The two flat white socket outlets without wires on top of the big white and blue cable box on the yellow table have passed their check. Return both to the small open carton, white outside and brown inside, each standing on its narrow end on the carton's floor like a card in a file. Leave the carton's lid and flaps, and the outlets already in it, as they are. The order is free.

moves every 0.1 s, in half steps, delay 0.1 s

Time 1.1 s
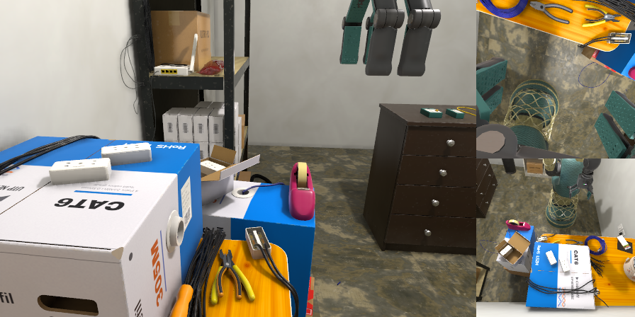C521 R538508344500600501508499600112e641456404

hold
R498500502498502500500
R495502503496506499497
R489506508492510499500
R482508514488516498497
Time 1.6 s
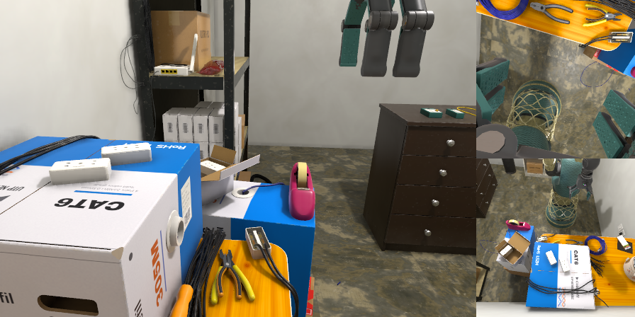C521 R537508345500600499511501599109e641456405

R477510521484522498500
R472512524480528497500
R470512524478530497497
R470514524478528497494
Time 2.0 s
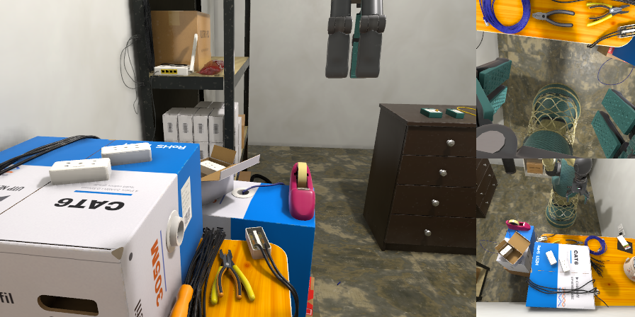C521 R531511350501599484532515593102e638460411

R470514524478528499500
R470512524478530499500
R470512526478530497497e494522542
R470514526478528497494e494524544
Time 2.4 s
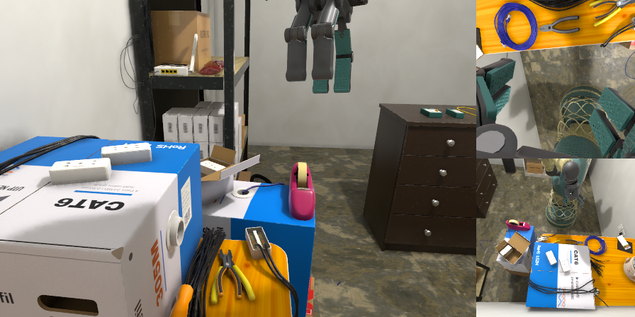C521 R525513354498595469550528582097e637463417

R470514526478528497500e496520540
R470510524478530497500e499518536
R470510524478530499497
R470514524478530499494
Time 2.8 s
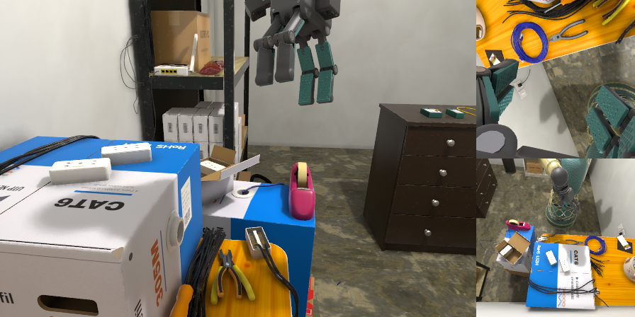C521 R519516360492589455567538564091e636467425

R470514526478530497500
R470514526478528497500
R468512524478528499497
R470512526478530499494
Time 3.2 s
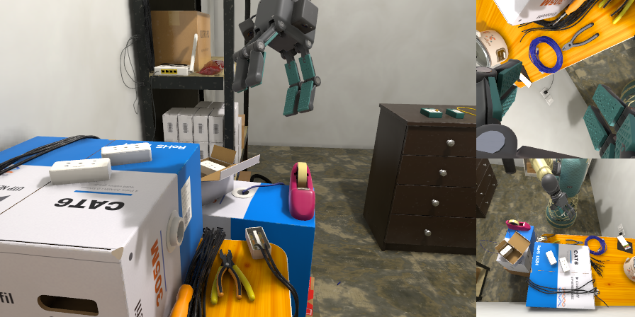C521 R512520366482581444579545541085e636471432

R470512526478530497500
R470512526480530497500
R468514524480530497497
R470512524478530499495
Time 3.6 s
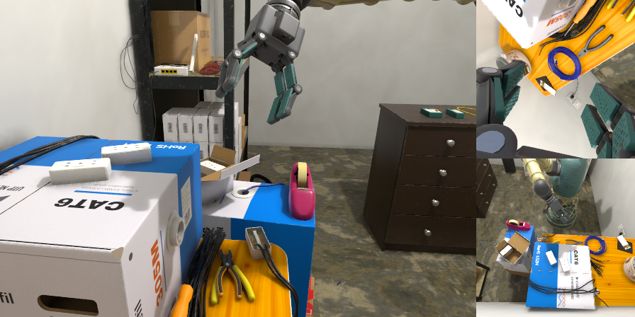C521 R504523372469571437587548511078e637475440

R470512526478528499500
R470512528478528497497
R470514526478530497500e504518529
R470512526480530499500
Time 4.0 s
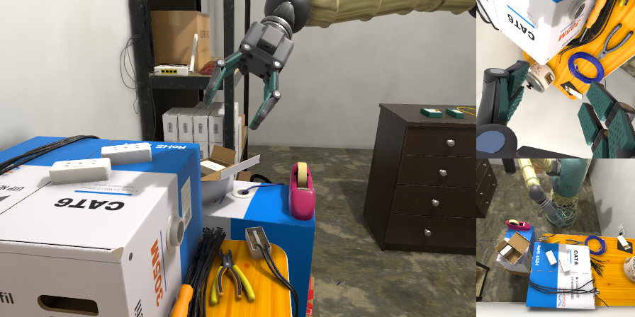C521 R497526378456561434588545483073e638479445

R470510526478530499500
R470512526478530497500
R470514526478530497500
R470512526480530499500
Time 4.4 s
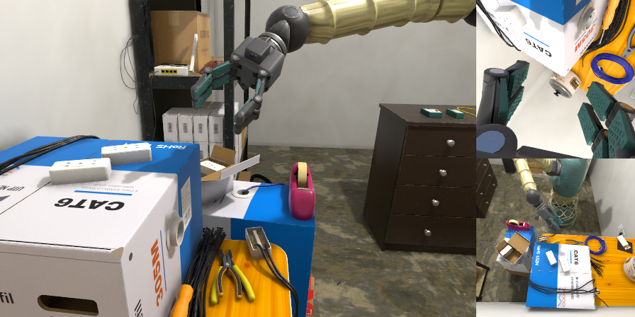C521 R491528383444552436583539460073e638481448

R470514528480530499500
R470514526478528497500
R470512526478530497500
R470512526480530499500
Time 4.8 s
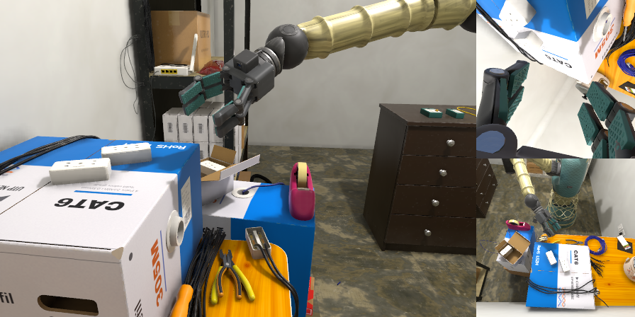C521 R483532390430543443570528434073e638484451

R470512526480530499500
R470514526478530497500
R470514526478530497500
R470512526480530497500
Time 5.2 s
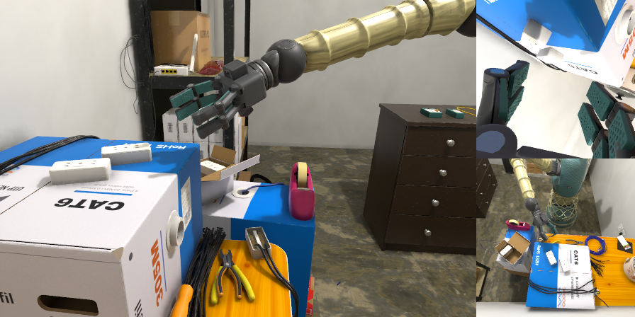C521 R477534395420536452556516419073e636486452

R472510524480528499500
R477510521482524499500
R483510518488518498500
R488504510492512499500
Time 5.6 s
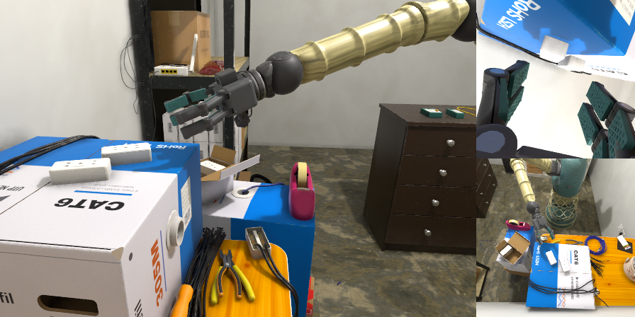C521 R471537400413532463540503408073e634489453

R494500501496506499500
hold
R500498500
hold
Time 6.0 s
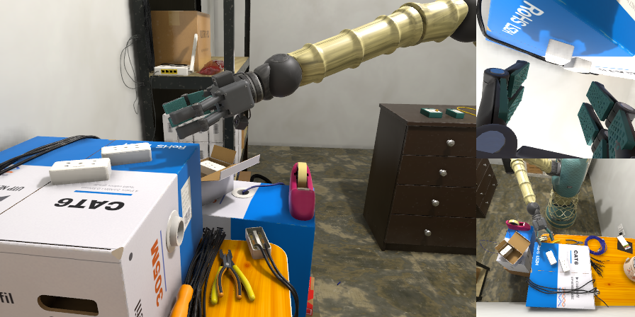C521 R470537401411531466536500407073e633489452

hold
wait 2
R501498496
hold
hold
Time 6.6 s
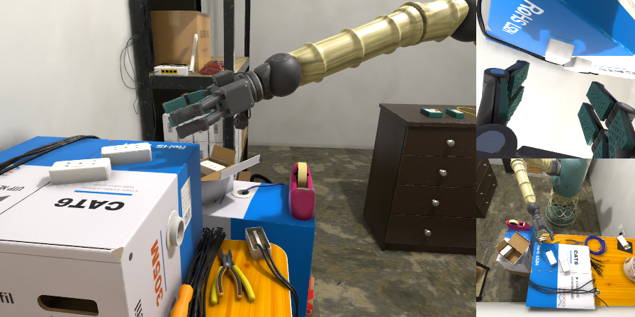C521 R470537401411531466536500407073e633489452

hold
R494506497
R485514494
R469526490
R457536488500500500495
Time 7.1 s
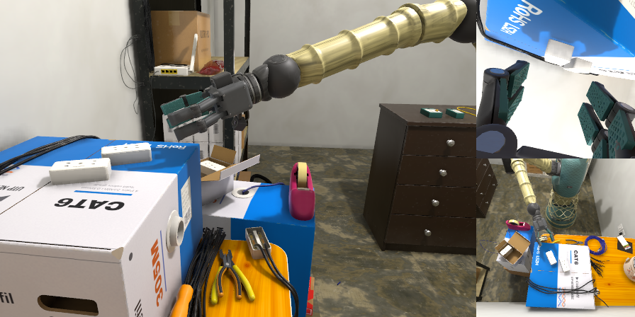C521 R469538401411531466536500407073e631490451

R454536485
R456532486500498502490
R464524485
R471518488
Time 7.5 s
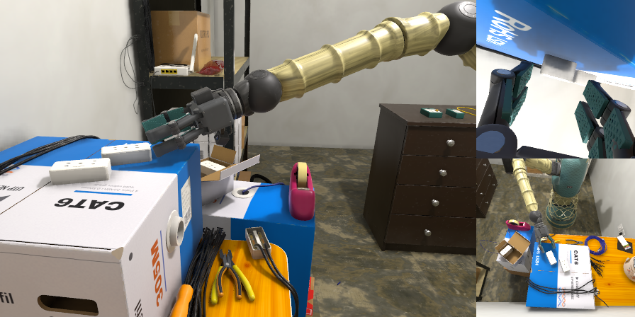C521 R459546398412531465537500407062e622498448

R481508491
R489502494
hold
R498502498500500500497
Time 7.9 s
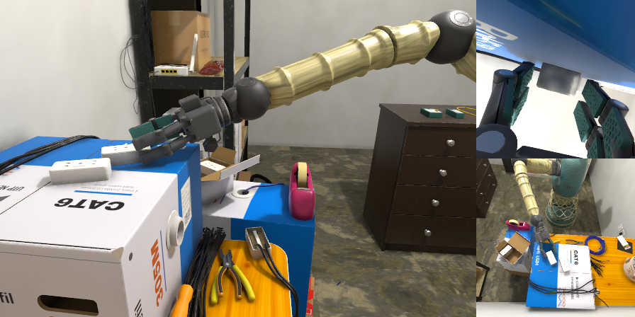C521 R454548396412531465537500407062e617501446

R500500498500500500460
R500498498500500500460
R502498500500500500460
R500498500500500500490
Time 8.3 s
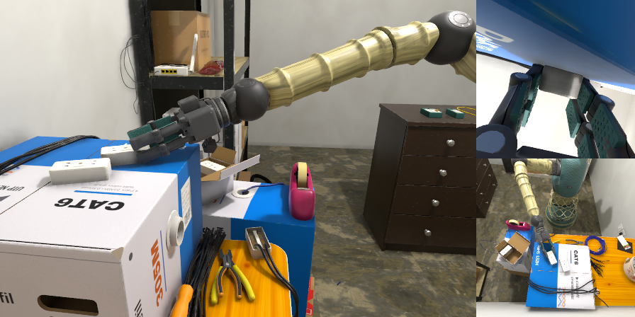C521 R454549396412531465537500407041e617501446

R500498498500500500490
R500500498500500500490
hold
hold
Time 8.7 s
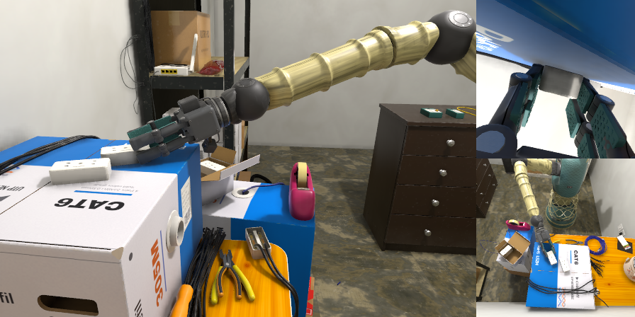C521 R454549396412531465537500407041e617501446

hold
hold
R500490498
R502480498
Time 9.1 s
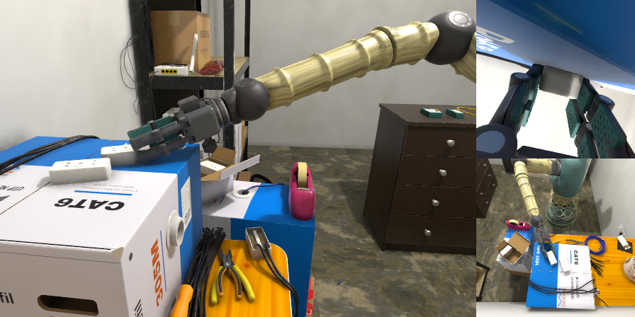C521 R454549396412531465537500407041e617501446

R504464501502500500500
R506454503504496499500
R510454512510492497500
R515460520516488498500e518466484
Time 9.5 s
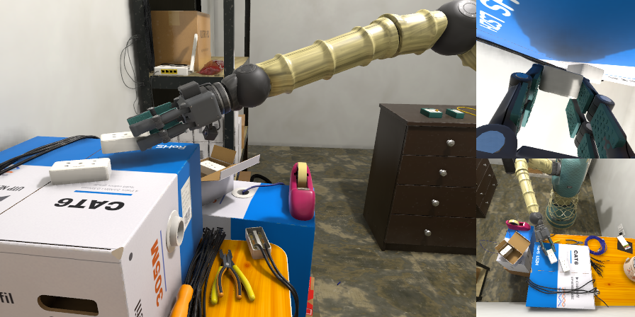C521 R455541397413532464539502408041e619496443

R521468525521482497500
R526478532525478495500
R527482534527476496500
R527482534527476496500
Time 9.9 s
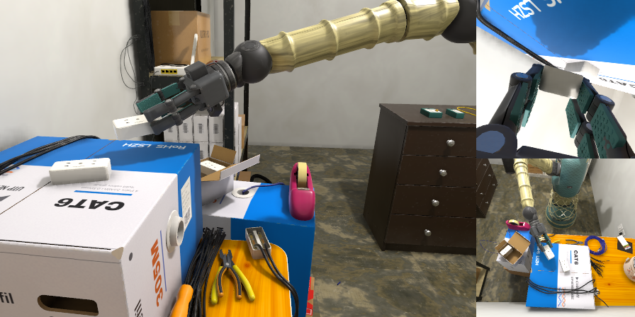C521 R460535403419541458552516416041e623489440

R527482536529476494500
R525484534529474494500
R524482532529474494500
R523484534529476496500
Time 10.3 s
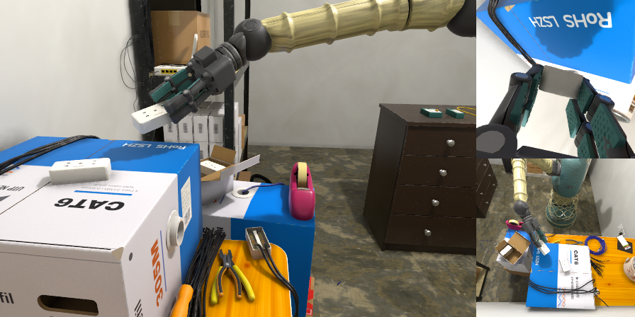C521 R466532411429553454567530432041e625486440

R521486533527476496500
R521486533527476494500
R518488533529476494500
R516488533529476496500
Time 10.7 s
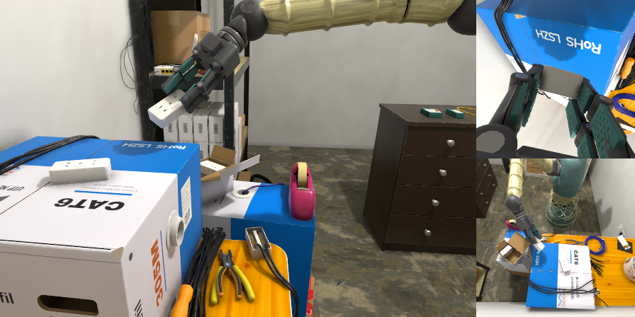C521 R471529419440565454579540453041e625485438

R515488536529476496500
R513490538529476496500
R511494536529474494500
R509496536529474494500
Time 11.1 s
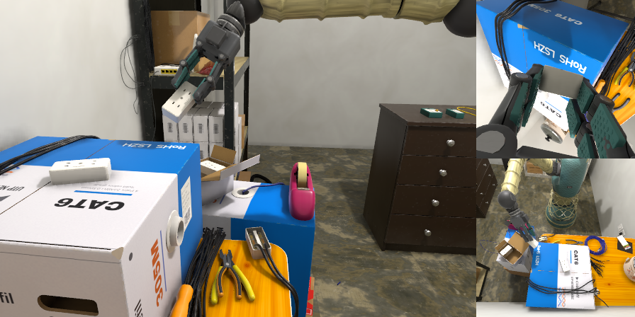C521 R474526428450576459587545478041e622486435

R507498537529476496500
R504500539527476496500
R503504539529476496500
R499512536529476496500
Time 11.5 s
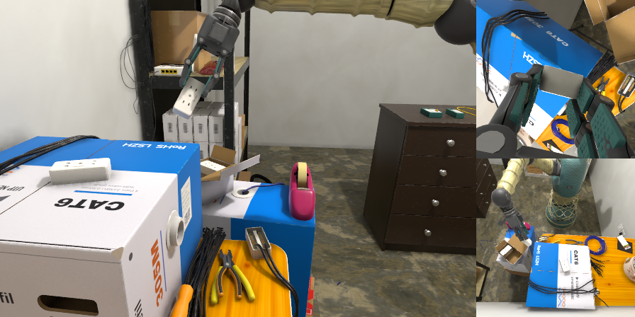C521 R476526437460586468590543504041e616490432

R497518536529476496500
R495524534529476494500
R493528531529476494500
R491532531529474496500
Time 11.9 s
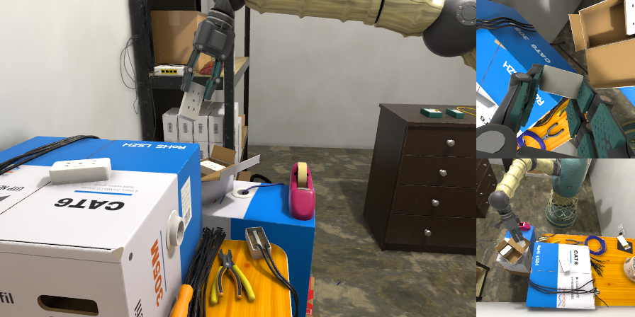C521 R475530445468593481589536529041e609496427

R491532533531474496500
R489532533531476496500
R489532533529476496500
R489530535529476496500
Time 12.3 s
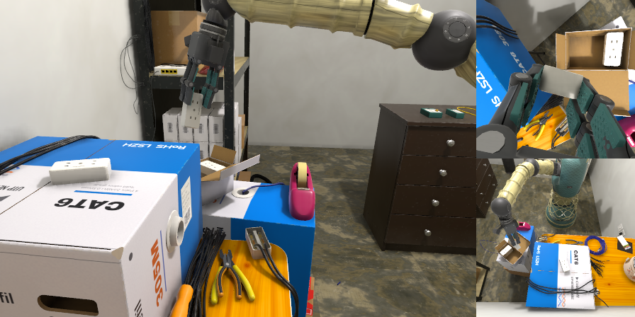C521 R473537452474596496582525552041e603502424

R487532536529476496500
R485530534529476496500
R487526533527478496500
R490522529523482497500
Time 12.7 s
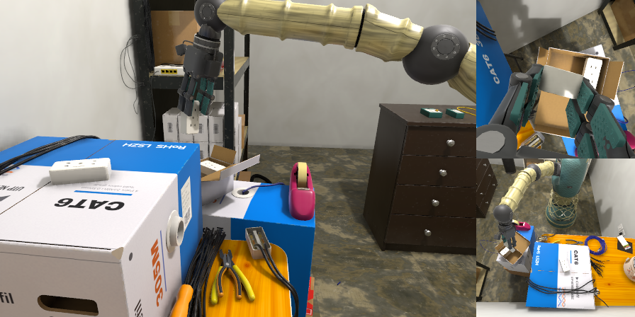C521 R470544461476597511571509570041e598509421

R493516519516486498500
R497508510510492499500
R497502504
hold
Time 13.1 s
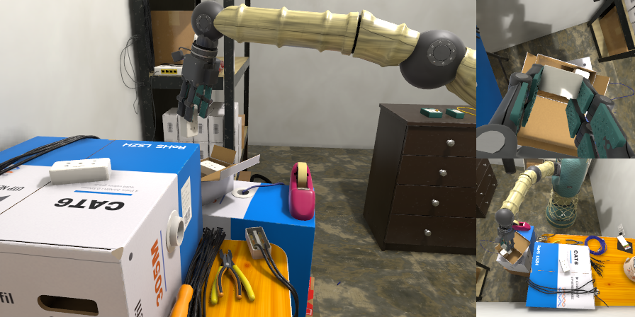C521 R469547465477595520564500576041e597511420

hold
hold
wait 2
R500510502
R497526506502500500500
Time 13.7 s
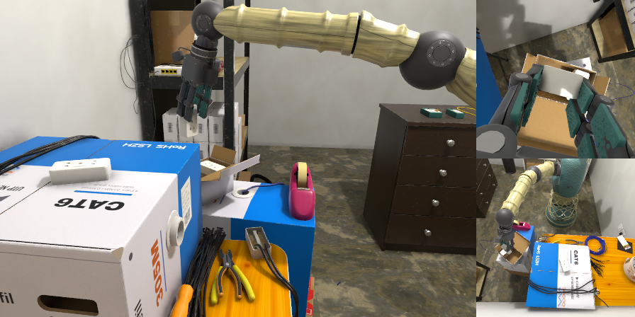C521 R469547465476595519565500576041e596512420

R492550511
R490568515500500498500
R490578515
R492578511
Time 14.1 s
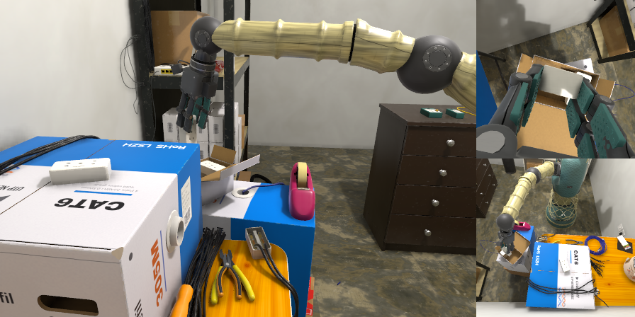C521 R467560467477595520564499576041e595517422

R497572506502502500500e500512516
R500568502
R498568502500500500500
R498564502
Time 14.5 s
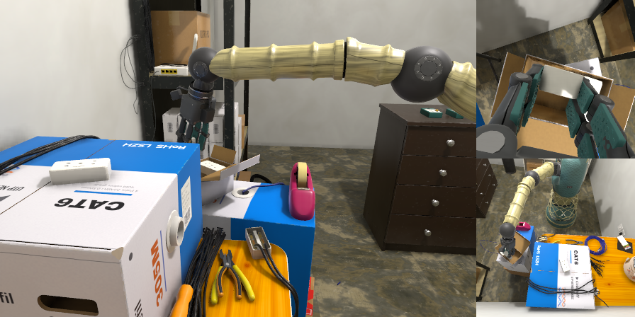C521 R466576469478595521565499576041e595520424

R498556502
R498550502
R498540502
R498532502
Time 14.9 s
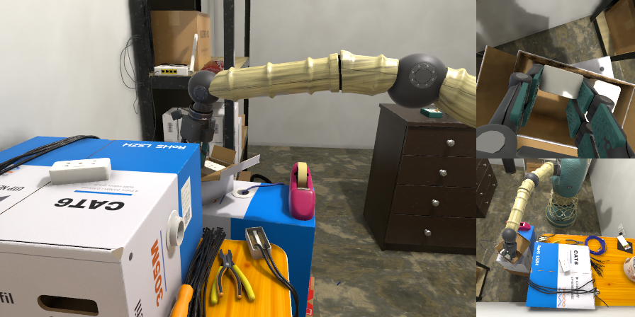C521 R465588469478595521565499576041e594523425

R498524502
R500518500
R500510500
R500504500
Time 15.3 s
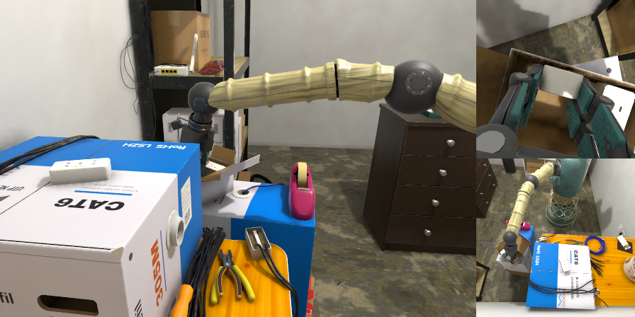C521 R465594470478595521565499576041e593526426

hold
hold
R500502498500500500512
hold
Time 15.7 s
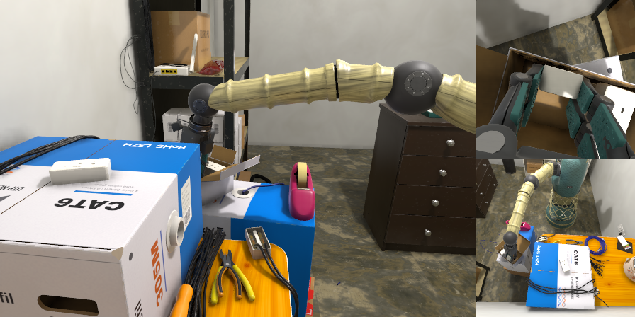C521 R465594470478595521565499576041e593526426

hold
hold
hold
hold
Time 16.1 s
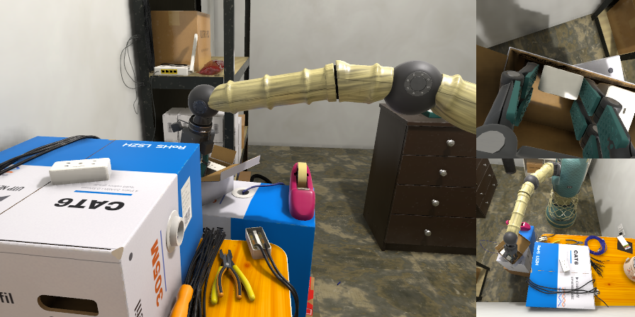C521 R465595470478595521565499576053e593526426

hold
R500488498
R502476498
R502454498
R505436497
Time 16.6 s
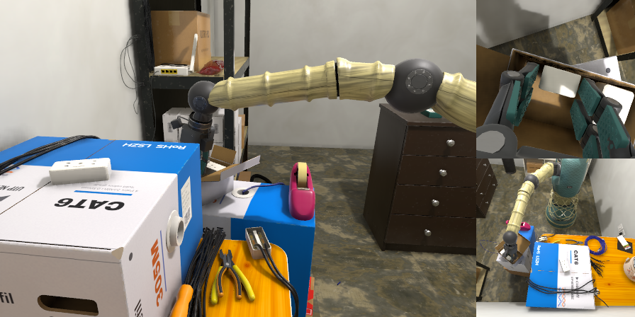C521 R465590470478595521565499576053e593524425

R505422493498502500500
R506414489496504501500
R505416482490508503500
R507424477486514502503
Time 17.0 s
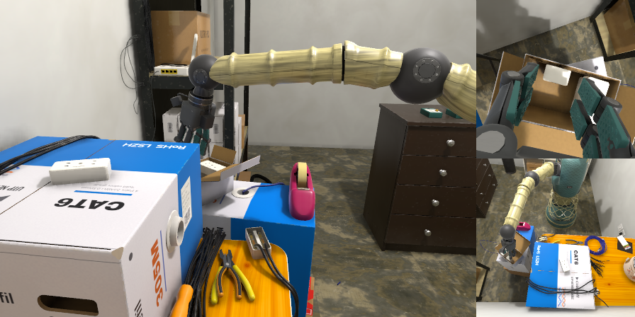C521 R466574468477596519567501574053e594520424

R506438471479518503500
R507446467475522506500
R509450467475524506500
R509450465473524506503
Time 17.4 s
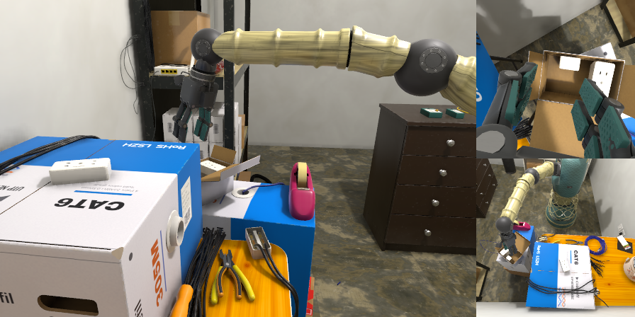C521 R468560461475597505578517560056e597514424

R507450463473524506500
R507450465473524506500
R507448467473524506500
R507450467473524506503e523472520
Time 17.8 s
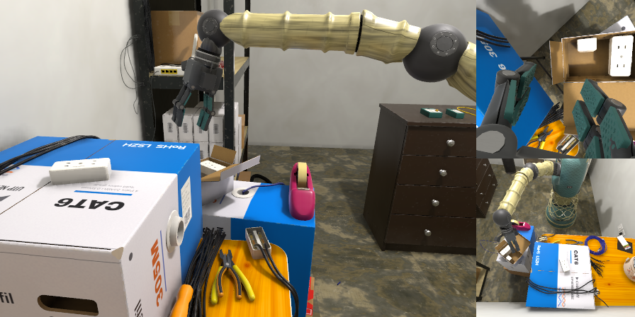C521 R469550454471595492585530543059e600509426

R505450466471524506500
R503450466471524506500
R503452466473524506500
R503456464473524506503
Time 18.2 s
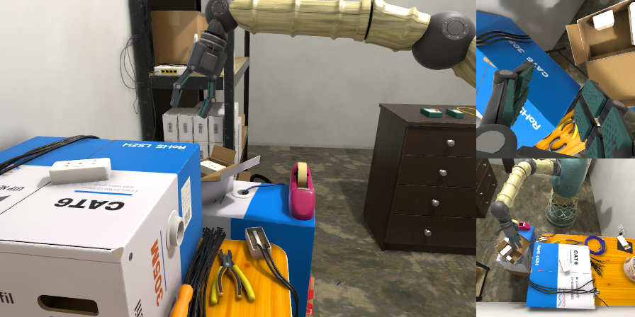C521 R470540447464591479590540519062e606502429

R501462462473524506500
R500472456473524506500
R497484449473524506500
R497490447473524508504
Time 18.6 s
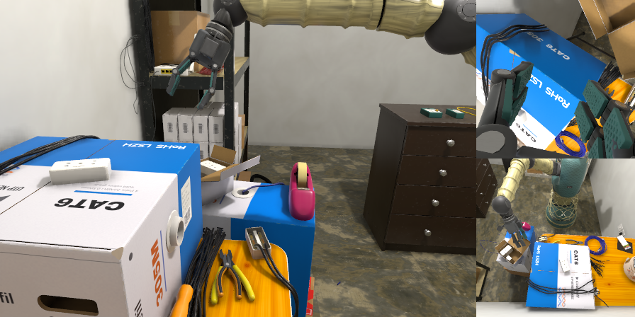C521 R470533438455584469589545493065e612495432

R496496445473524508500
R496498443475524506500
R494498443475524506500
R492498444473524506500
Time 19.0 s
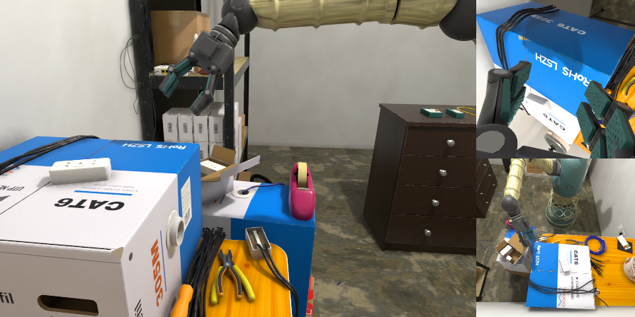C521 R469532426444574463583546468069e619488434

R492498446473524506500e521486509
R490500446473524506503
R490498446473524508500
R490498444475524508500
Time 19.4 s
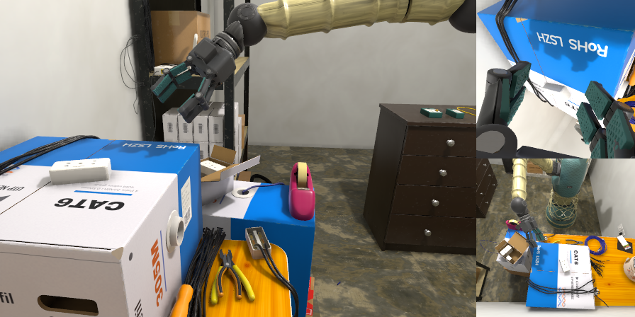C521 R466532414434563460572541444072e624484435

R488502446475524506500
R486504445473524506500
R485508447473524506500
R487510448475524506500
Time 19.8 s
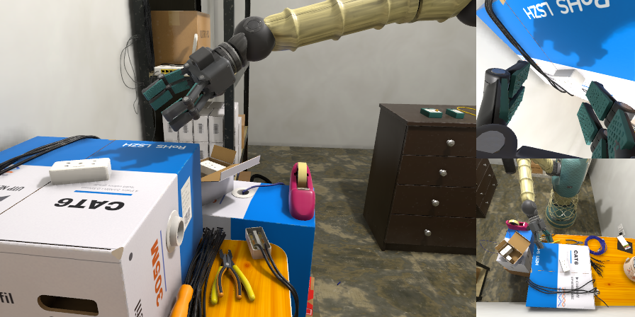C521 R463533402424552462558530425072e625481433

R486512445475526508500
R486512445475526508500
R485512447475524506500
R485512447475522506500
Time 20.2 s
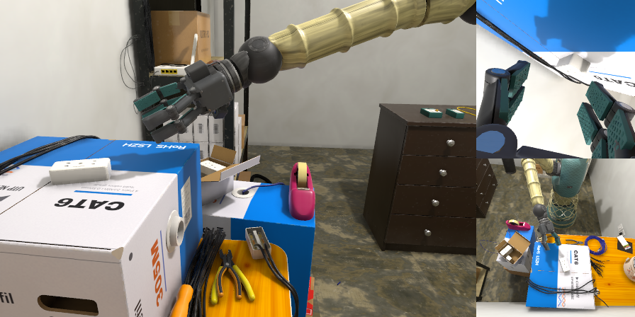C521 R460535389413539469539514409072e623481428

R485510451477520507500
R488510460479518505500
R492506473485514504500
R497502481492508503500
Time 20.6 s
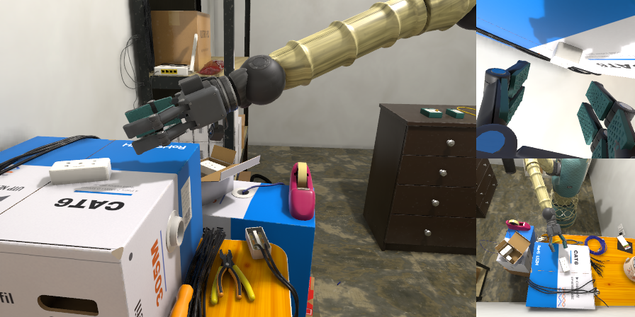C521 R457538380408532476526501403072e619483426

R497500492
hold
R500500498500500500500
hold
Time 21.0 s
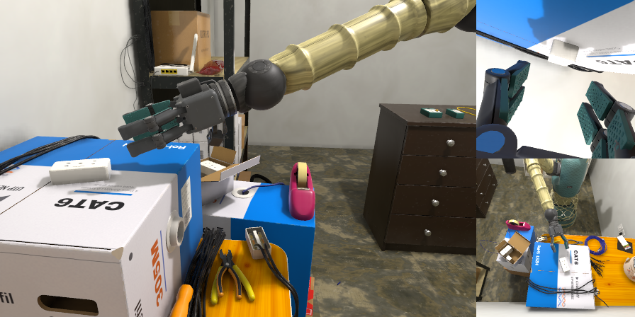C521 R456538379408531477525500403072e619484426

R500500498
R490508497
R479520493
R462534486
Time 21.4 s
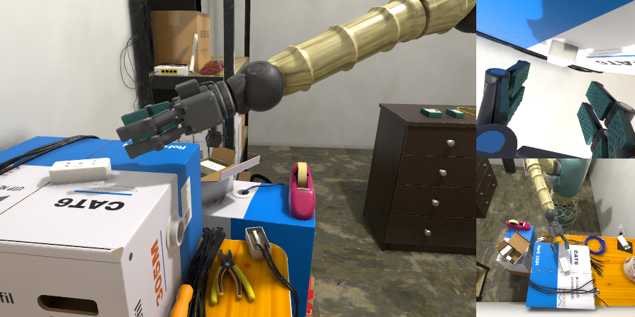C521 R455539378408531477524500403072e618484426

R452542483500498500491
R452540483
R460528486500500502489
R473514490500500502500
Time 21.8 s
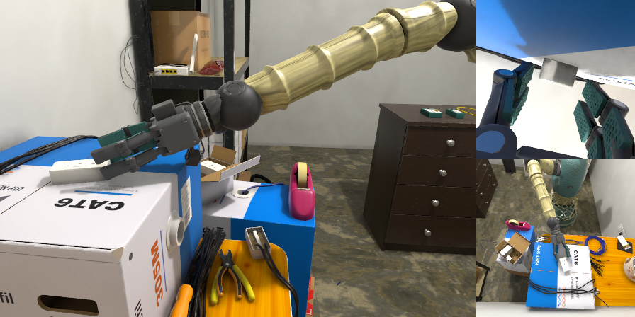C521 R444548375408531476525500403060e607495421

R484506496
R492500497
R498500498
hold
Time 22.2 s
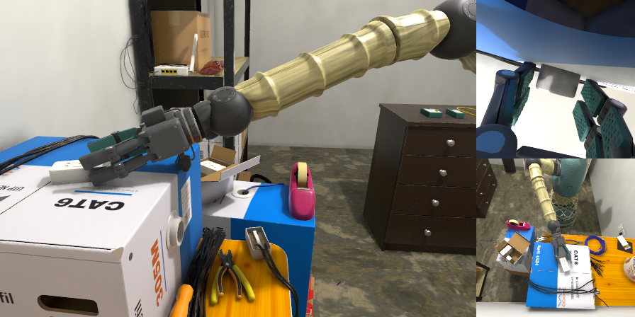C521 R442549374408531476525500403060e605497420

R502498500500500500460
R500498500500500500460
R500498498500500500460
R500500498500500500460
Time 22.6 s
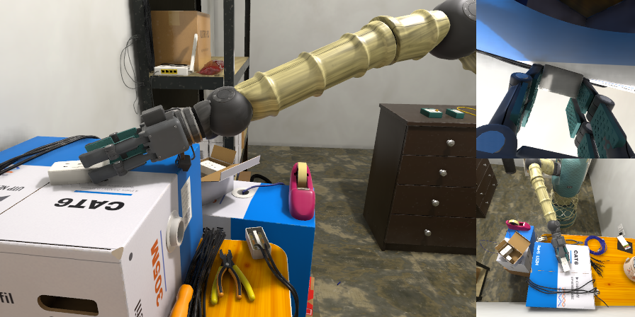C521 R442548374408531476525500403041e605497420

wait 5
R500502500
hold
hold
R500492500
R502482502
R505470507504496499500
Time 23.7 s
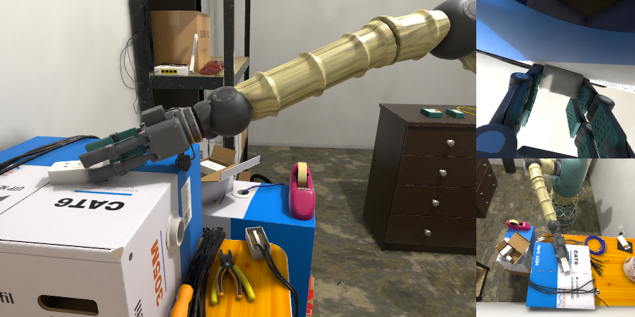C521 R442548374408531476525500403041e605496420

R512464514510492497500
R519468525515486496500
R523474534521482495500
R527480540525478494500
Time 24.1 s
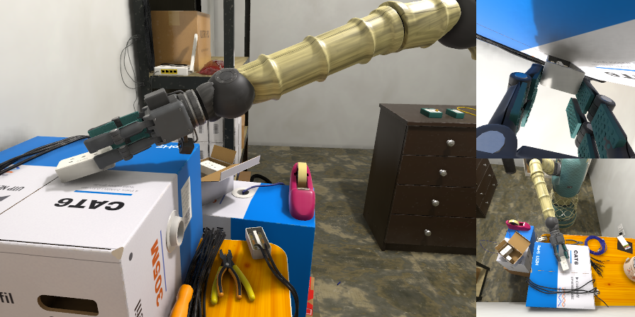C521 R444542377410534472531506405042e609491419

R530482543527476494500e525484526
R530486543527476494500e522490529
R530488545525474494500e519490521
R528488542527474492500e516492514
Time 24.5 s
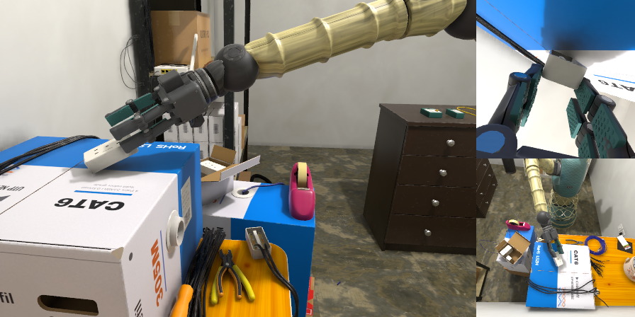C521 R451538387417544465547522415043e614487423

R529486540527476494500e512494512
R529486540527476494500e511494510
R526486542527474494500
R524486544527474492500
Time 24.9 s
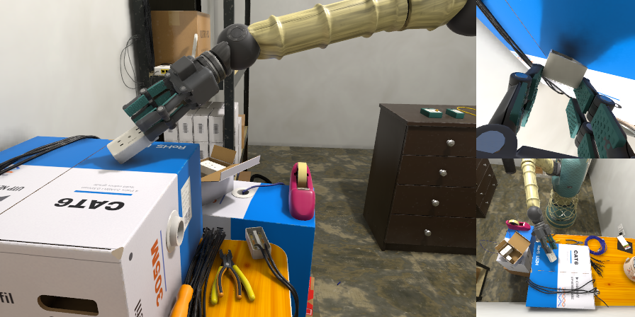C521 R457536396427555460564535431041e617485427

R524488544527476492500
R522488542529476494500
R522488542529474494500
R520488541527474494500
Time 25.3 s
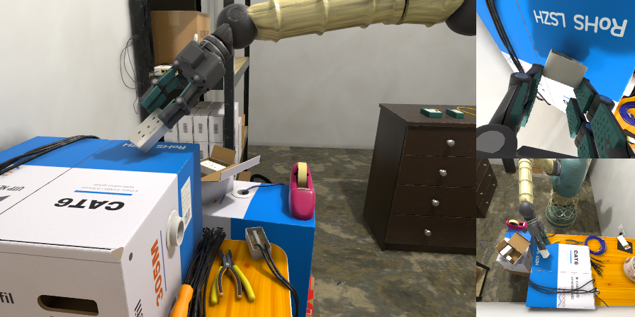C521 R462533406437567461577544453041e618485428

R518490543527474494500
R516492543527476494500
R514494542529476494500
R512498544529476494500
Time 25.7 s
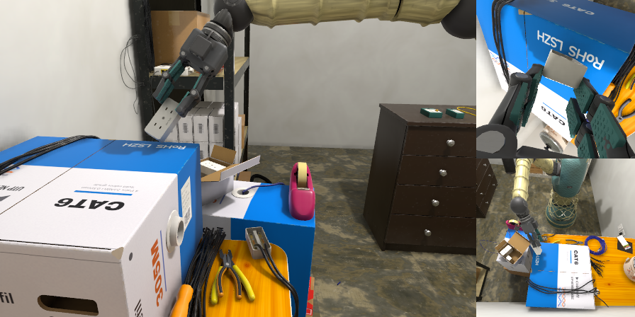C521 R467531418449579465586547482041e616488427

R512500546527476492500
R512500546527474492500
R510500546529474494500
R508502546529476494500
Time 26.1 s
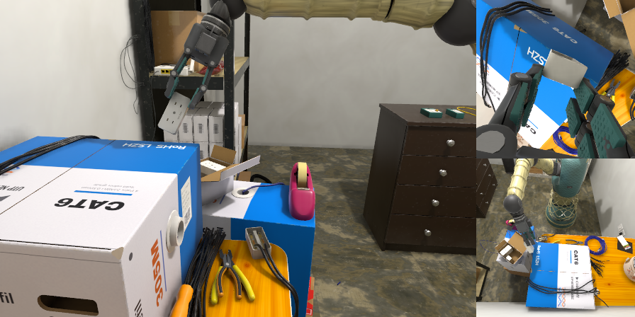C521 R470531427458587473589544505041e612491425

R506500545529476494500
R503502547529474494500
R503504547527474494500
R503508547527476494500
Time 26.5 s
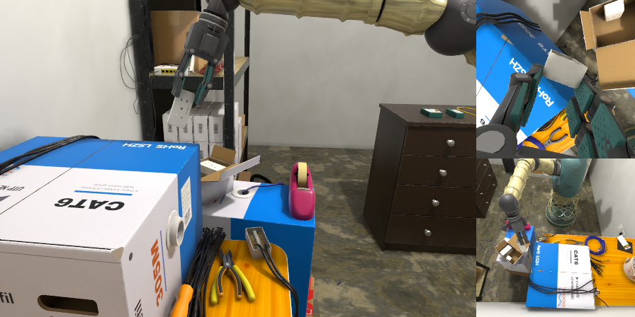C521 R471531438467593485588537531041e607496422

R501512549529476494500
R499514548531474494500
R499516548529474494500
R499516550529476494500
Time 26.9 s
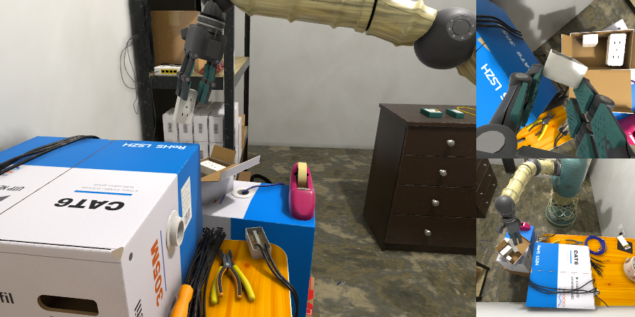C521 R472533449473596499581524553041e602502420

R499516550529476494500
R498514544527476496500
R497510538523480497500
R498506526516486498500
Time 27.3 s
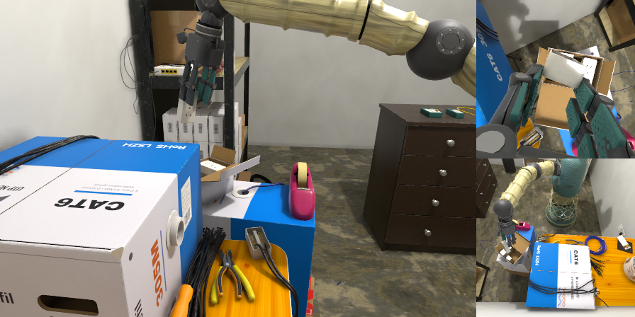C521 R472537461476596515569506572041e599507420

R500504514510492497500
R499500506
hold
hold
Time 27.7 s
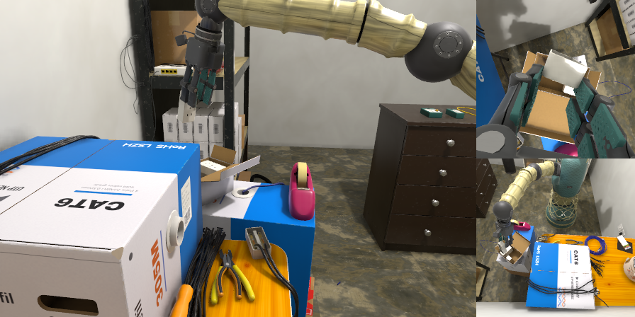C521 R472538464477595520565500576041e598508419

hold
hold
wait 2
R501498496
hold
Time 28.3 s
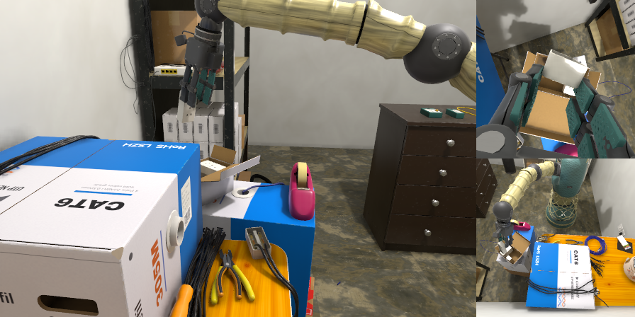C521 R472538464477595520565500576041e598508419

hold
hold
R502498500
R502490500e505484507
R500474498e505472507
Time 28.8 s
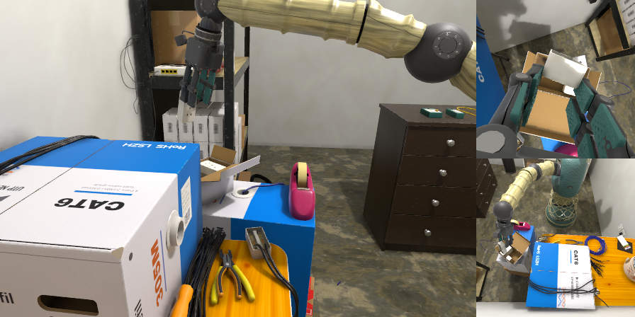C521 R472537464477595520565500576041e598507420

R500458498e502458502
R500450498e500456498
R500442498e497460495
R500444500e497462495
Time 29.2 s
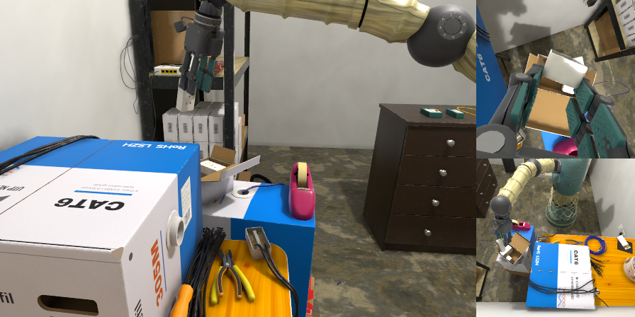C521 R472528464477595520565500576041e598500420

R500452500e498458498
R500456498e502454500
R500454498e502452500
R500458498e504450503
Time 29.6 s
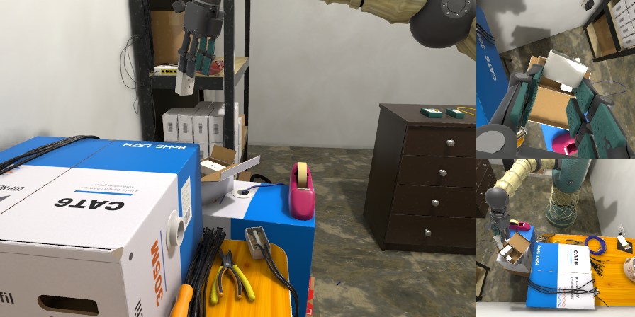C521 R472518464477595520565500576041e598491419

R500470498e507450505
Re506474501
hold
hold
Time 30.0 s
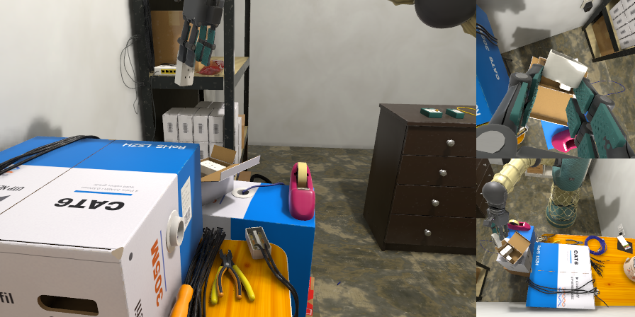C521 R472513464477595520565500576041e598482420

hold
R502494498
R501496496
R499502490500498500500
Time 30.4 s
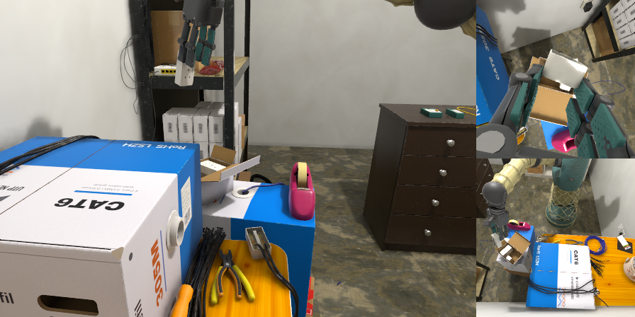C521 R472513464477595520565500576041e598483420

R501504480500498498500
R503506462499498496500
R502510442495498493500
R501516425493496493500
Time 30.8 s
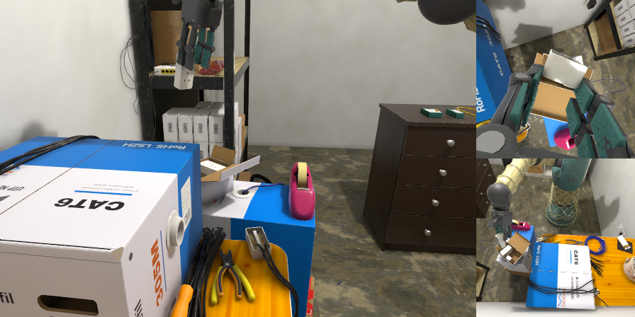C521 R472514458478596519564500577041e599480418

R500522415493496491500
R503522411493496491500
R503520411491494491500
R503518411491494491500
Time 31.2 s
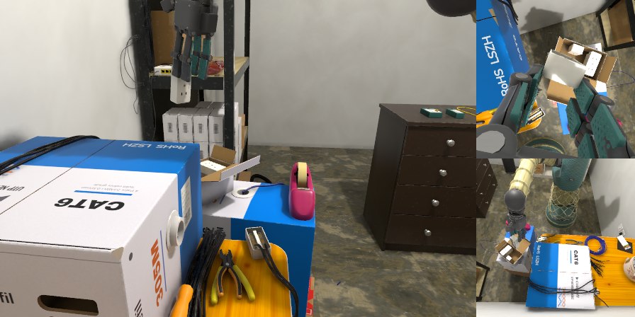C521 R472519440484598513562499579041e599477413

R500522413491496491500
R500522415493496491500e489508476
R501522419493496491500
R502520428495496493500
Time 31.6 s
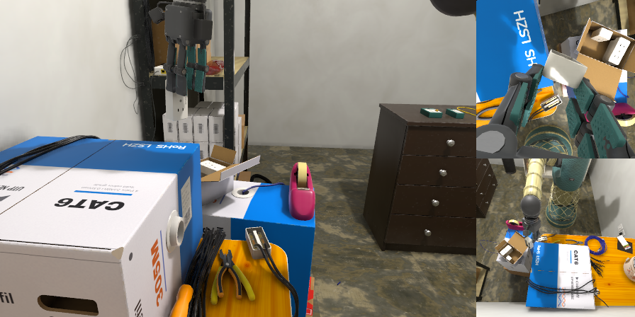C521 R472524421491599507559500581041e597477407

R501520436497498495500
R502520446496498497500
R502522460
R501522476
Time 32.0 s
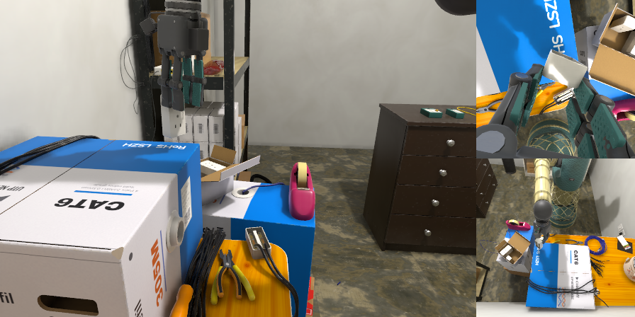C521 R472529408494600505557500582041e596477401

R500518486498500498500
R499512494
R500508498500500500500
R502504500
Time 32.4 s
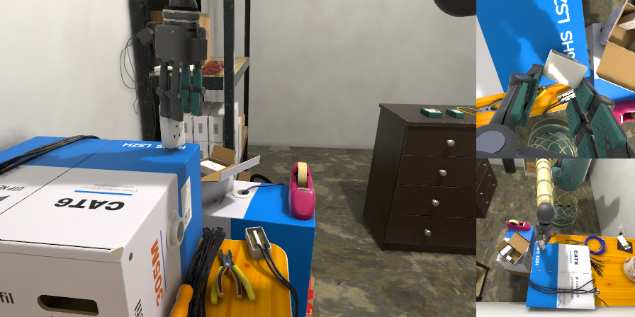C521 R472533406495600504557500582041e595477401

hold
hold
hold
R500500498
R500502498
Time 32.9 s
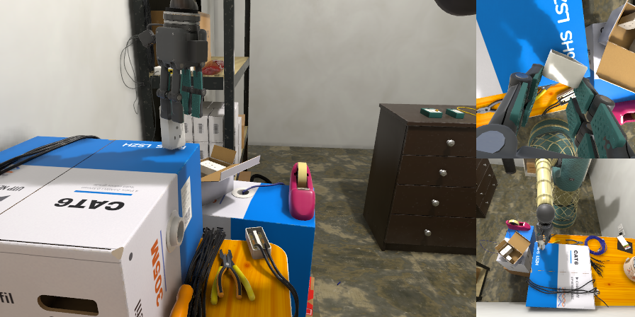C521 R472533406494600504557500582041e596477401

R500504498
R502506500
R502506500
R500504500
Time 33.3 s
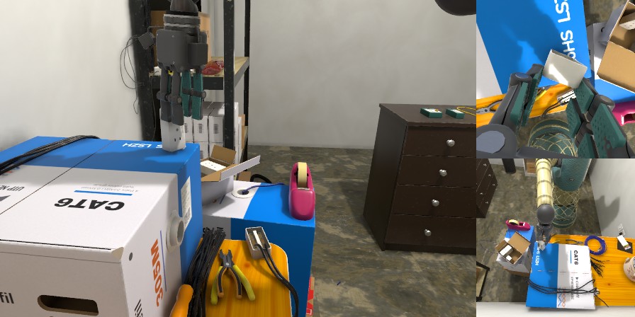C521 R472535406494600504557500582041e596477401

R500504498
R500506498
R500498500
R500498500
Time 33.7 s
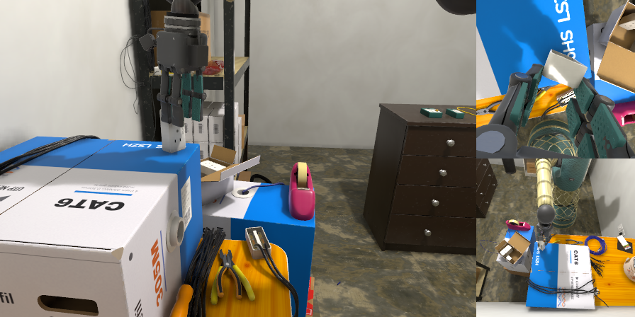C521 R472535405494600505557500582041e596477401

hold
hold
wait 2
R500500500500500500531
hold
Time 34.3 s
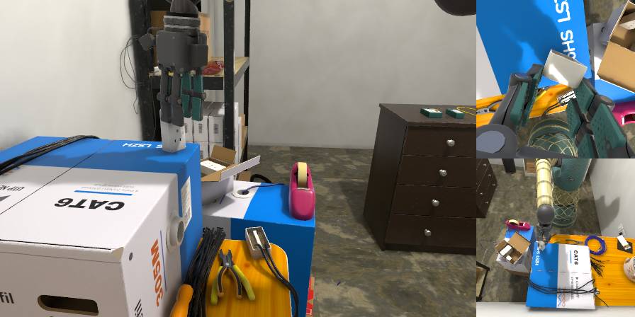C521 R472535406494600504557500582041e596477401

hold
hold
hold
hold
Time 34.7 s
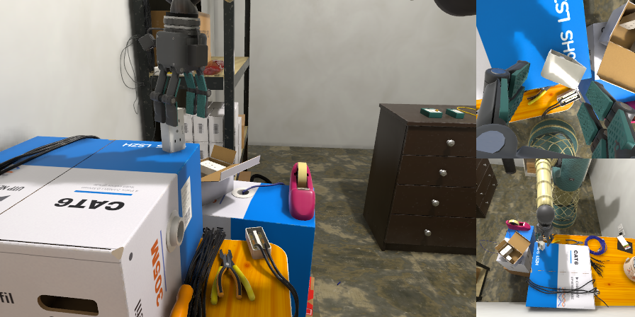C521 R472535406494600504557500582072e595477401

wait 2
R500500500502502502497
R498502500505504507494
R493502503510506514500
R491504505514508516495
R491506505514510518500
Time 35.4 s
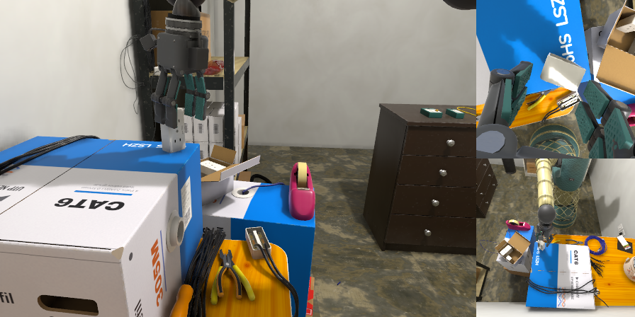C521 R471536406488599510560500580063e598472400

R491506505514510518500
R495504503512506514500
R496502501507504509500
R498502500503502505500
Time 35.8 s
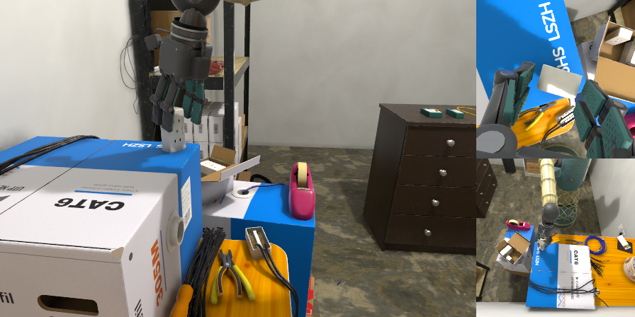C521 R470537407478596519565500576061e601467397

hold
hold
R500498498500500500460
R500498500500500500460
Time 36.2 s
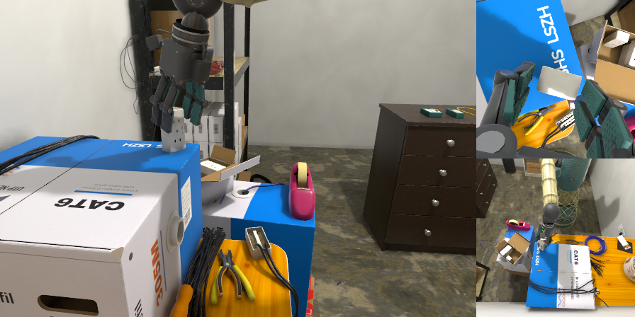C521 R469537407477595520565500576061e602466396

R500500500500500500460
R500500500500500500460
hold
hold
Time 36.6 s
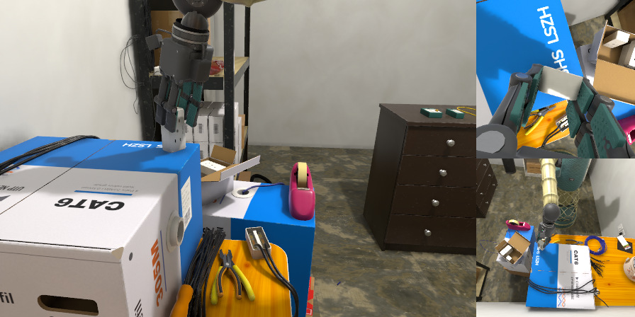C521 R469537407477595520565500576041e602466396

R500490500
R502482502
R502468514
R502460531
R502462555
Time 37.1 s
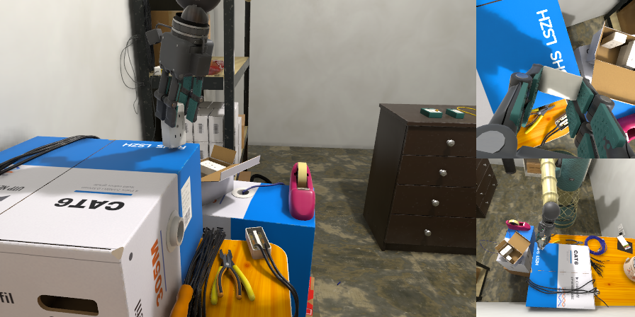C521 R469534409477595520565500576041e602466397

R503472577
R503484593
R504496602
R503504604e502522557
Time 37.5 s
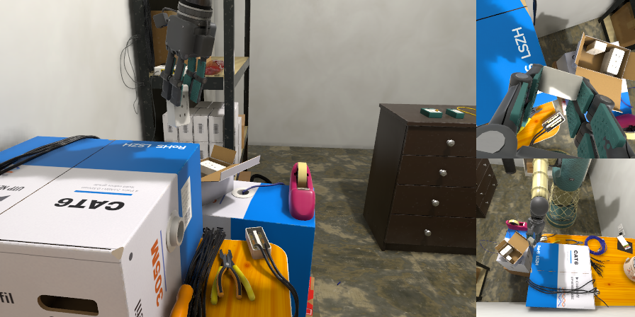C521 R470527427477595520565500576041e603468407

R505510604e502526557
R506520602e499530550
R504528598e497534546
R502534583e496534540
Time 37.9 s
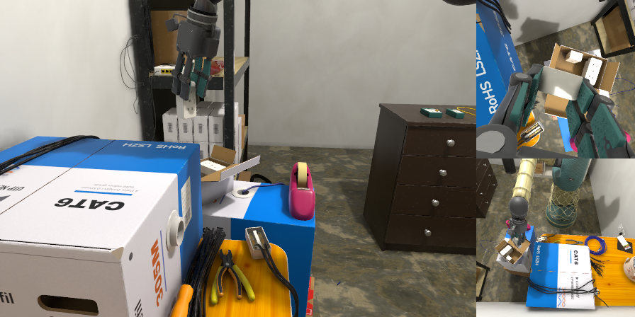C521 R471530447477595520565500576041e603473416

R502534571
R503526549
R502516529
R501504510
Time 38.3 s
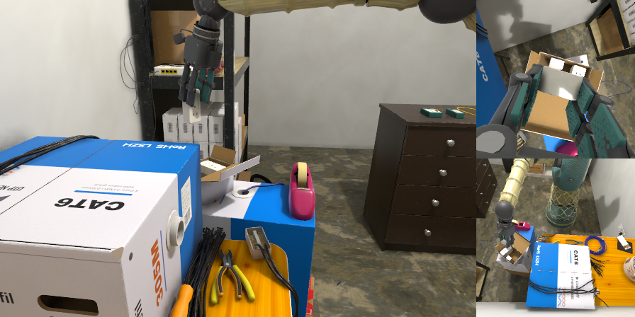C521 R471538464477595520565500576041e601481424

hold
hold
hold
R502510498
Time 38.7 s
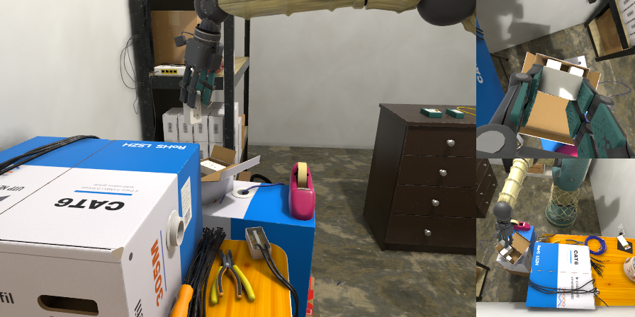C521 R471538465477595520565500576041e601481424

R502526498
R502550498
R503570496
R503584496
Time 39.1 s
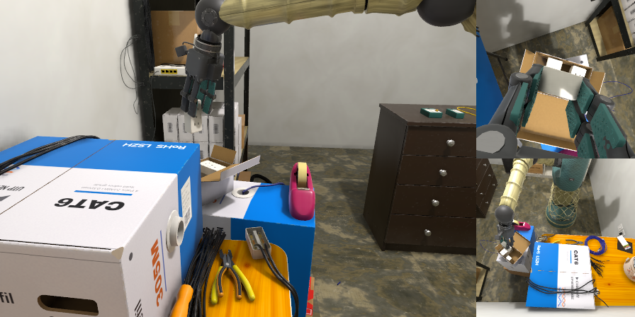C521 R472546464477595520565500576041e601481425

R503586496500500498500
R502582498
R502578498e493524509
R502574500e492526511
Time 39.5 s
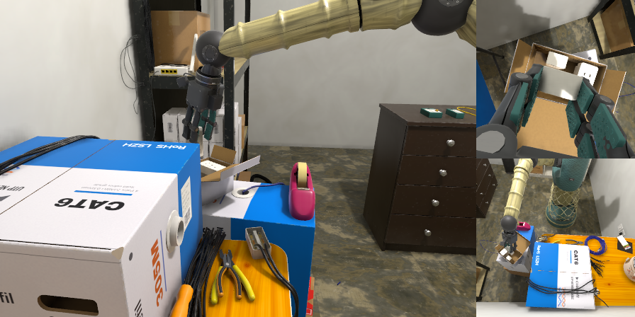C521 R472565464478595520565499576041e600485426

R500568500e489528506
R496564499e487530504
R498564500e488530502
R498556502e490528503
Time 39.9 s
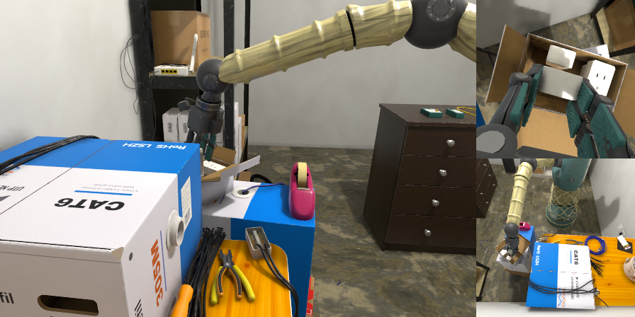C521 R471581464478595520565499576041e597492427

R498548502e490528503
R496536501e492524503
R498532502
R500524502
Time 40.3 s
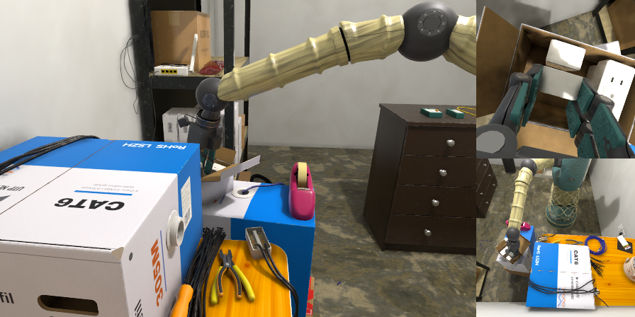C521 R471592465478595520565499576041e595499428

R500518500
R500512498
R500506498
hold
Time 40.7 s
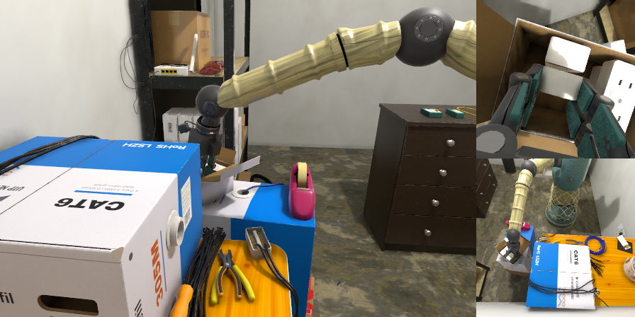C521 R471595465478595520565499576041e594501428

R500502500
hold
hold
hold
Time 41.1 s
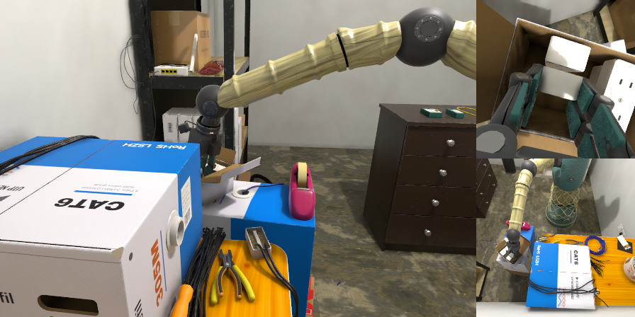C521 R471595465478595520565499576041e594501428

R500500500
hold
hold
hold
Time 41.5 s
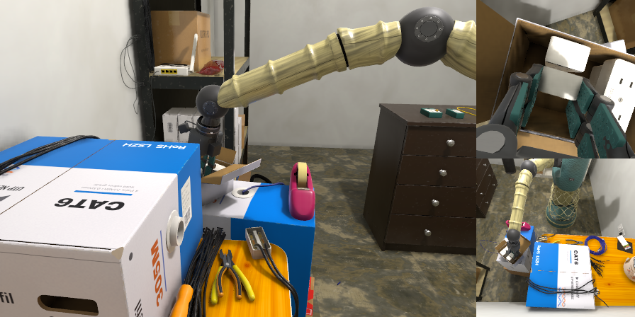C521 R471595465478595520565499576041e594501428

R500500498500500500512
hold
hold
hold
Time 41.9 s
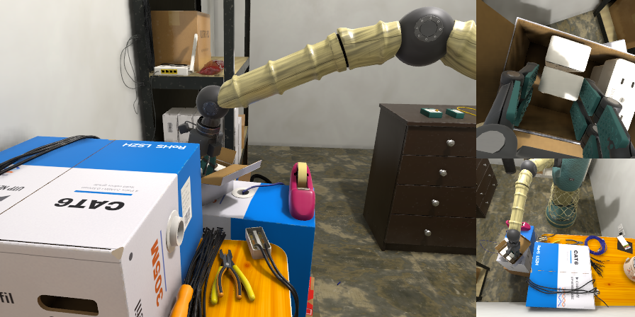C521 R470595465478595520565500576053e594501428

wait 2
R500490500
R502478498
R503454496
R505434497502500500506
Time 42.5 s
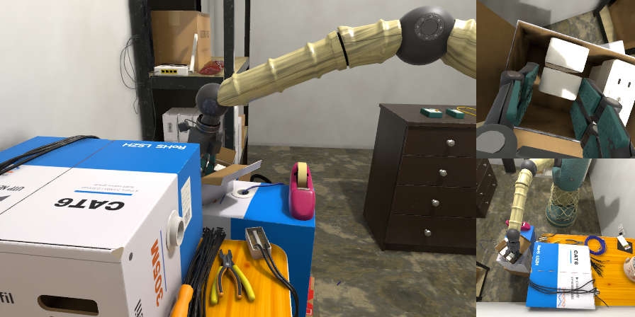C521 R471593465478595520565499576053e594499428

R505412495
R509400491500500498524
R514394486
R519396482500500500533
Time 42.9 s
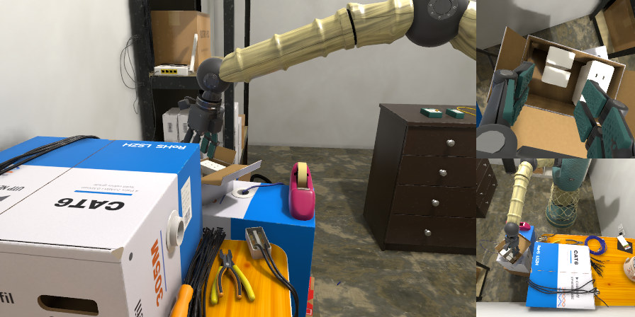C521 R472575464478595521565499576070e598489427

R521404483e531442498
R518416484500500500521
R514444488
R507466491
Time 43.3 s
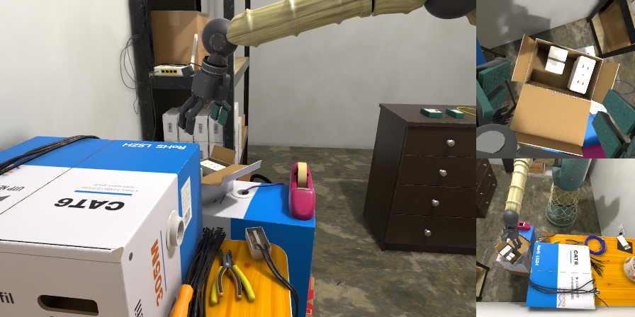C521 R476554461477595521565499576112e605476426

R503486496
R502496498
hold
hold
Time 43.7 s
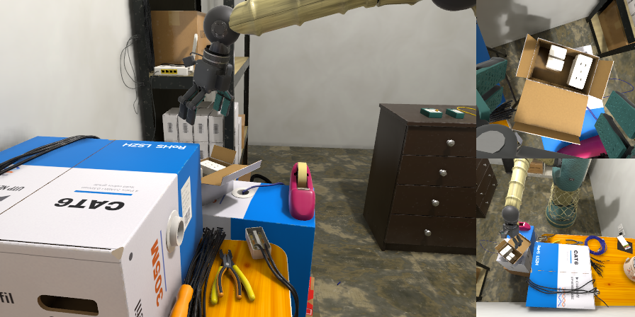C521 R477550460477595521565499576112e606474425

hold
hold
hold
hold
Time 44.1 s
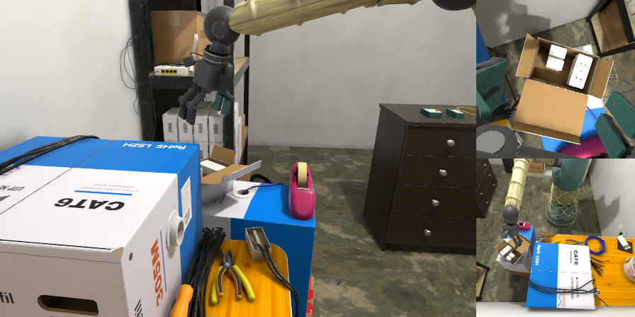C521 R477550460477595521565499576112e606474425

hold
hold
hold
hold
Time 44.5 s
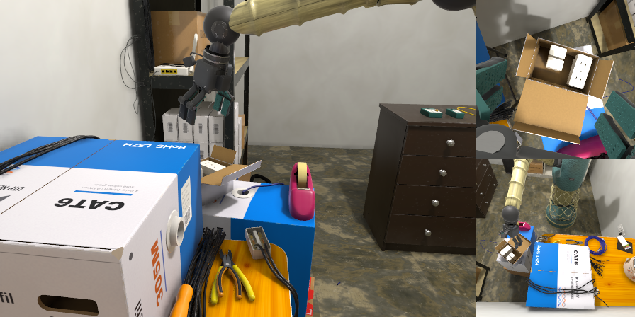C521 R477550460477595521565499576112e606474425

done
